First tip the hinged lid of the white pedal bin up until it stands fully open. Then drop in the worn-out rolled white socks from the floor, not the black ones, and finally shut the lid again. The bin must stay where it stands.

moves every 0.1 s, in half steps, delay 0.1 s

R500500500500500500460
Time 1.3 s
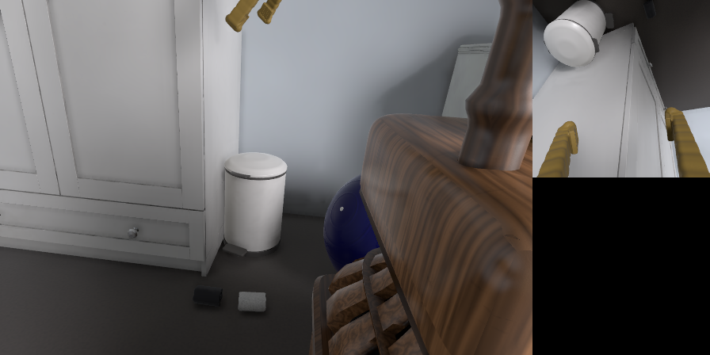C521 R488483467446574540460519410140

R499506503502494493460
R498514507503486481460
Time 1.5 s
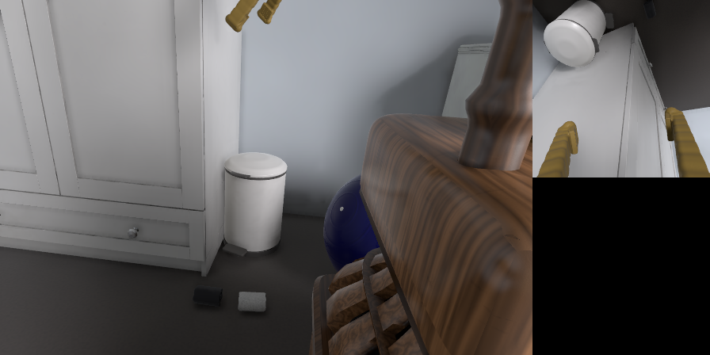C521 R488483468447575540460519410140

R501528513506476466500
R505538519509468451500
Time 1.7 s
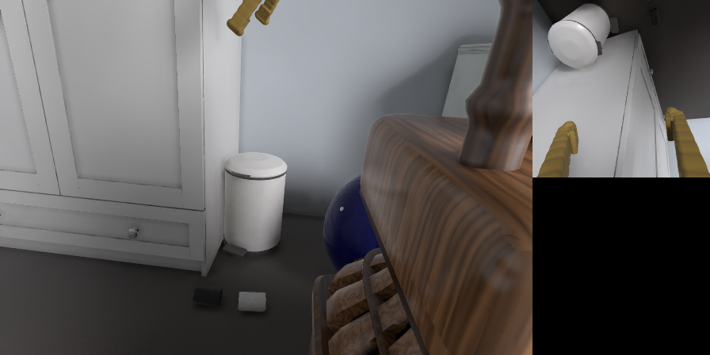C521 R488485468450578538468524408139

R509542522510466449460
R512540519511468451460
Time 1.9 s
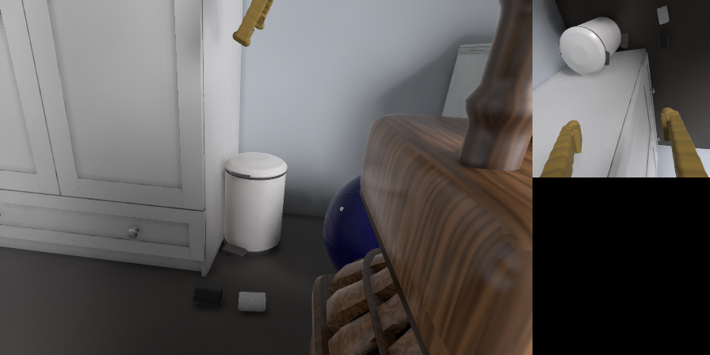C521 R489489471461585535486532406125

R514540518512470453460
R515544522512466448460
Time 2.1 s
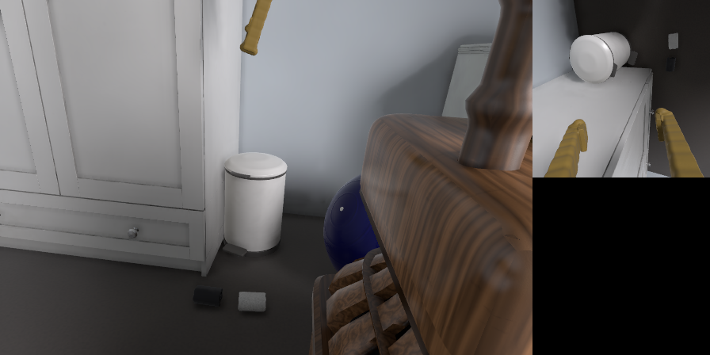C521 R490494473472590535503537407107

R516552524513462446460
R514556525514460443460
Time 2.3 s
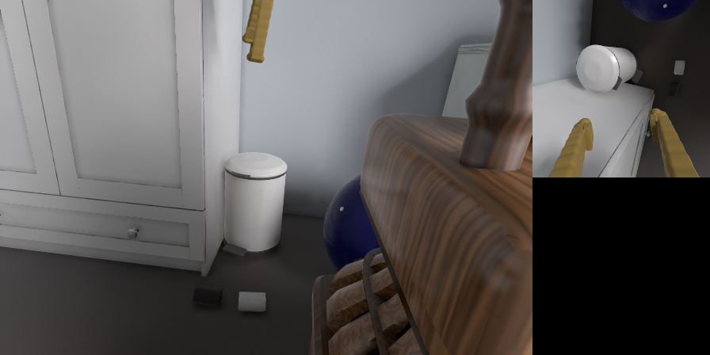C521 R492499475485592536523539411089

R511556523516460442460
R509556522515458445461
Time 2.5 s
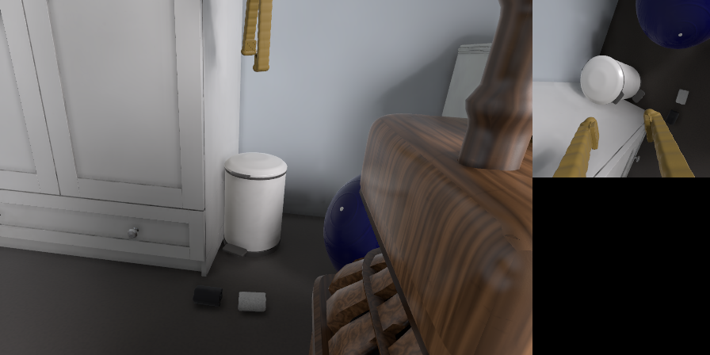C521 R493505478498592540544536418071

R507560523515456445500
R504562522516454447500
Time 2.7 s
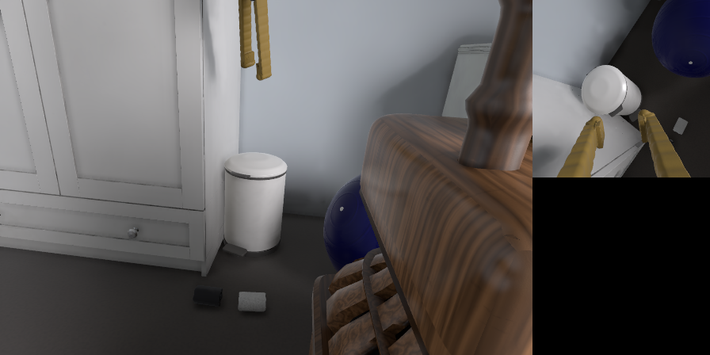C521 R494512481510589545564530429053

R501564519514452447500
R500564517512450448500
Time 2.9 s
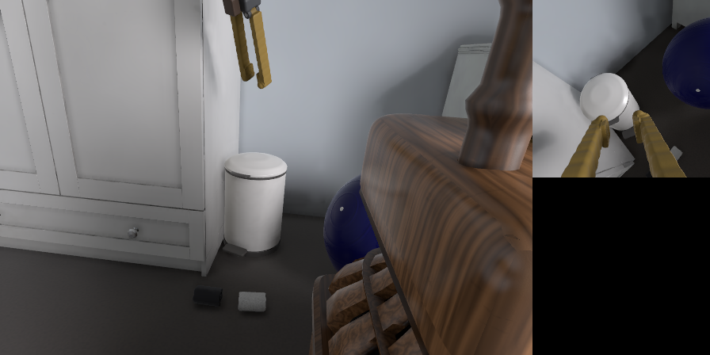C521 R495518483518583552580519443037

R498566518513450450500
R498566518513448452500
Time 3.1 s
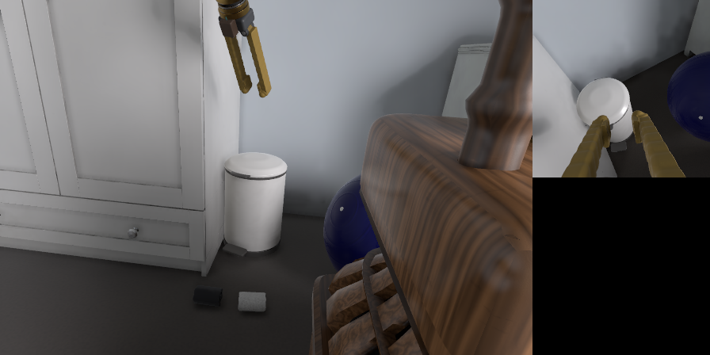C521 R494525485523577560591504460036

R497568519512448453500
R497568519510446453500
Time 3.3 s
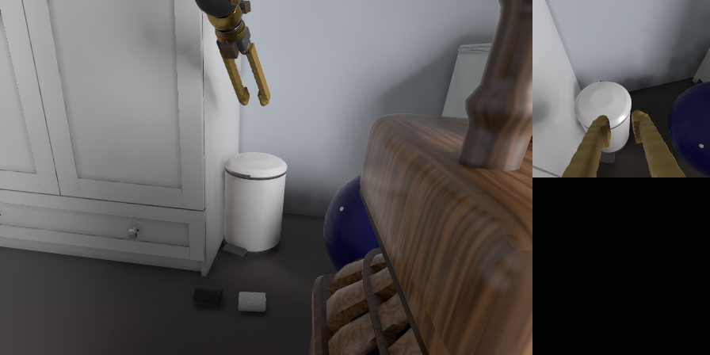C521 R494533487524570567597489478036

R499568520510446453500
R502568521510446455500
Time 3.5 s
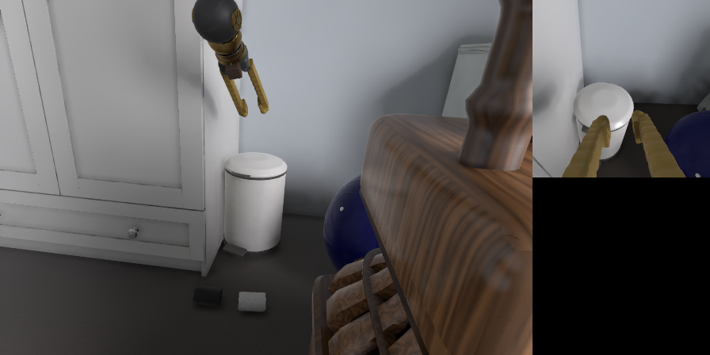C521 R493540490521564574596472497036

R502570521509444456500
R500572522509442456500
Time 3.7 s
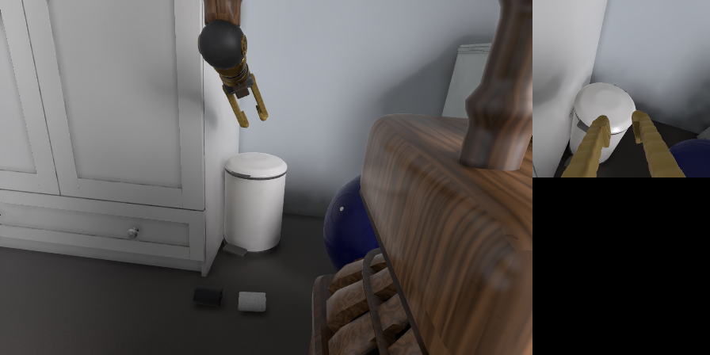C521 R493547492516558580589456514036

R500574522509442458500
R497580520510442460500
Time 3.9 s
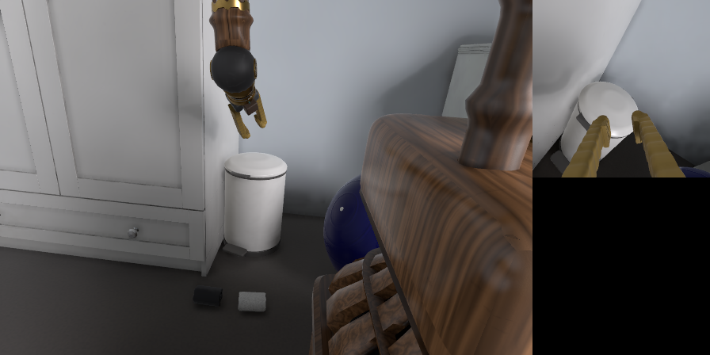C521 R493555494508554584575442530036

R497582519513442461500
R494586517515440462500
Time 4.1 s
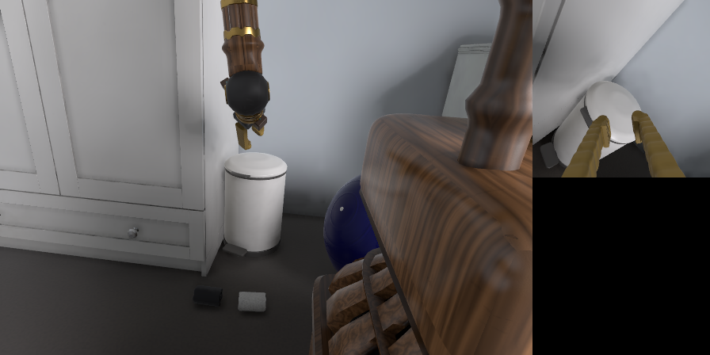C521 R492564497498550587558430542036

R493590516518440463500
R491588516523442465500
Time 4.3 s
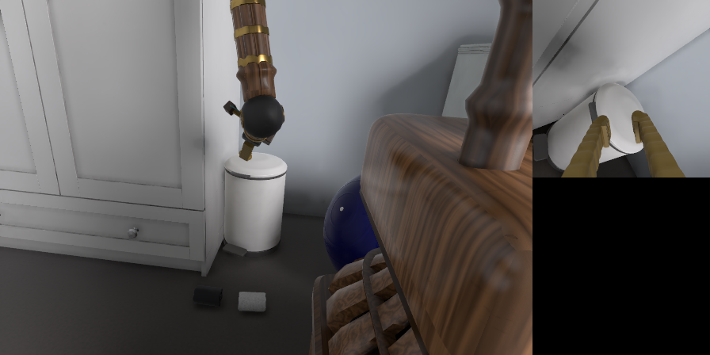C521 R491573498486546587537420548036

R491584514527446470500
R492578514530452473500
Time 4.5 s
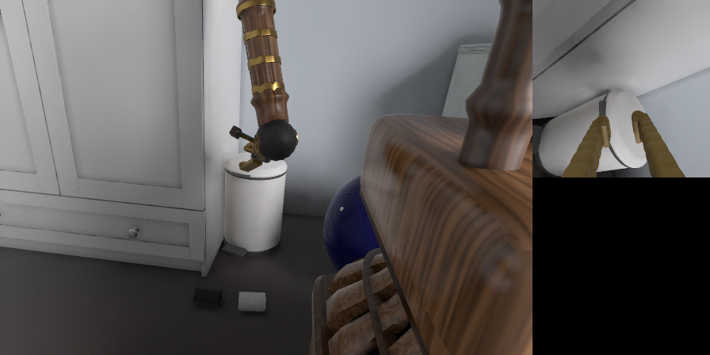C521 R490582500474541587516413546036

R492572514534456476500
R494560511531464481500
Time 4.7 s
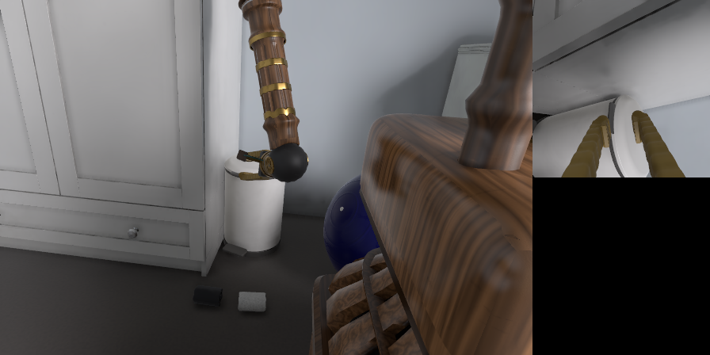C521 R488590501463535586500407537036

R497542510525474488500
R500524506517486493500
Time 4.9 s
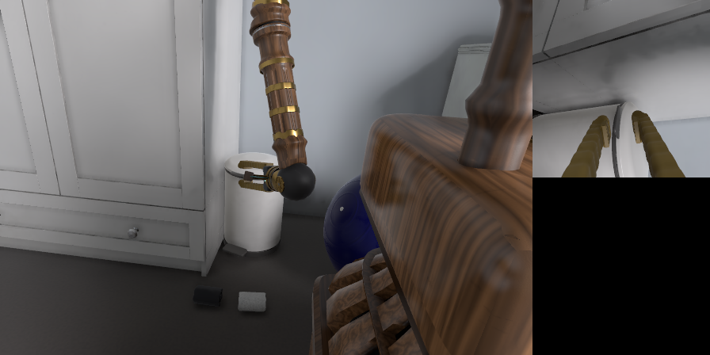C521 R487596502455528585491404527036

hold
hold
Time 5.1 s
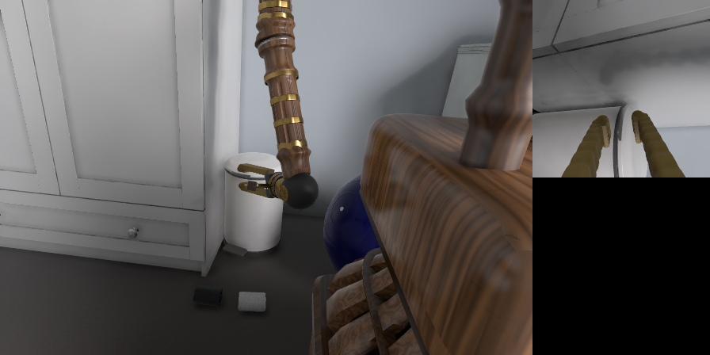C521 R487598503452524585488403521036

hold
R500506511505498502494
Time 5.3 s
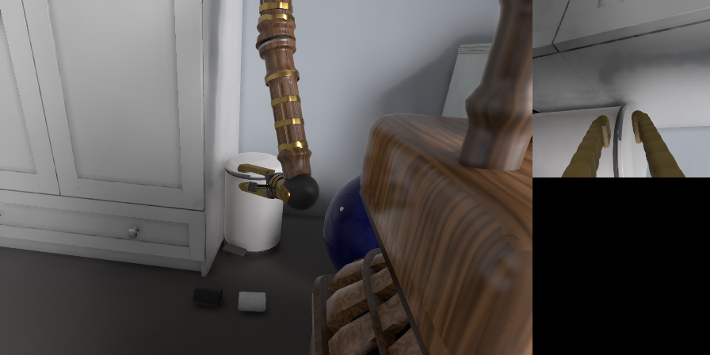C521 R487598503452524584488403521036

R498512522511500506500
R497516531517500511500
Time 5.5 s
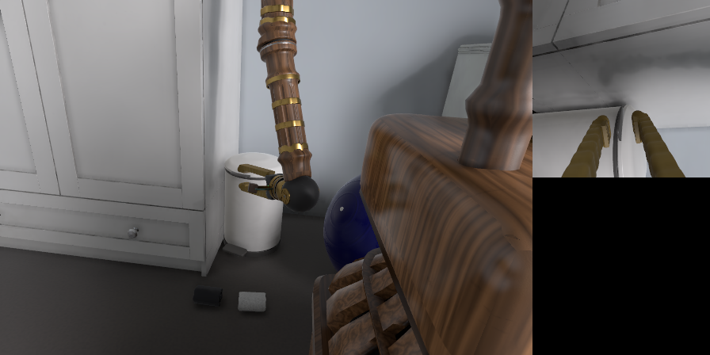C521 R487599505452522585489402519036

R494518534520500512500
R493516537522500513500
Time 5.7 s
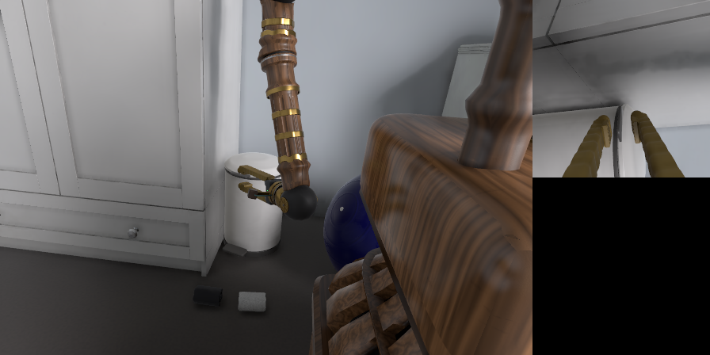C521 R487601508451514586493401512031

R489512539521500511500
R486506536514500508500
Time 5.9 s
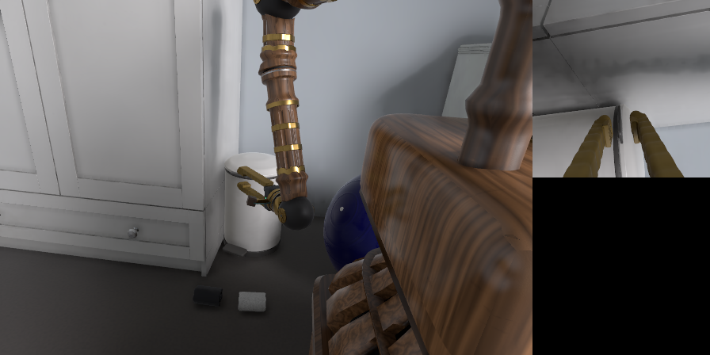C521 R485603512451505587498400504030

R486502529506500504470
R490500519
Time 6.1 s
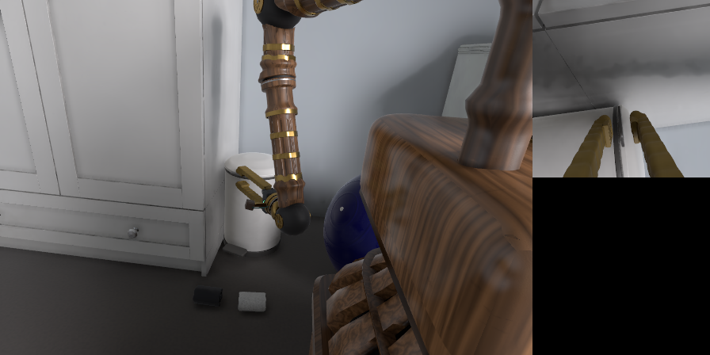C521 R484603516450500587500400500029

R495500510
hold
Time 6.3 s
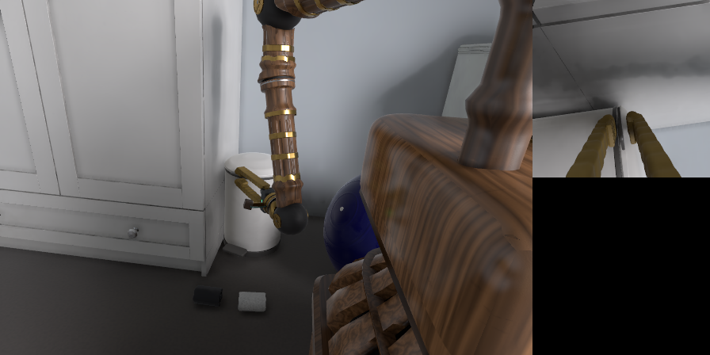C521 R483604518450499587501400500014

hold
hold
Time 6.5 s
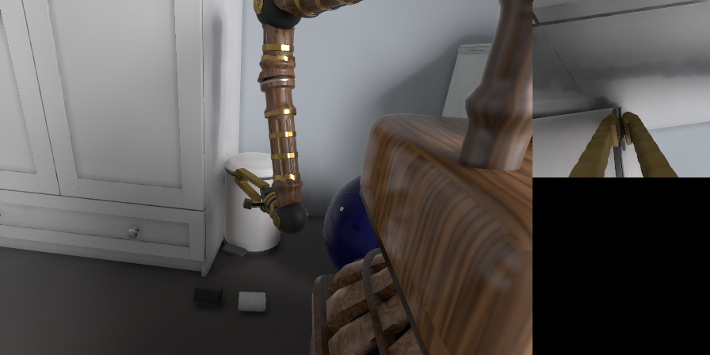C521 R483604518450500587500400500005

R500482500493502503500
R501462502485502506500
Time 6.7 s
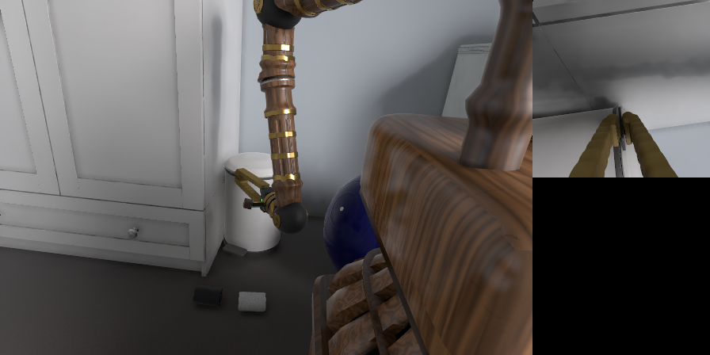C521 R483603518450500587501400500004

R502444506478500509500
R504432509475500512500
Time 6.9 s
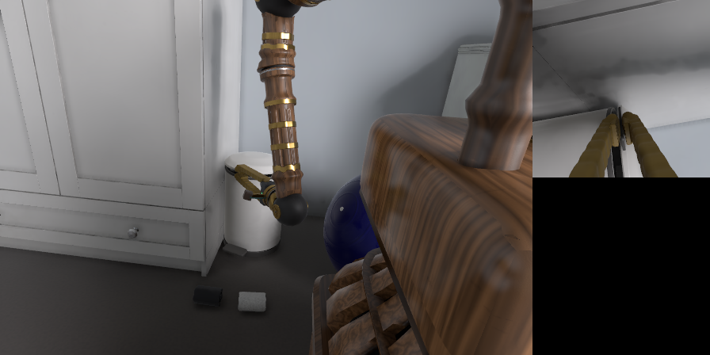C521 R483599518451505587503400507004

R508422514471500514500
R510418520470500516500
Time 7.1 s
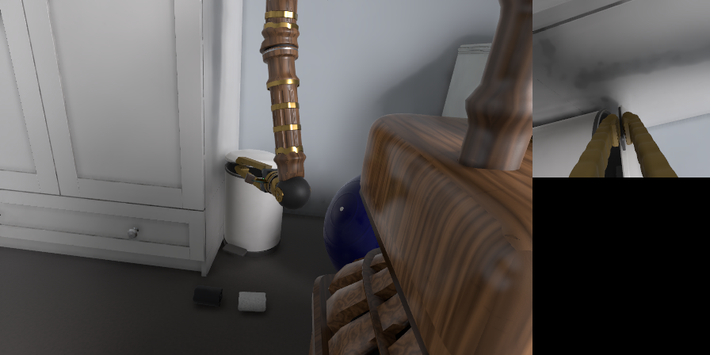C521 R483591519451511586508402517004

R512418525468500517500
R514420529467498515500
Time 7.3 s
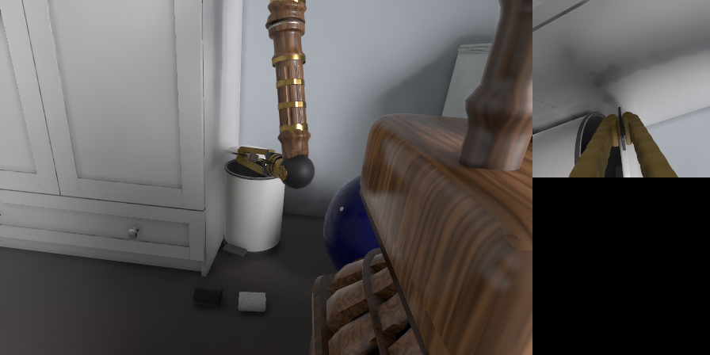C521 R484582521450518585514405528004

R516420535467498515500
R518424540467498515500
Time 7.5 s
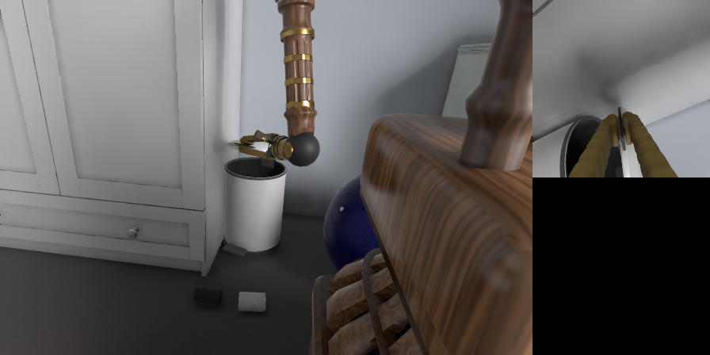C521 R486574525448525582520410540004

R521428543465498516500
R523430547465498516500
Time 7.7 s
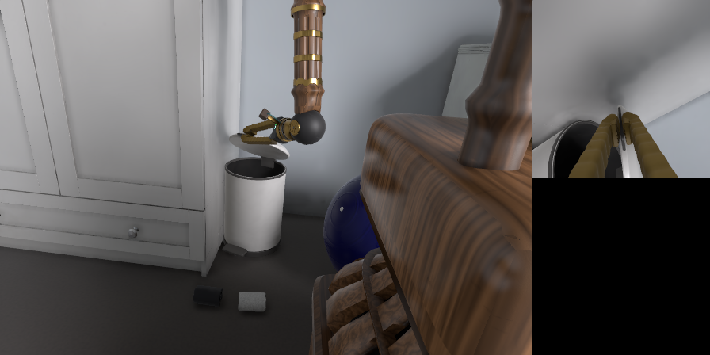C521 R488566529447531579525417550004

R524434551467498515500
R526438554467498515500
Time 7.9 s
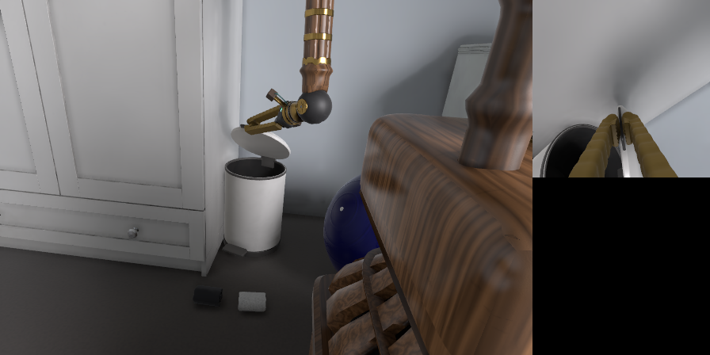C521 R490559534445538574530426560004

R529442557467498515500
R531446563467498515500
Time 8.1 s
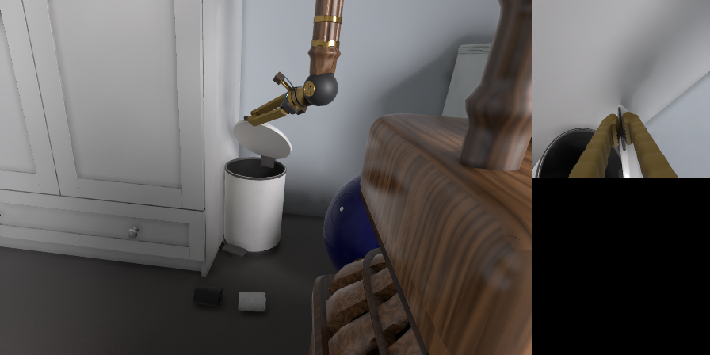C521 R493553540442543569533435568004

R532452565467498515500
R533456567467500515500
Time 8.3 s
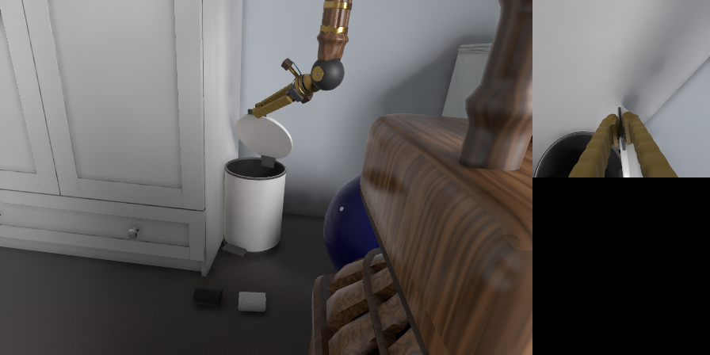C521 R496548547439548563537446576004

R533462569467500515500
R534466570468498517500
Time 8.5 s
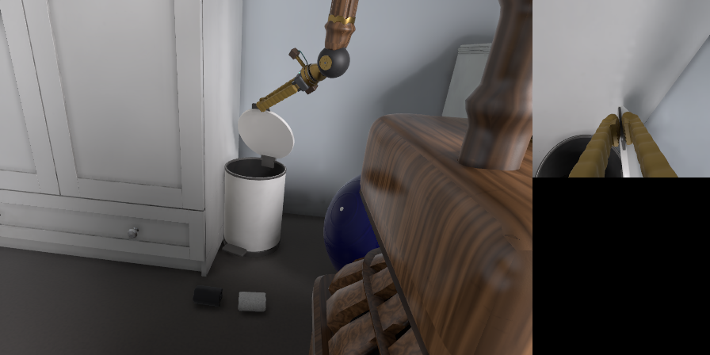C521 R500544554437552557540458582004

R535472572470498516500
R535476574470500516500
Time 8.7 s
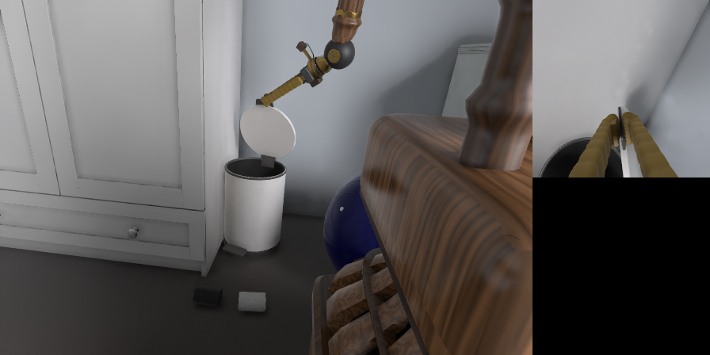C521 R504541562433555550541471587004

R534482570472500515500
R534482564474500515500
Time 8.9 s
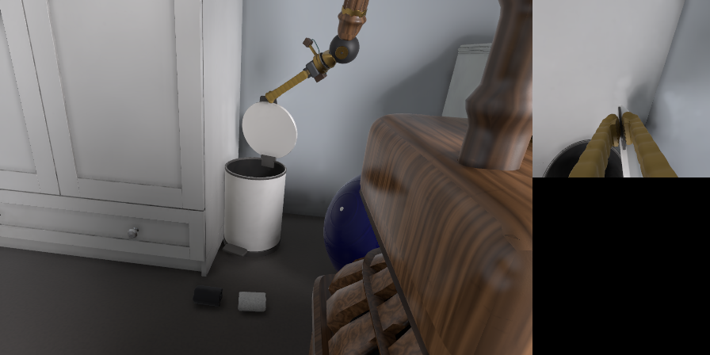C521 R507539570430557543542484589004

R529486553477502513500
R523490543483502511500
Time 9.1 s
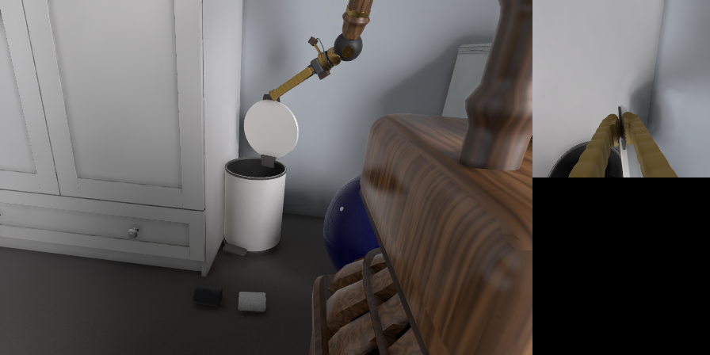C521 R511538576428558537542495590004

R517488532488502509500
R512494525492500507524
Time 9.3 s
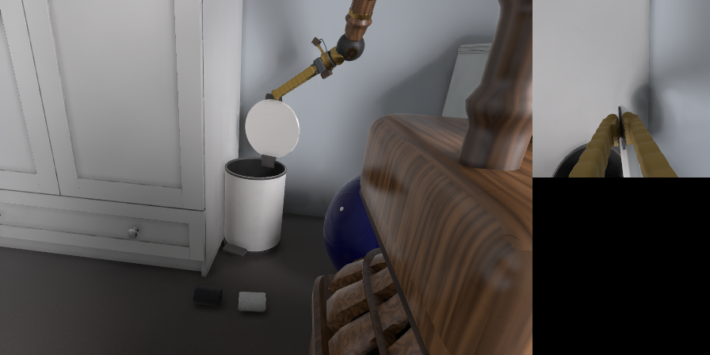C521 R513538581426558534543502590004

R506496515
hold
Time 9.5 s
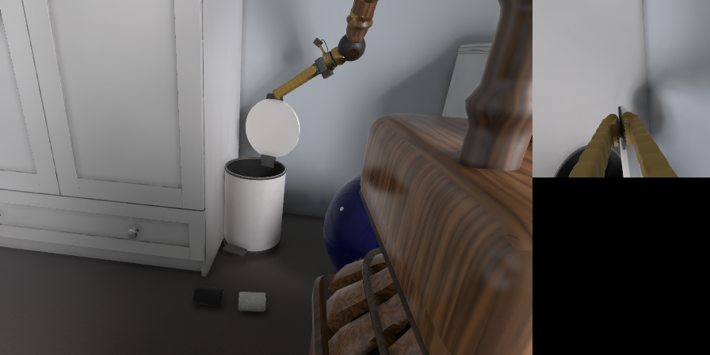C521 R513538583425558532543505590004

hold
R501502497500502500500
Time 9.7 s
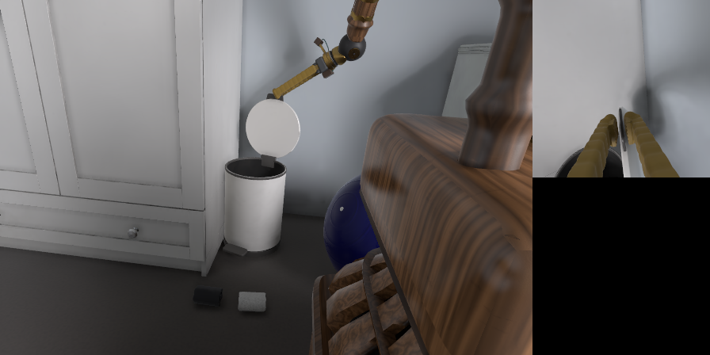C521 R514537583425557532542505590015

hold
hold
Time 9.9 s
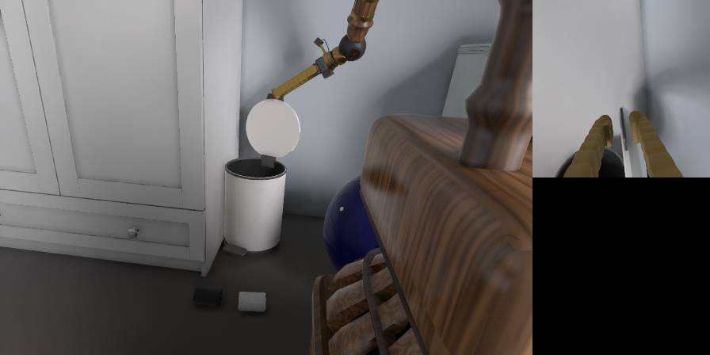C521 R514537583425557532543506590030

hold
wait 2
R516484492
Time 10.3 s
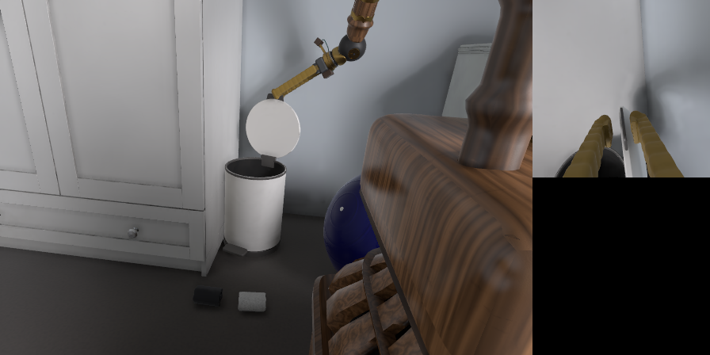C521 R514537583425557532543506590030

R535468480
R550460459500504500500
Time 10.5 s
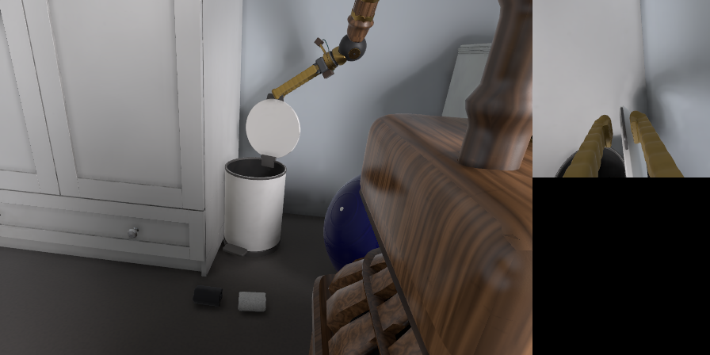C521 R515536582425557532543506590030

R555466438501506502540
R546494420501510502540
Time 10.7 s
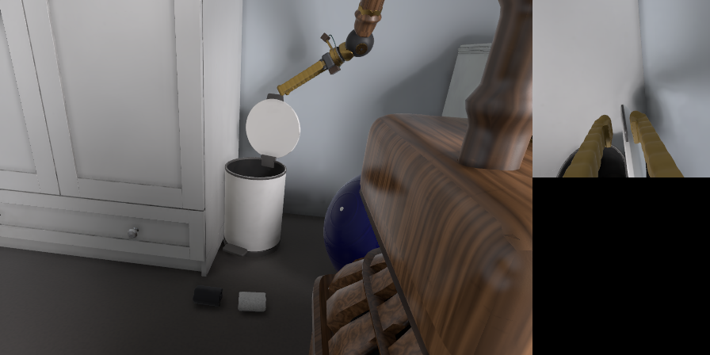C521 R520532579425557534544505589030

R531526408501512502540
R510550406503514501540
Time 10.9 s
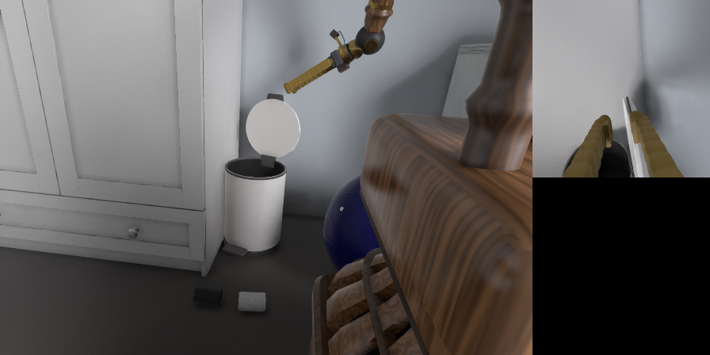C521 R526531570426556537548505588030

R501564409500514500540
R494572414500514500540
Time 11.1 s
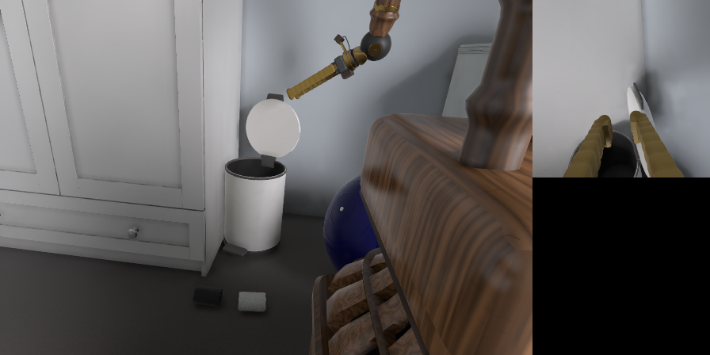C521 R528536560428555542553504585033

R493572417500514500540
R491572417499514498540
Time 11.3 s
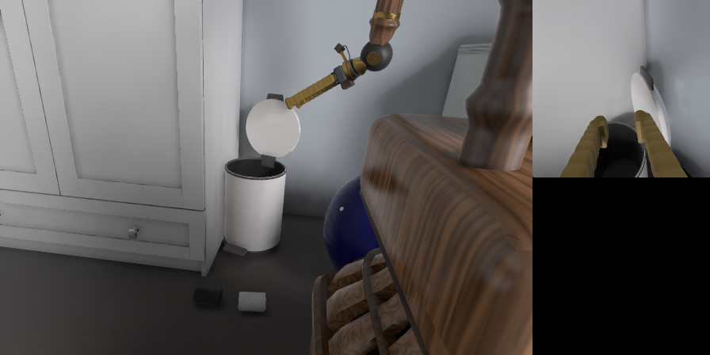C521 R527544551430555546557504582049

R489574416499514496540
R487574417499514496540
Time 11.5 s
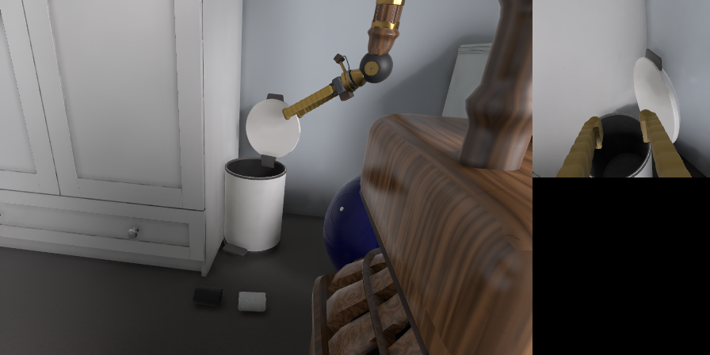C521 R527551542433555550562504578067

R488576419497514497536
R486574420497514497500
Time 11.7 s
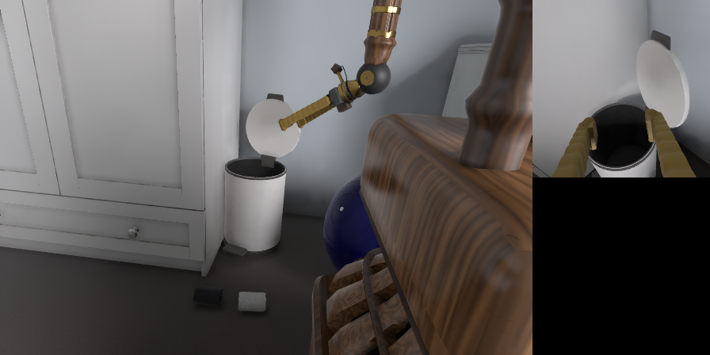C521 R525560533437556553566503575085

R484576420497516497500
R484574420498516494500
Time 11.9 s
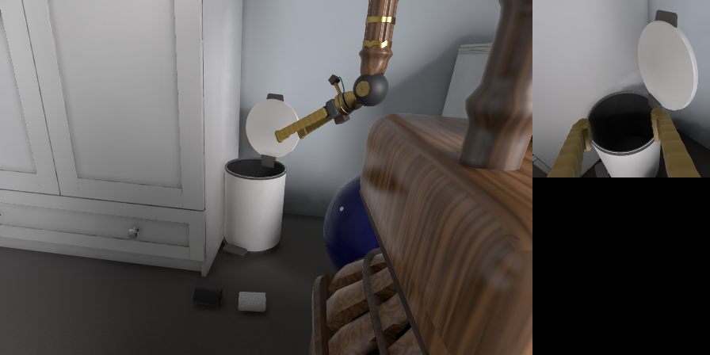C521 R524568524440558556570504571103

R481574419498516494500
R479576420497518497500
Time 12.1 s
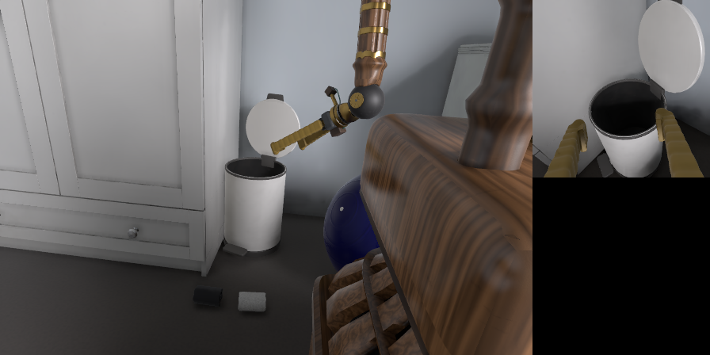C521 R523576516445559559574503567112

R480576422497518497500
R480576422497518497500
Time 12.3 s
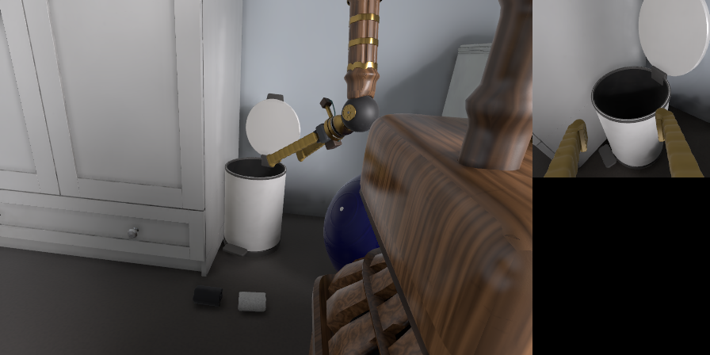C521 R521584507449561561579503562112

R479576420497520497500
R479576420497520497500
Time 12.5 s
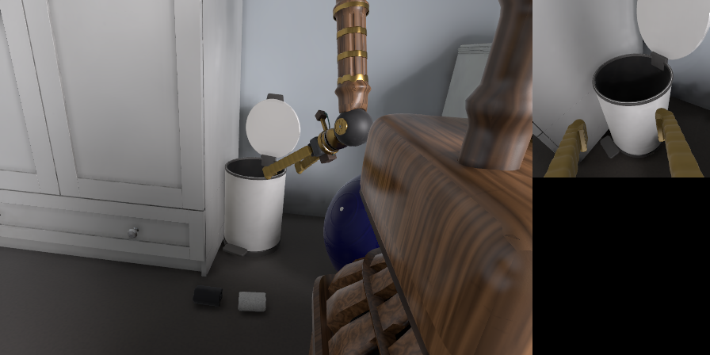C521 R519592499454562564582503557112

R478574421499520496500
R478574421499520496500
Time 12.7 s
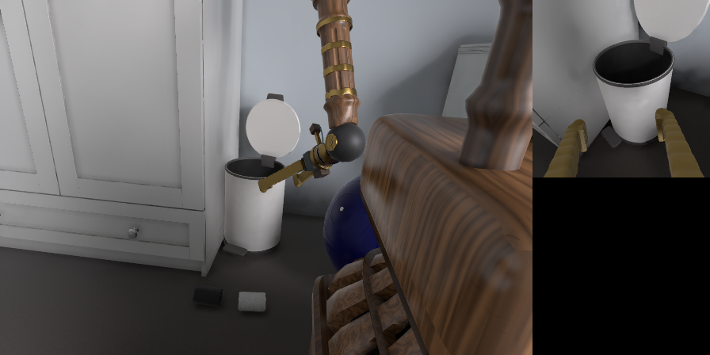C521 R517600490460563566586503550112

R478576421499520498500
R480576422499520498500
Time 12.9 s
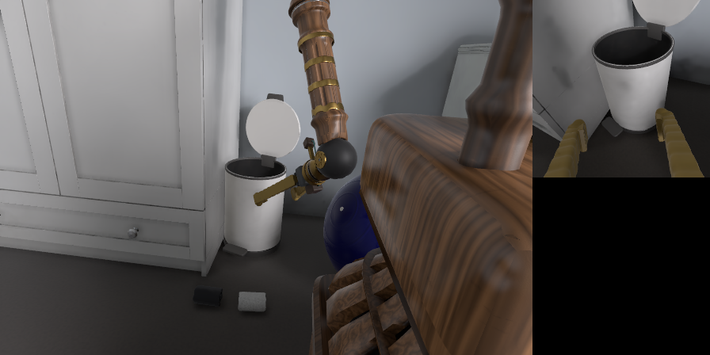C521 R514608481465564568590502544112

R480574422501522497500
R481572424502520499500
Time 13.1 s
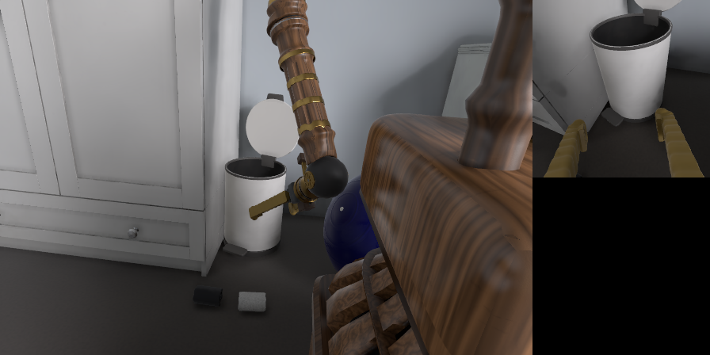C521 R512617473470564570593502537112

R482570426502520499500
R484568431502520499500
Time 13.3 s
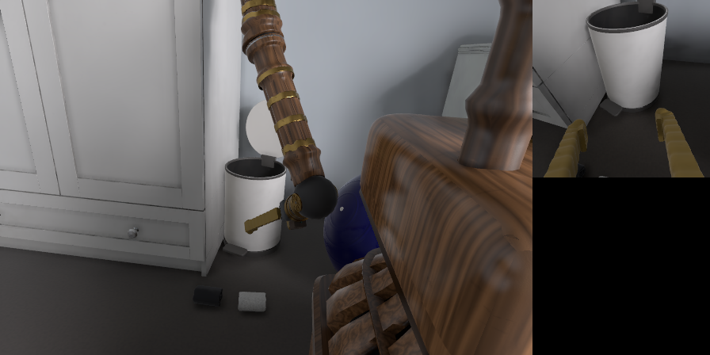C521 R510625465476564573595502530112

R486568430504518499500
R485570433504518499500
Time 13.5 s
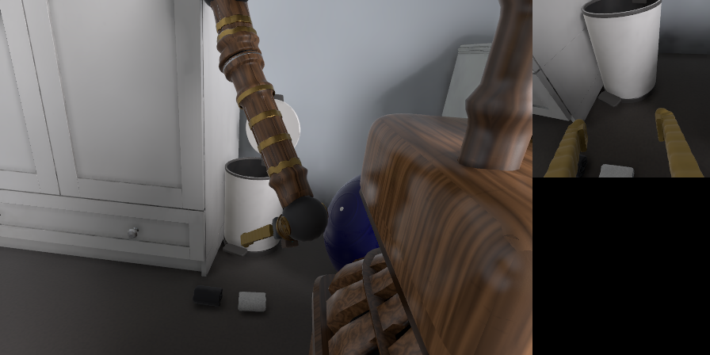C521 R509632457481563575597502523112

R485576435503518497500
R486582441504518499500
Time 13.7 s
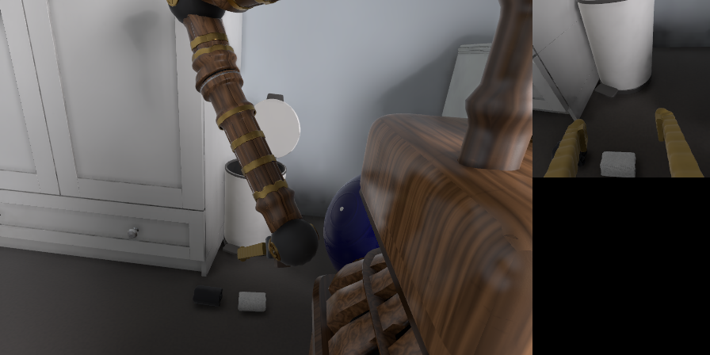C521 R507640450486562577598501517112

R488584453504516499500
R492576473502512499500
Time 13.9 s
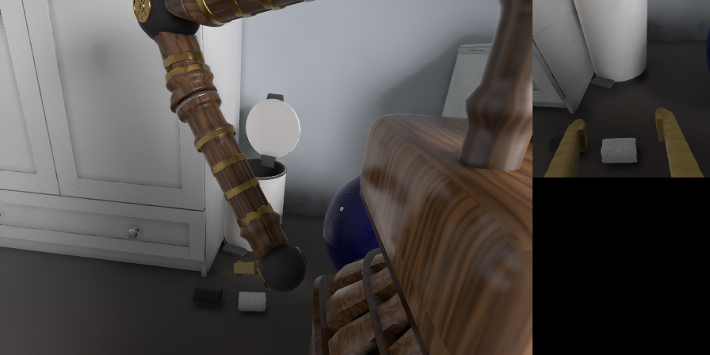C521 R506649443491561579599501511112

R493558494500508500500
R496536506
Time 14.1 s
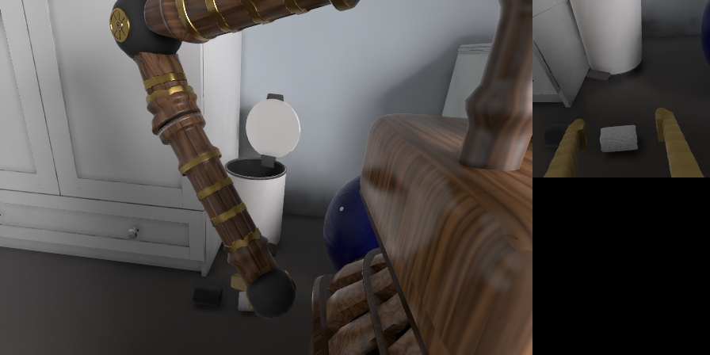C521 R505657440495559580600500506112

R500518504
R500504500497500499500
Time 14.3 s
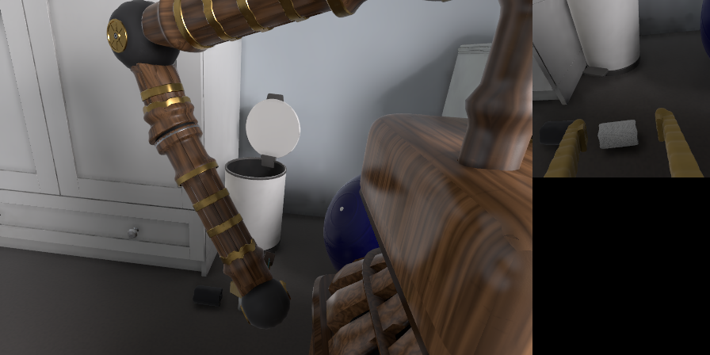C521 R504662441496559581600500505112

hold
hold
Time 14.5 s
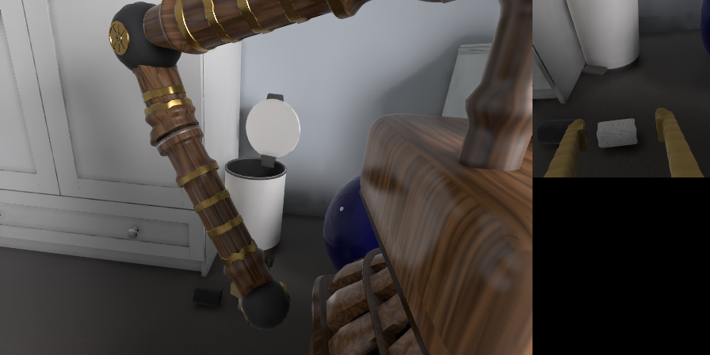C521 R505662441496560580600500504112

hold
R493520505500502500500
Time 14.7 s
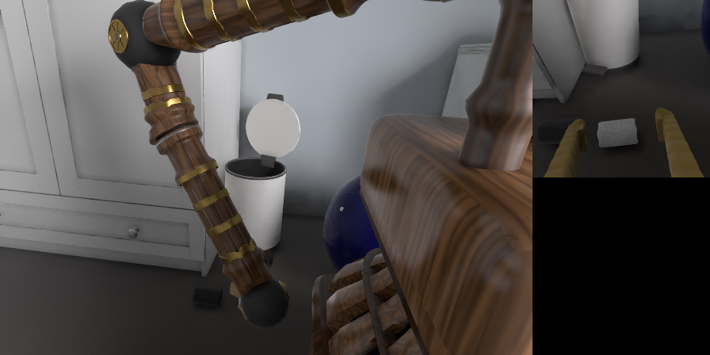C521 R504662441496560580600500504112

R485546512500506500500
R484566526500508500500
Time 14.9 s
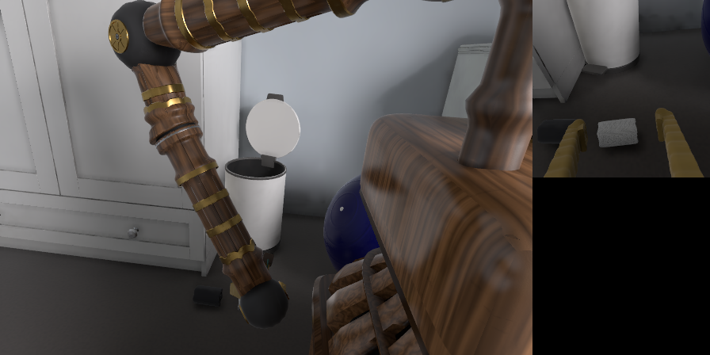C521 R504664441497560580600500504112

R486574536500508500500
R492566540498506501500
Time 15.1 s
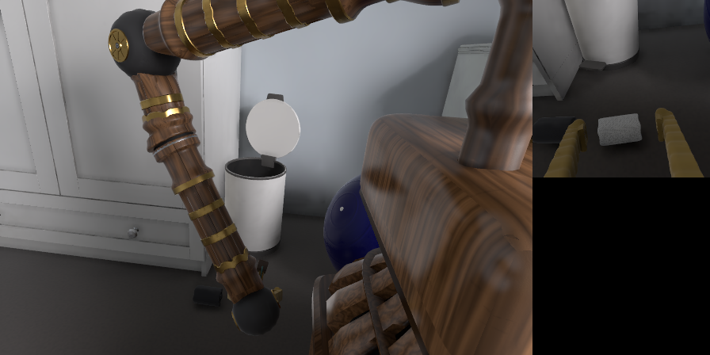C521 R502671444499559580600500501112

R496550538498502501460
R501536530498500501460
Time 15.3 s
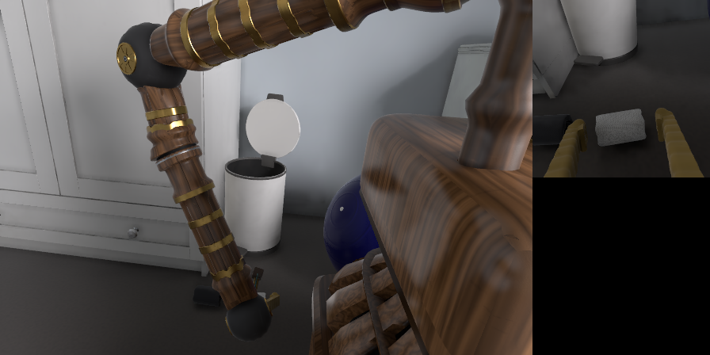C521 R501678448502559581600500498112

R502524521498498501460
R501512513
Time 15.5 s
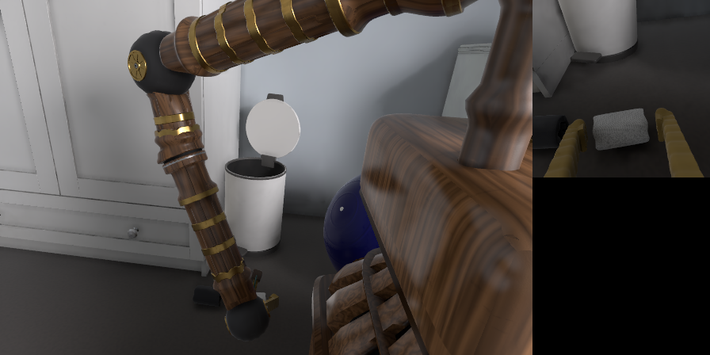C521 R501683451502559580600500498112

R500504504500500500460
R499500498500500500460
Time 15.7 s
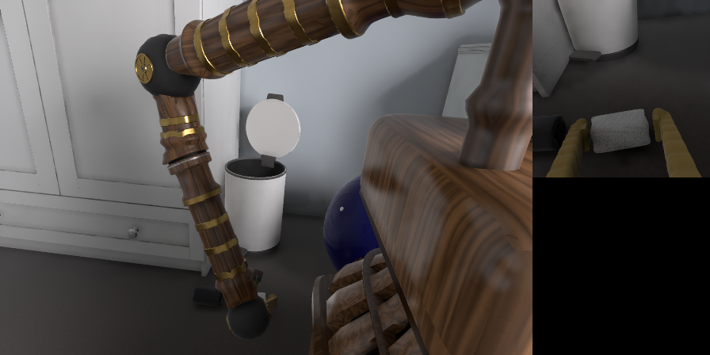C521 R501684453501560580600500498099

R499498498500500500466
hold
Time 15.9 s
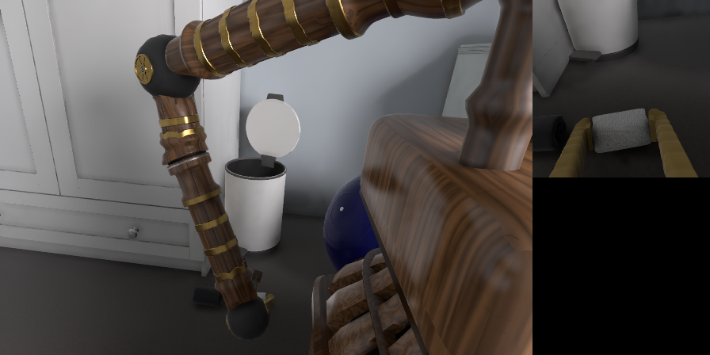C521 R501684453502560580600500498089

R500500500
hold
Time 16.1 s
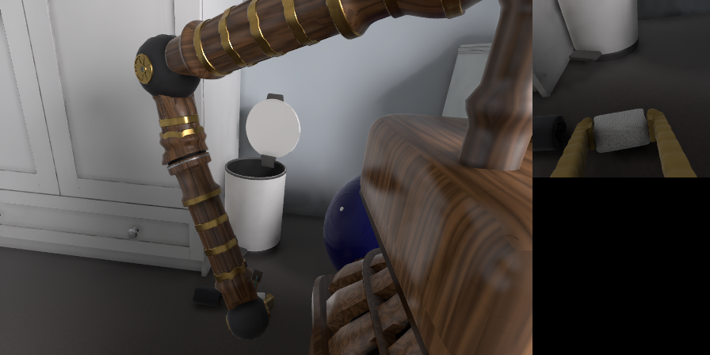C521 R501684453502560580600500498083

hold
hold
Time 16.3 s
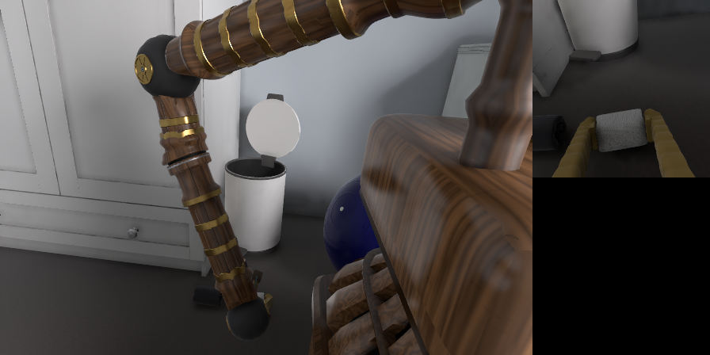C521 R501684453502560580600500498074

hold
hold
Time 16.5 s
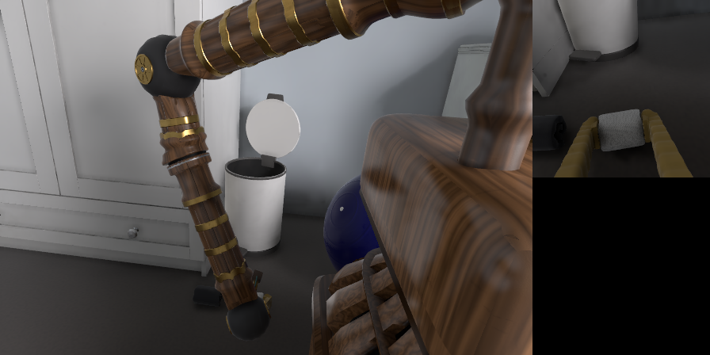C521 R501684453502560580600500498066

R501476502498500501500
R500450504
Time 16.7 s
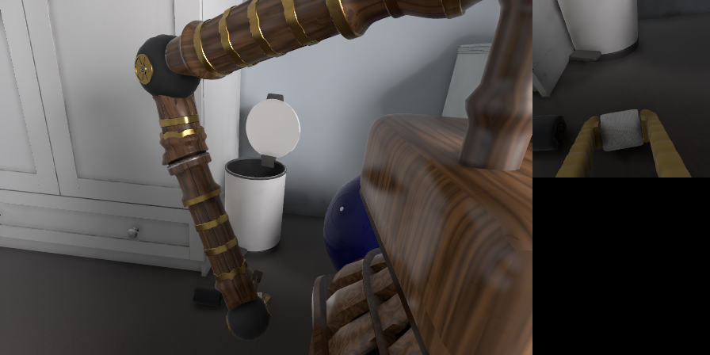C521 R501684453502560580600500498062

R496424512498502501500
R497410519496502500495
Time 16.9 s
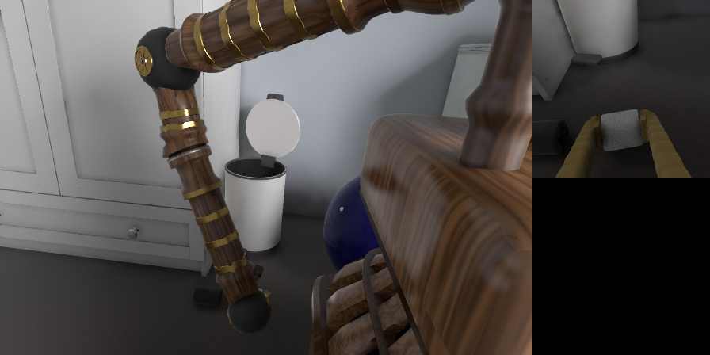C521 R501681453501560580600500498060

R494400528494504500500
R494400534493504498500
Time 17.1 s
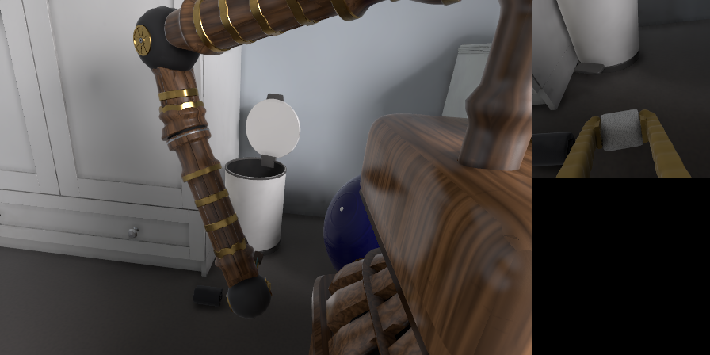C521 R500670455501562579600500498060

R493400542493504498500
R492402546494504500500
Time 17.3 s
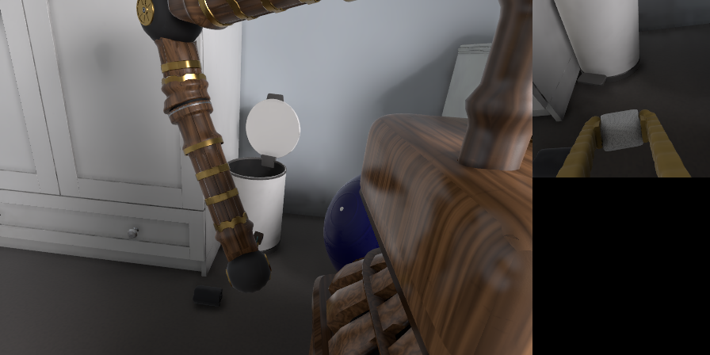C521 R499659458502564577600500497060

R493402548494502500500
R494404552493500498500
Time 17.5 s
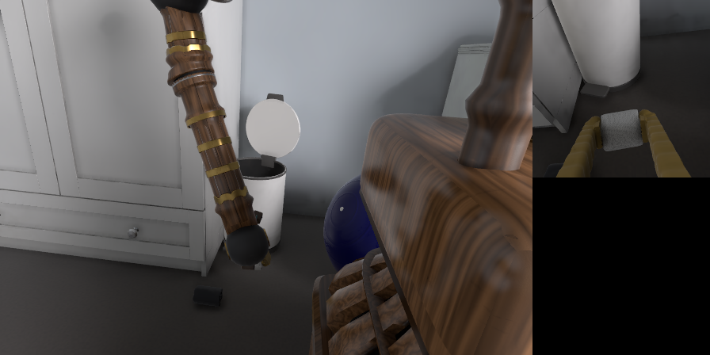C521 R499648463503566575600501496060

R495408553493498498500
R497408557494498500500
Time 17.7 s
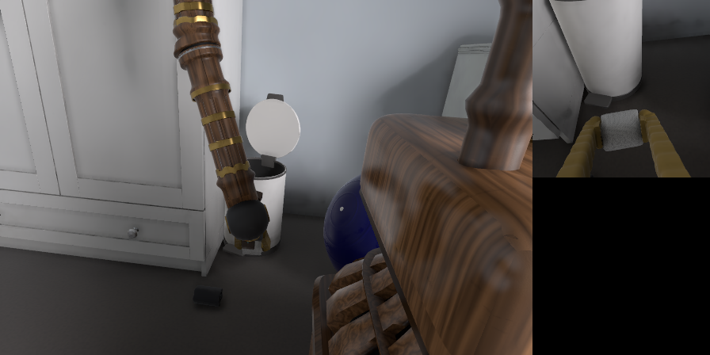C521 R498638469503568573600500496059

R498408561494496500500
R500412560494492500500
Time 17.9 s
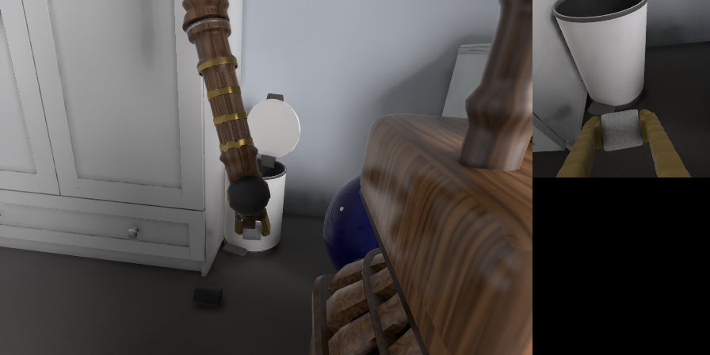C521 R497628475502570571600500497059

R501414564496490500500
R503416568498490501500
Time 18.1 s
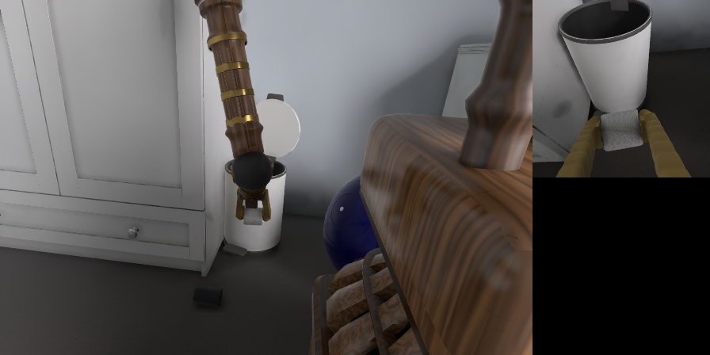C521 R497619481500572570600500500059

R504418571498488501500
R504422576500488500500
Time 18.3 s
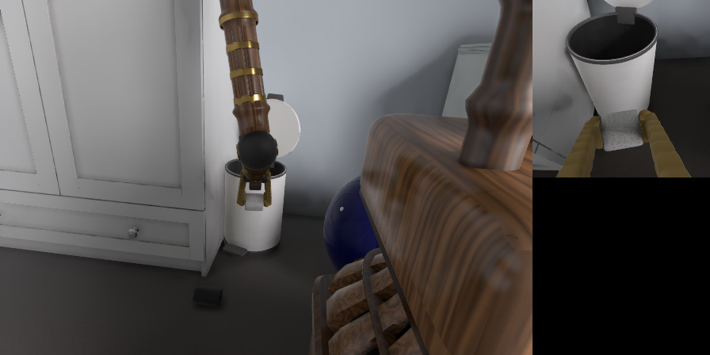C521 R497610488498573569600500504059

R504428582504488500500
R504434587507488502500
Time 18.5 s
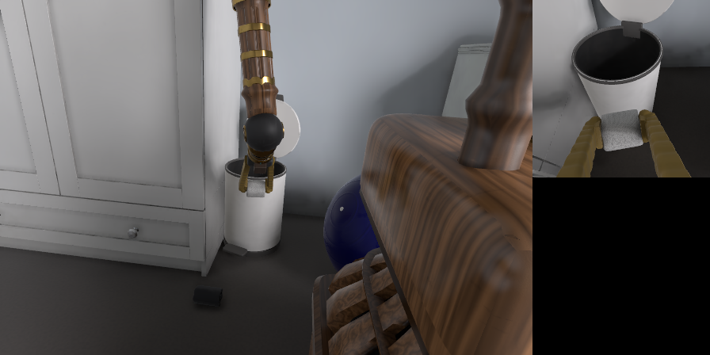C521 R498601496494573568600500508059

R502446592510488503500
R500456599513490501500
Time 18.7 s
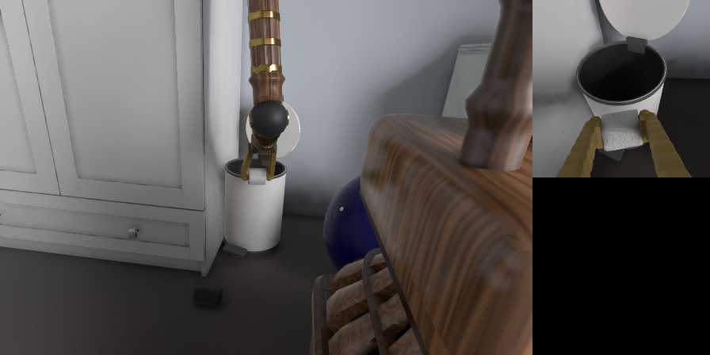C521 R498594506491571569599500513059

R498476604516490502500
R498494606514490503500
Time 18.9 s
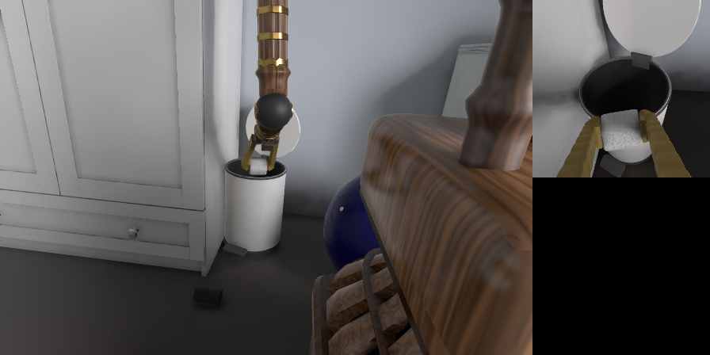C521 R498590516488569572599500517059

R498516604512490504500
R496536598510490503500
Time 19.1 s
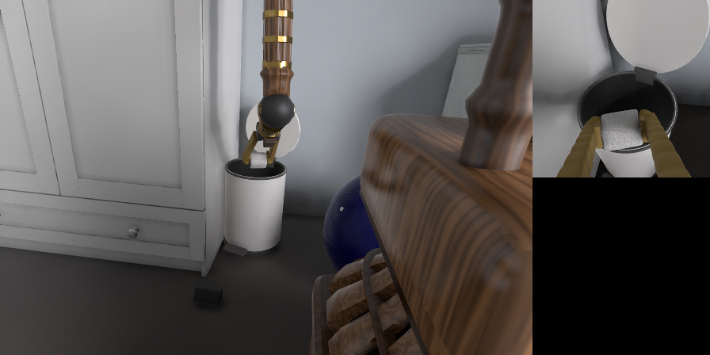C521 R498589528485565574598500520059

R494556588507490502500
R494570578503492501540
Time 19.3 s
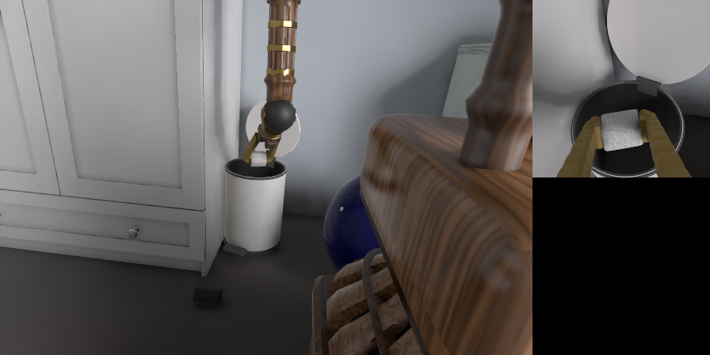C521 R497592539482563576597500523059

R495576560501494502500
R496574545501496502500
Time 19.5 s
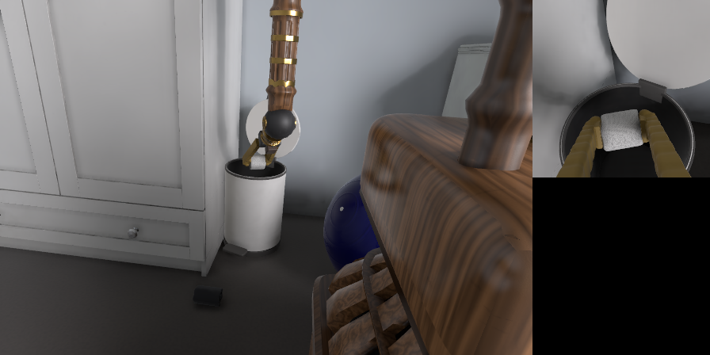C521 R496599548480562576596500526059

R496562527
R495544515500498500500
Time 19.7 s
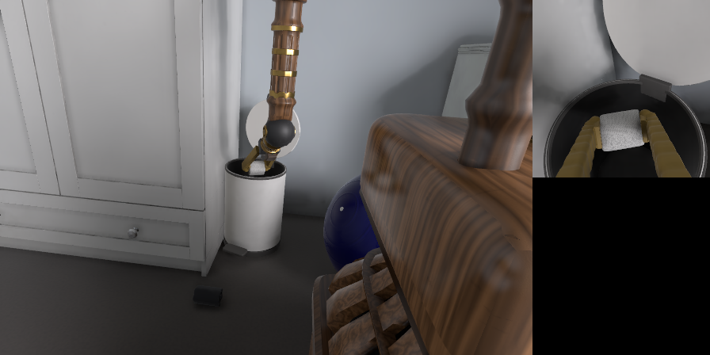C521 R496607553478562576596500528064

R496522506
hold
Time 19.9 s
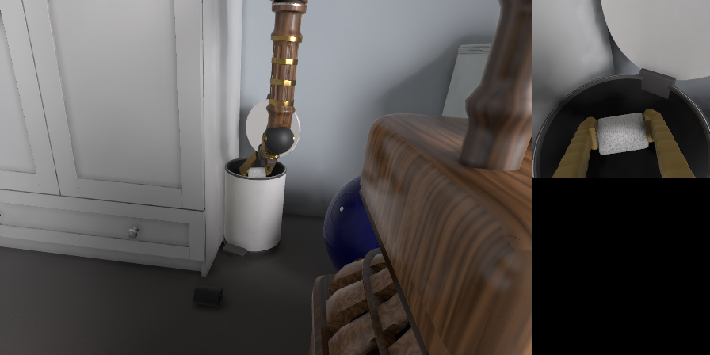C521 R495612555478562576596500528080

hold
hold
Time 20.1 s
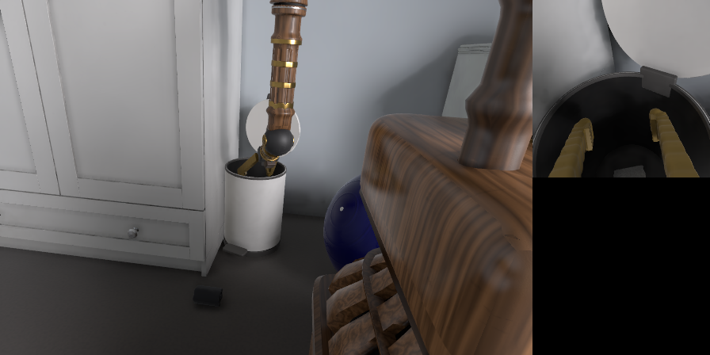C521 R495613555478562575596500528098

hold
R500478500
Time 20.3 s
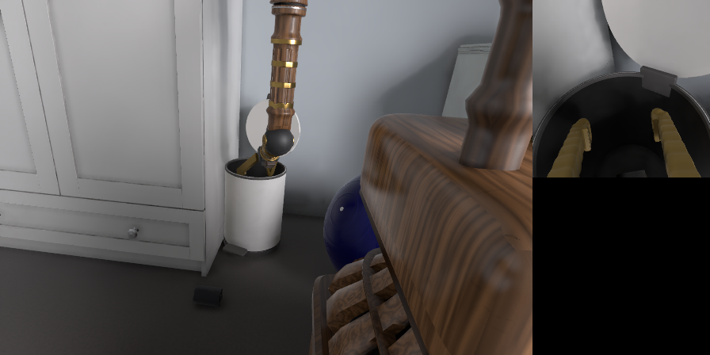C521 R495613555478562575596500529099

R502454499500498500500
R506430500500494500500
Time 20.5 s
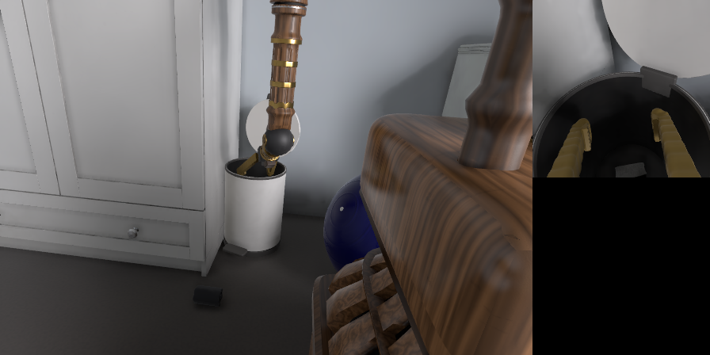C521 R495612555478562576596500529099

R509414501501488502460
R513402501501482502460
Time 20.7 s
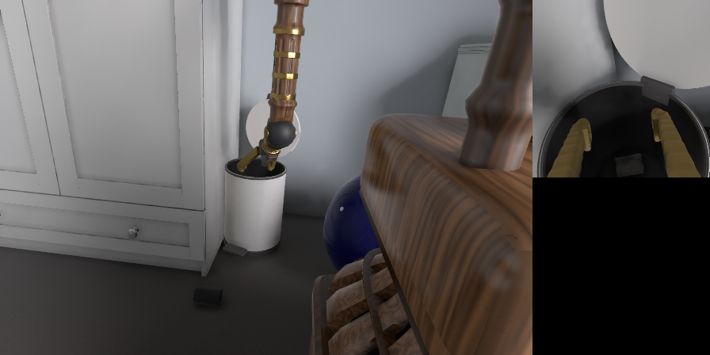C521 R496605555476561575595500530099

R520398501499478503460
R523398499499474503500
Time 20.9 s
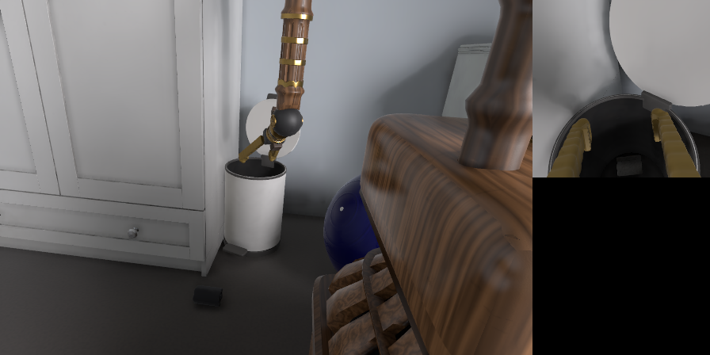C521 R497594555471561574593500536099

R525400499500472504500
R526400496500472504460
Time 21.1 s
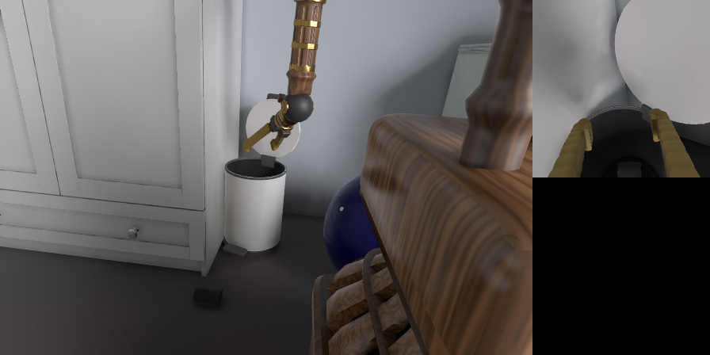C521 R499583555465561571590501544092

R526398496500472504460
R527398498500472504460
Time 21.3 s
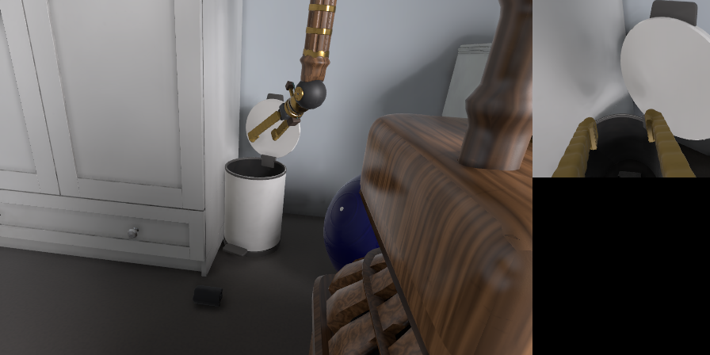C521 R502573554457560567585502553075

R529400497499474503466
R531400503499474503500
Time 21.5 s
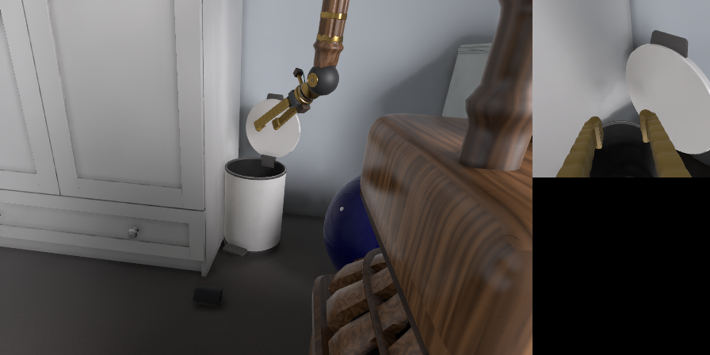C521 R505562554450559563579503561057

R532400511500474504500
R538408521500472504500
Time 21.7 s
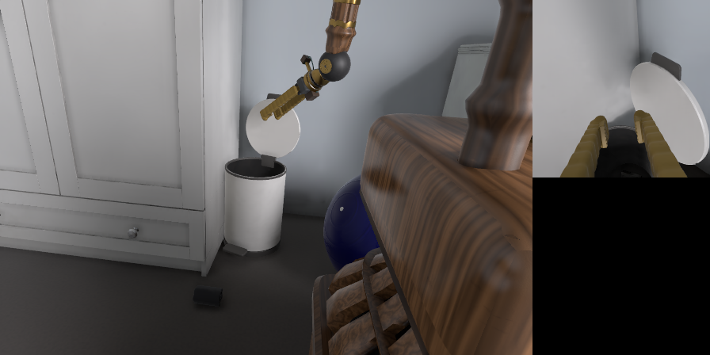C521 R508551554444559558574503567039

R544416535498472505500
R547432555498472505500
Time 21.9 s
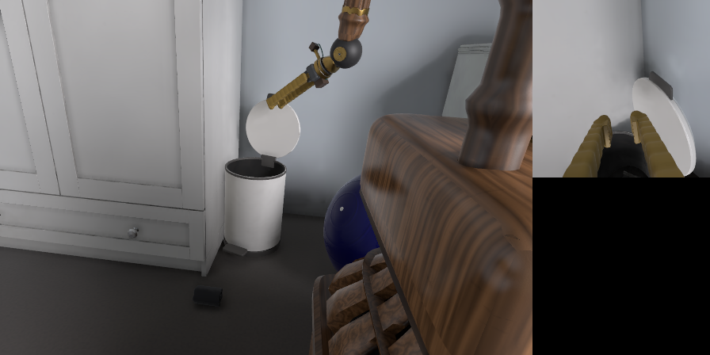C521 R512541556438558553567504574032

R548448569500472504500
R545466572499474503500
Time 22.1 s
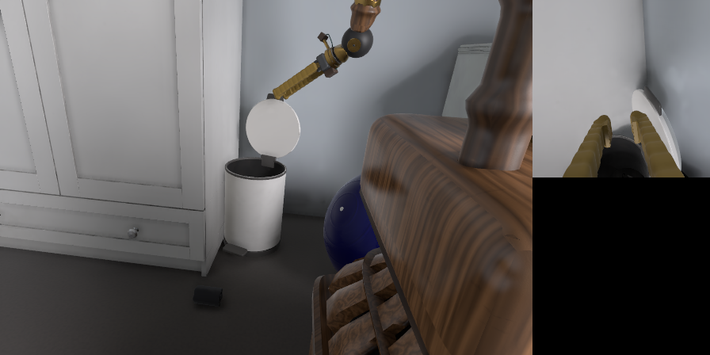C521 R517533562432558546559506581032

R541480568499478503500
R530492555498484501500
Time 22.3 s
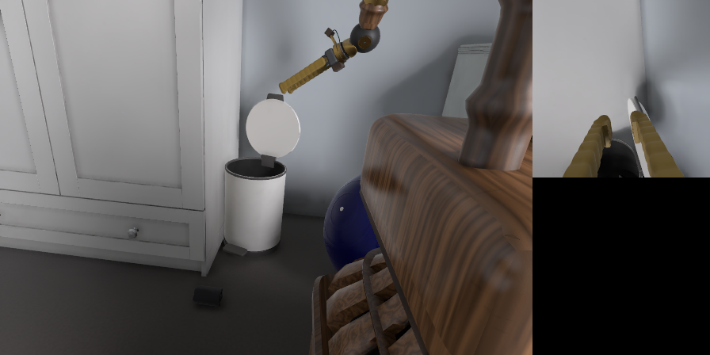C521 R522529570428557538551506586032

R522498539500490500500
R508498520
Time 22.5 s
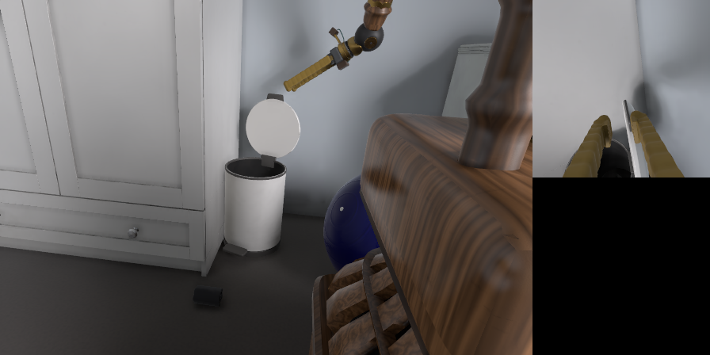C521 R525528576425558533545508589032

hold
hold
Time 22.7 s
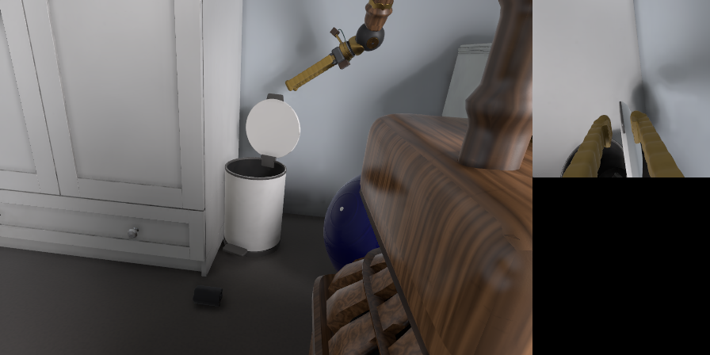C521 R526528579424558531543508590032

hold
R485510506500500500497
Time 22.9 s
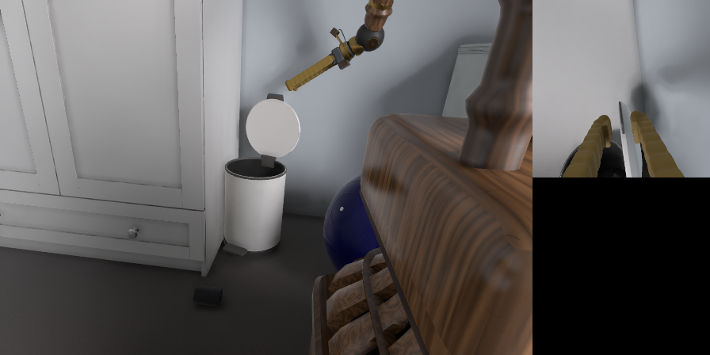C521 R526528579424557532543507590032

R470522512500500500497
R459530516
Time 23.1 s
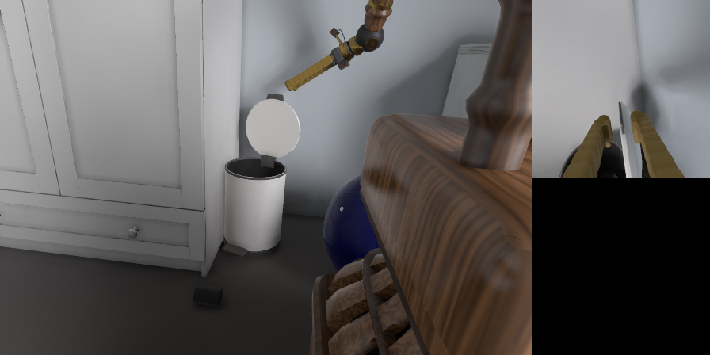C521 R525529579424557532543507590032

R458532519502500499497
R462530517
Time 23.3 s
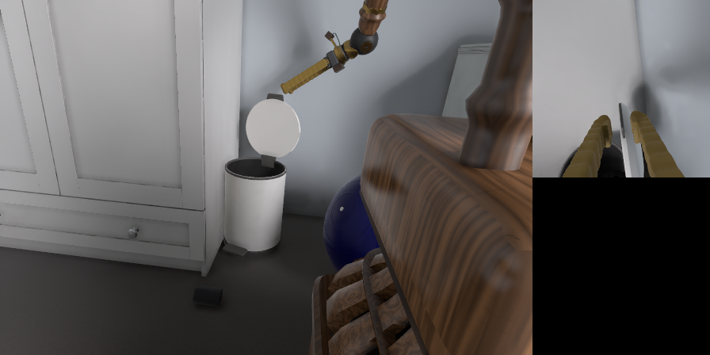C521 R521532581424557531543507590032

R471522514501500502470
R481510507
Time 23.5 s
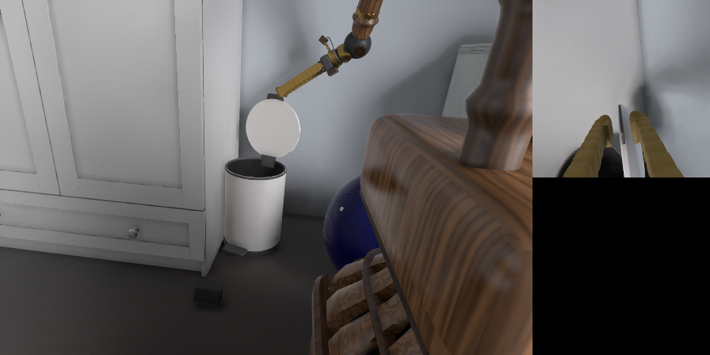C521 R517536583425558531543507590029

R493504503
R498500501
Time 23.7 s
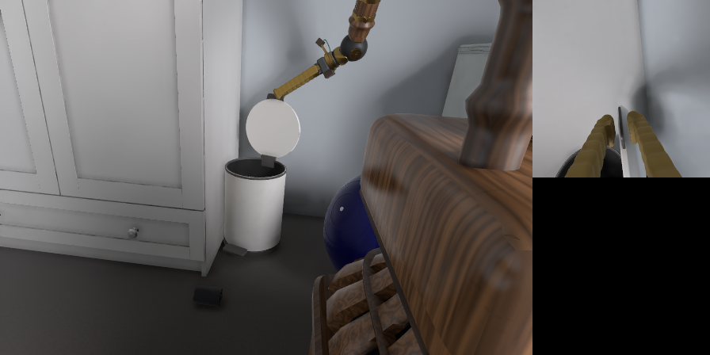C521 R514537584424557531542507590017

hold
hold
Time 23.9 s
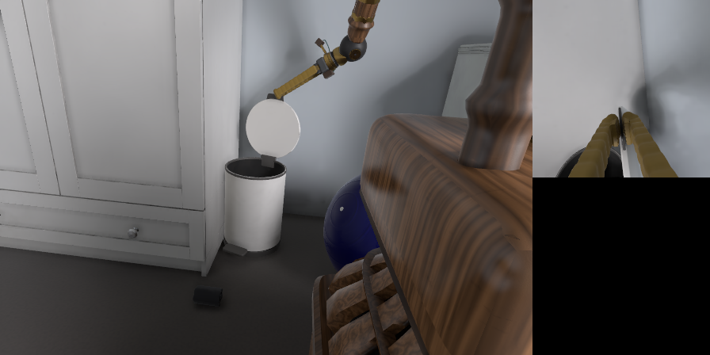C521 R514537584424557531542507590005

R492500486507500495500
R486500469514500492500
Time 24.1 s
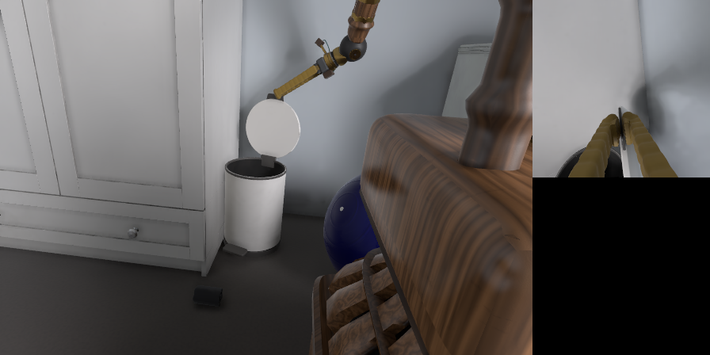C521 R514537584424557531543507590004

R477500453520502490500
R470502441523500489500
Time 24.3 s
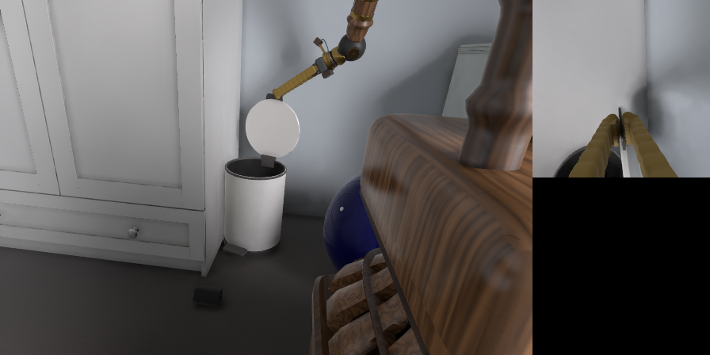C521 R513537581426557534543501590004

R465508432526500485500
R463512428528500485500
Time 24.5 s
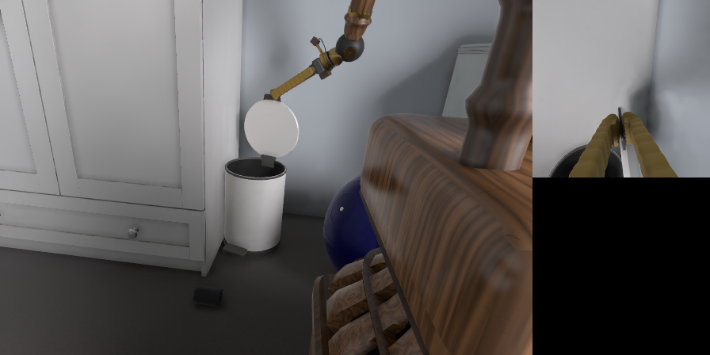C521 R510537575428556540543491590004

R463518427530498484500
R462524429530498484500
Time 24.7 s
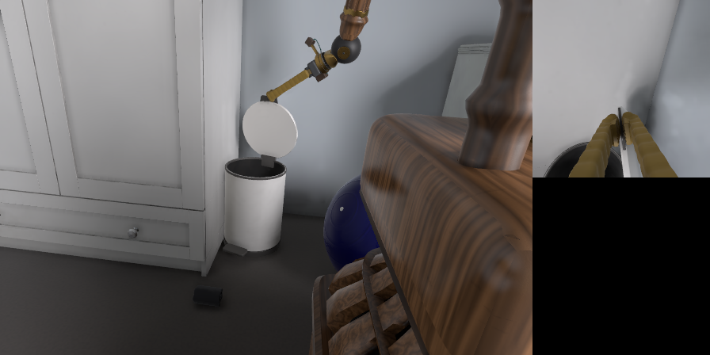C521 R506538567431555547543479588004

R462530431529500482500
R463534433530500484500
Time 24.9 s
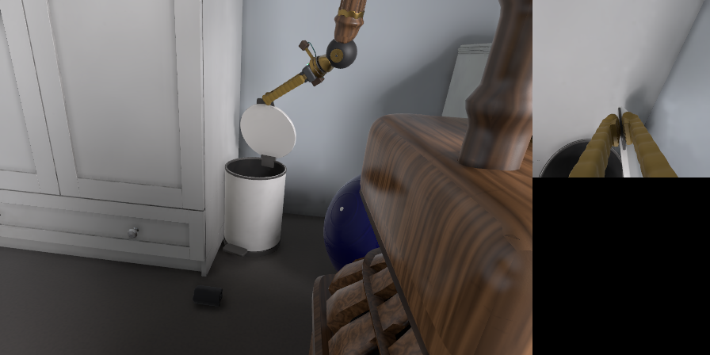C521 R503541559434553553541466585004

R464540435530500484500
R465544438531500486500
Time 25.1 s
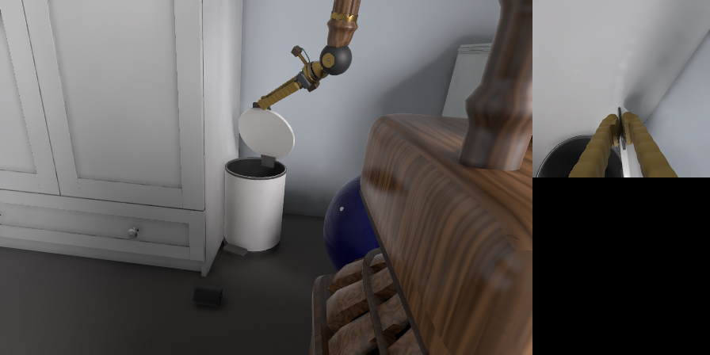C521 R499544552437551559538455580004

R467548442533500485500
R467552444533500485500
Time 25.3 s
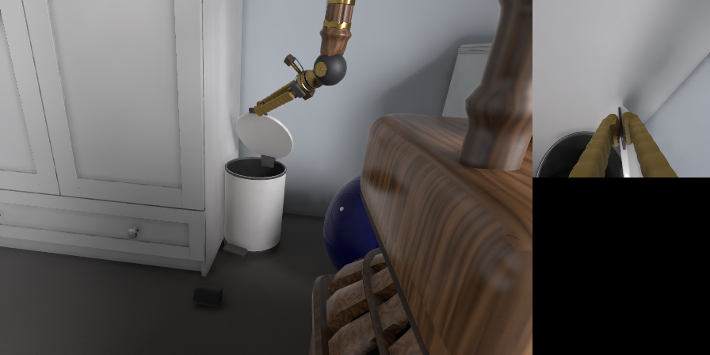C521 R496548545440548564535444575004

R470556450533500485500
R472560451533500485500
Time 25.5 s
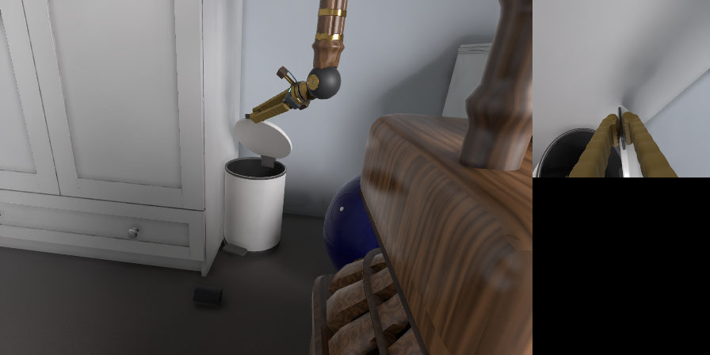C521 R493554539442543569531433568004

R476564456533502485500
R478568459534502487500
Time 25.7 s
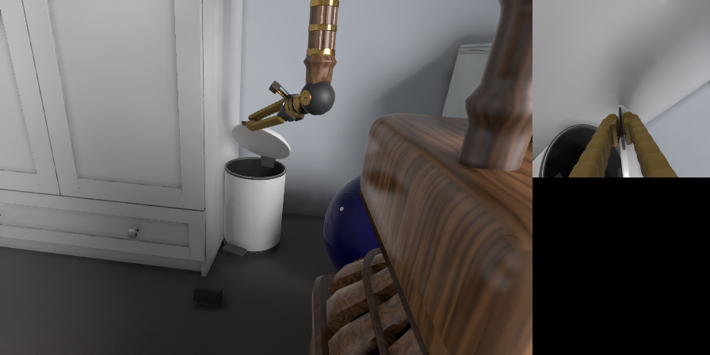C521 R490560533445538574527424559004

R479572463534502487500
R481574467533500485500
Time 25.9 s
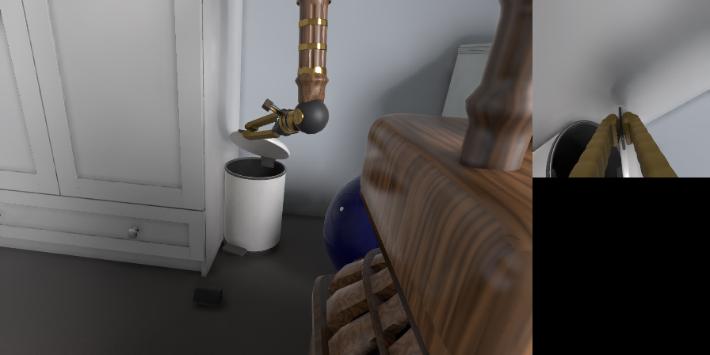C521 R488567528447532578523416550004

R485576472533500485500
R486578475534500487500
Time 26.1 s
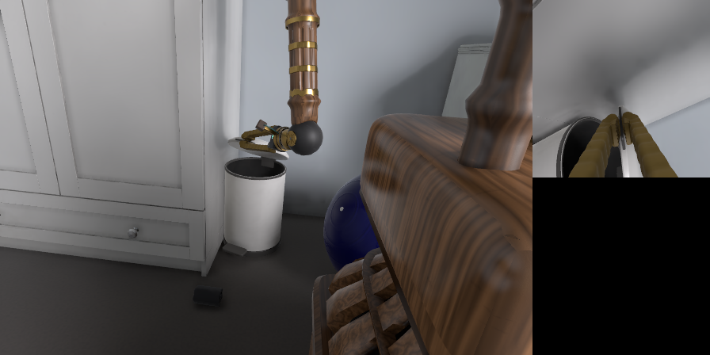C521 R486574524448526582518410540004

R488578481534500487500
R490578487531500486500
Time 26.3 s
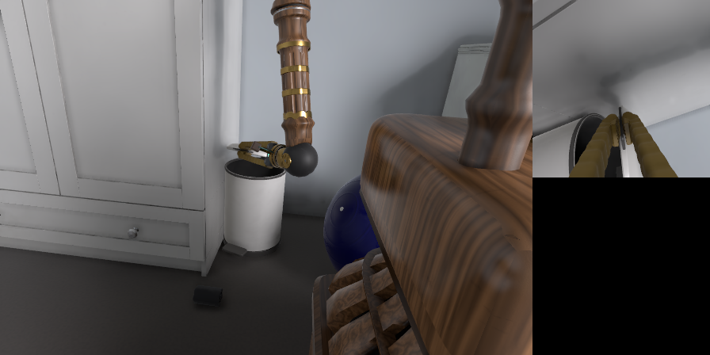C521 R485583521449519584513405529004

R494568491527500487500
R498556494522500491500
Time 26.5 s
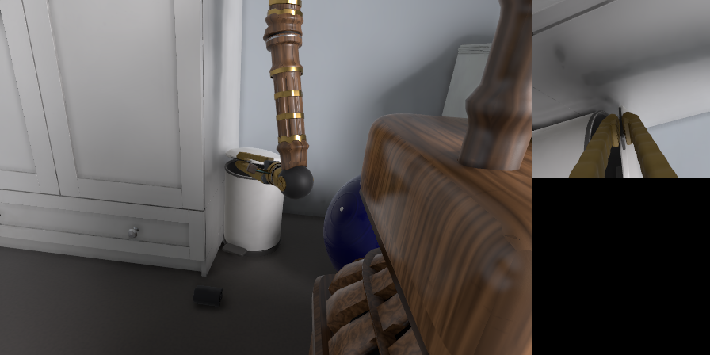C521 R483591519450512586507402517004

R499542496517502493500
R499530498511502496500
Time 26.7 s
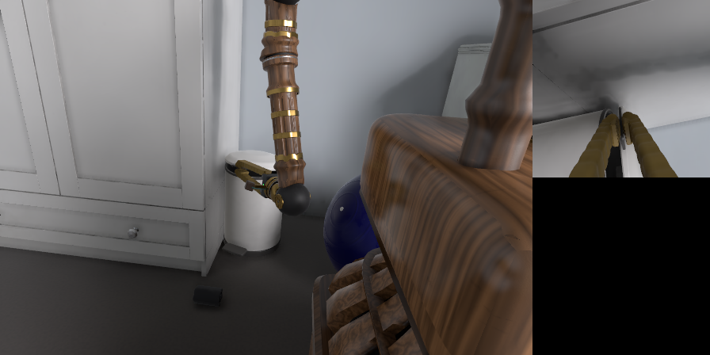C521 R483597518450506587504400509004

R500518500507500497500
R500512500
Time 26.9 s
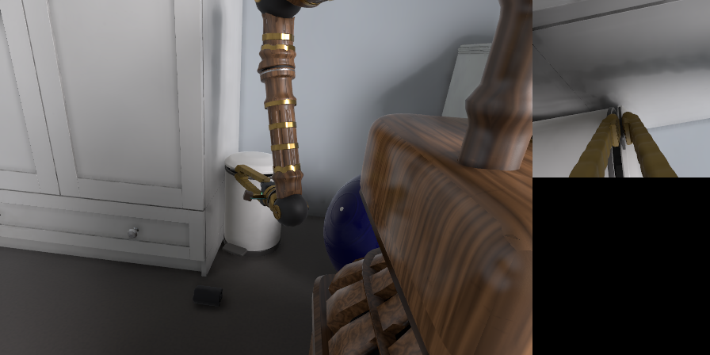C521 R483601518451502587502400504004

R500508500503500497500
R500508500
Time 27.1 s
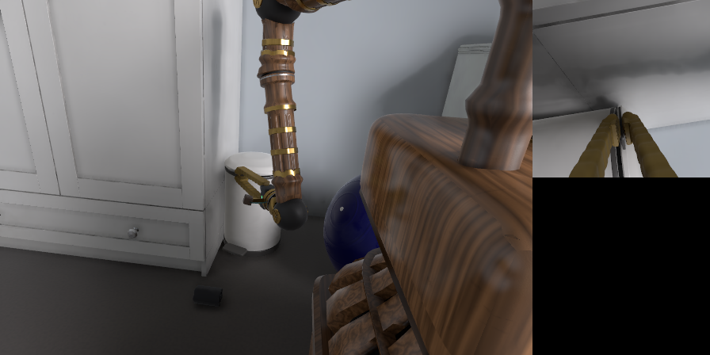C521 R483602518451501587501400502004

R501508502504500499500
R501506502504500499524
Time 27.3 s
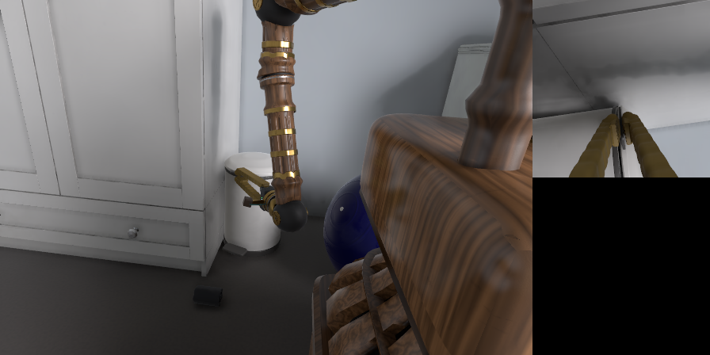C521 R483603518451501587500400501004

R501502502
hold
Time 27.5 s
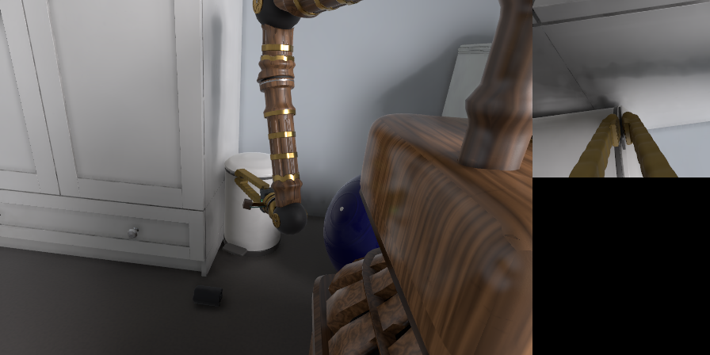C521 R483604518451500587500400499004

hold
hold
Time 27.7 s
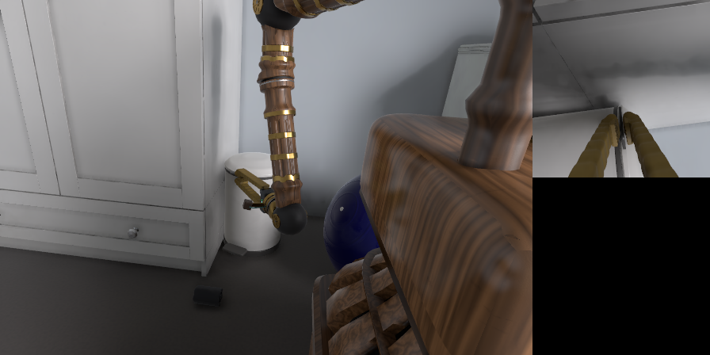C521 R483604518451500587500400499011

hold
hold
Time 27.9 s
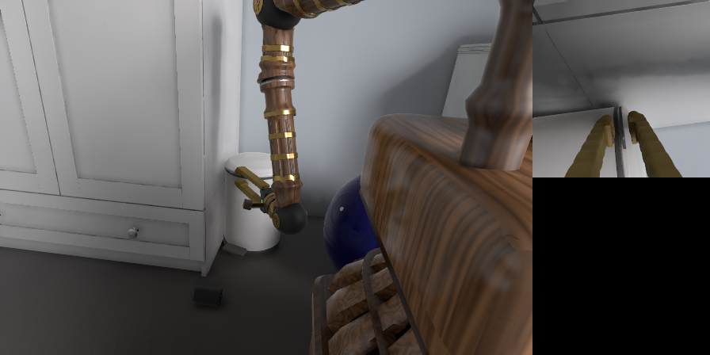C521 R483604518451500587500400499028

hold
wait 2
R509498484497500499540
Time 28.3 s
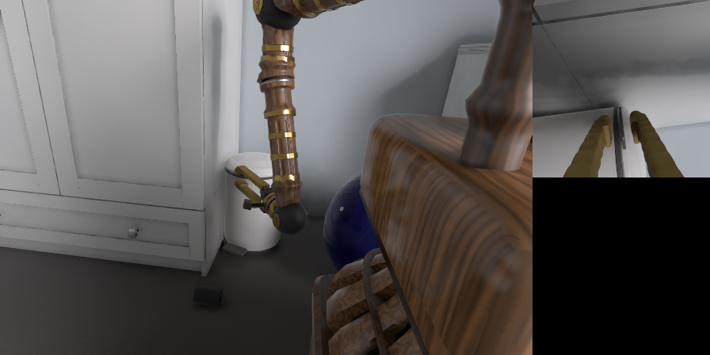C521 R483604518451500587500400500030

R518496465492500497540
R525490454483500489540
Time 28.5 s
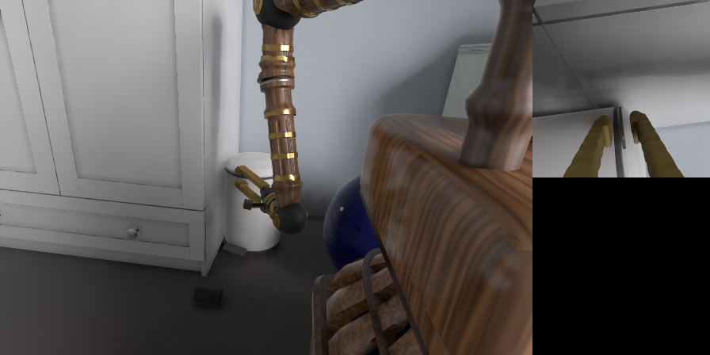C521 R484604517451501587499400500030

R526484451475500486540
R526474451470500484540
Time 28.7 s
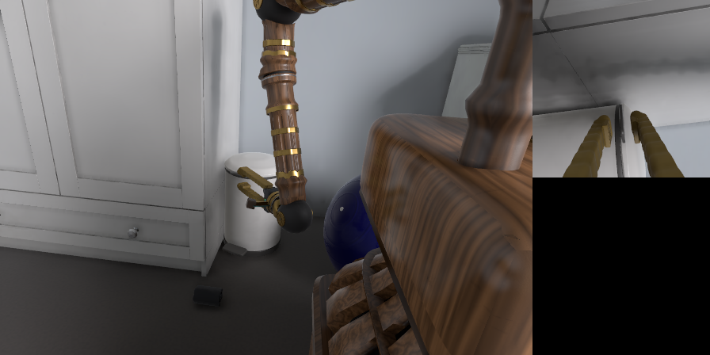C521 R486603512451507587496400506035

R527468453467500483540
R524466456470500484540
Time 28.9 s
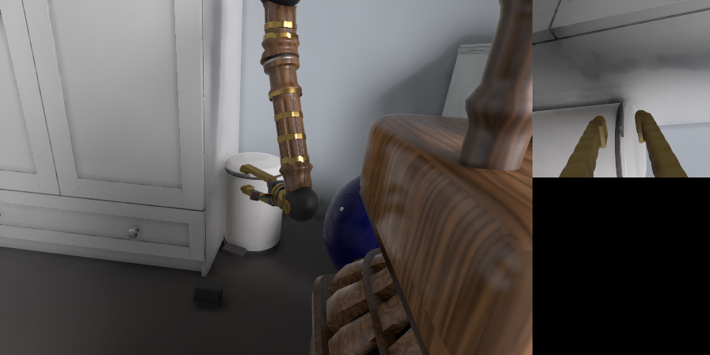C521 R489601507452519586490402516052

R521468462473500485540
R516474470479500489540
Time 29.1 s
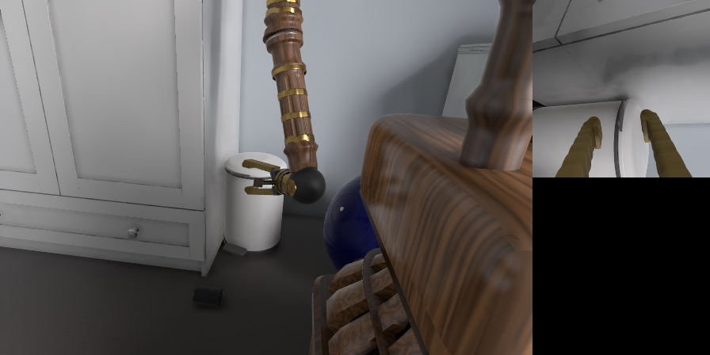C521 R492597502453531583484405527070

R512480480484500491540
R506490489491500495540
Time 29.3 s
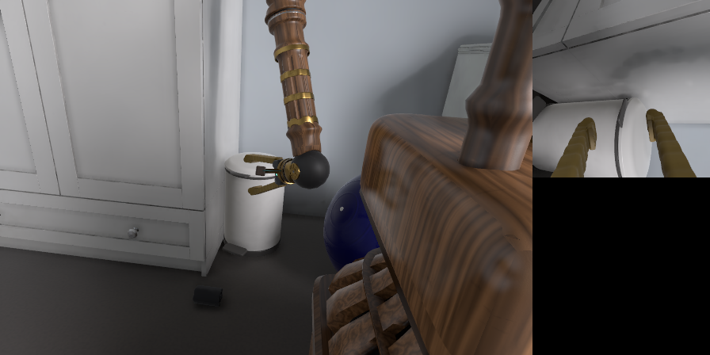C521 R494594498455540580480408534088

R501496497497500499534
hold
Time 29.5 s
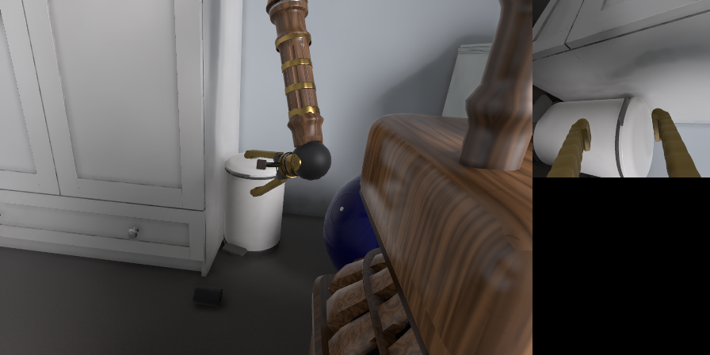C521 R495593497456543579479410537101

hold
hold
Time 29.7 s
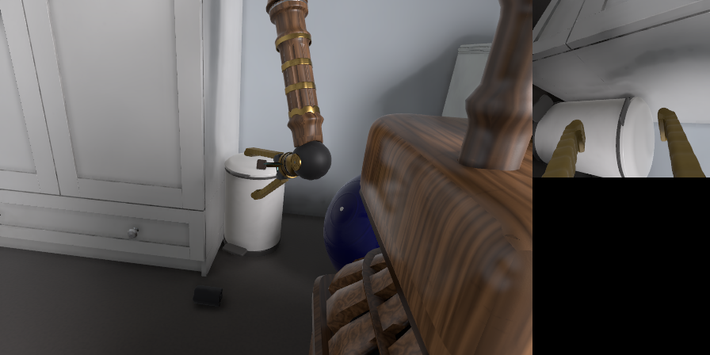C521 R495593497456543579478410538124

hold
hold
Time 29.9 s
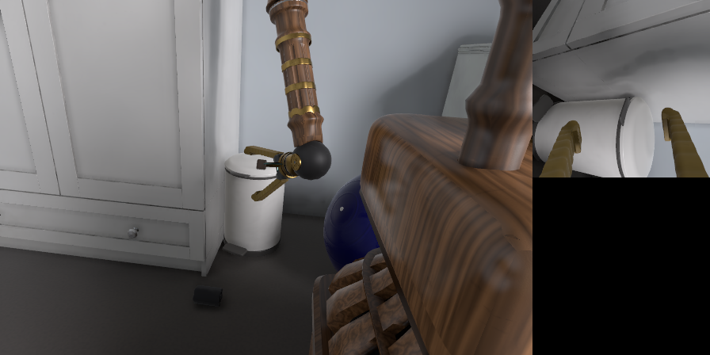C521 R495593497456543579478410538131

hold
hold
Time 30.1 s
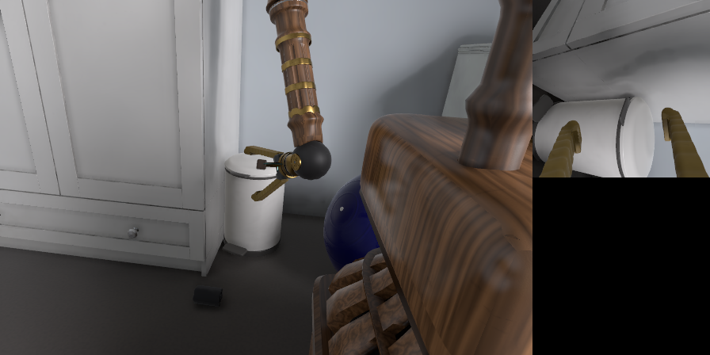C521 R495593497456543579478410538131

hold
hold
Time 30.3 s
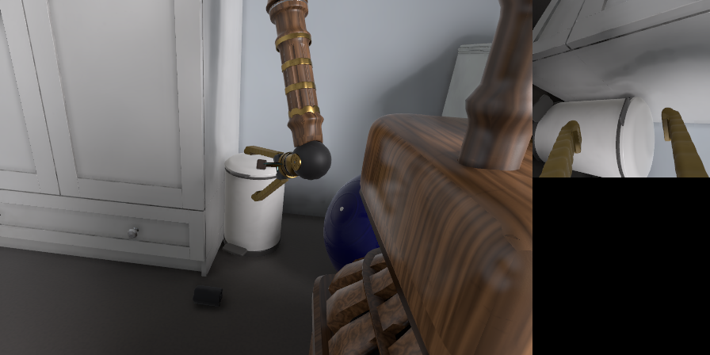C521 R495593497456543579478410538131

hold
hold
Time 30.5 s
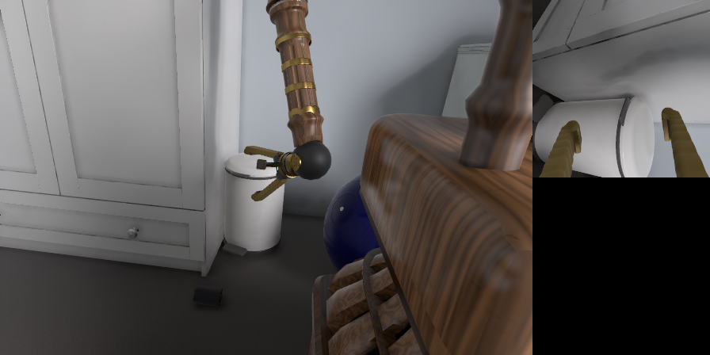C521 R495593497456543579478410538131

done
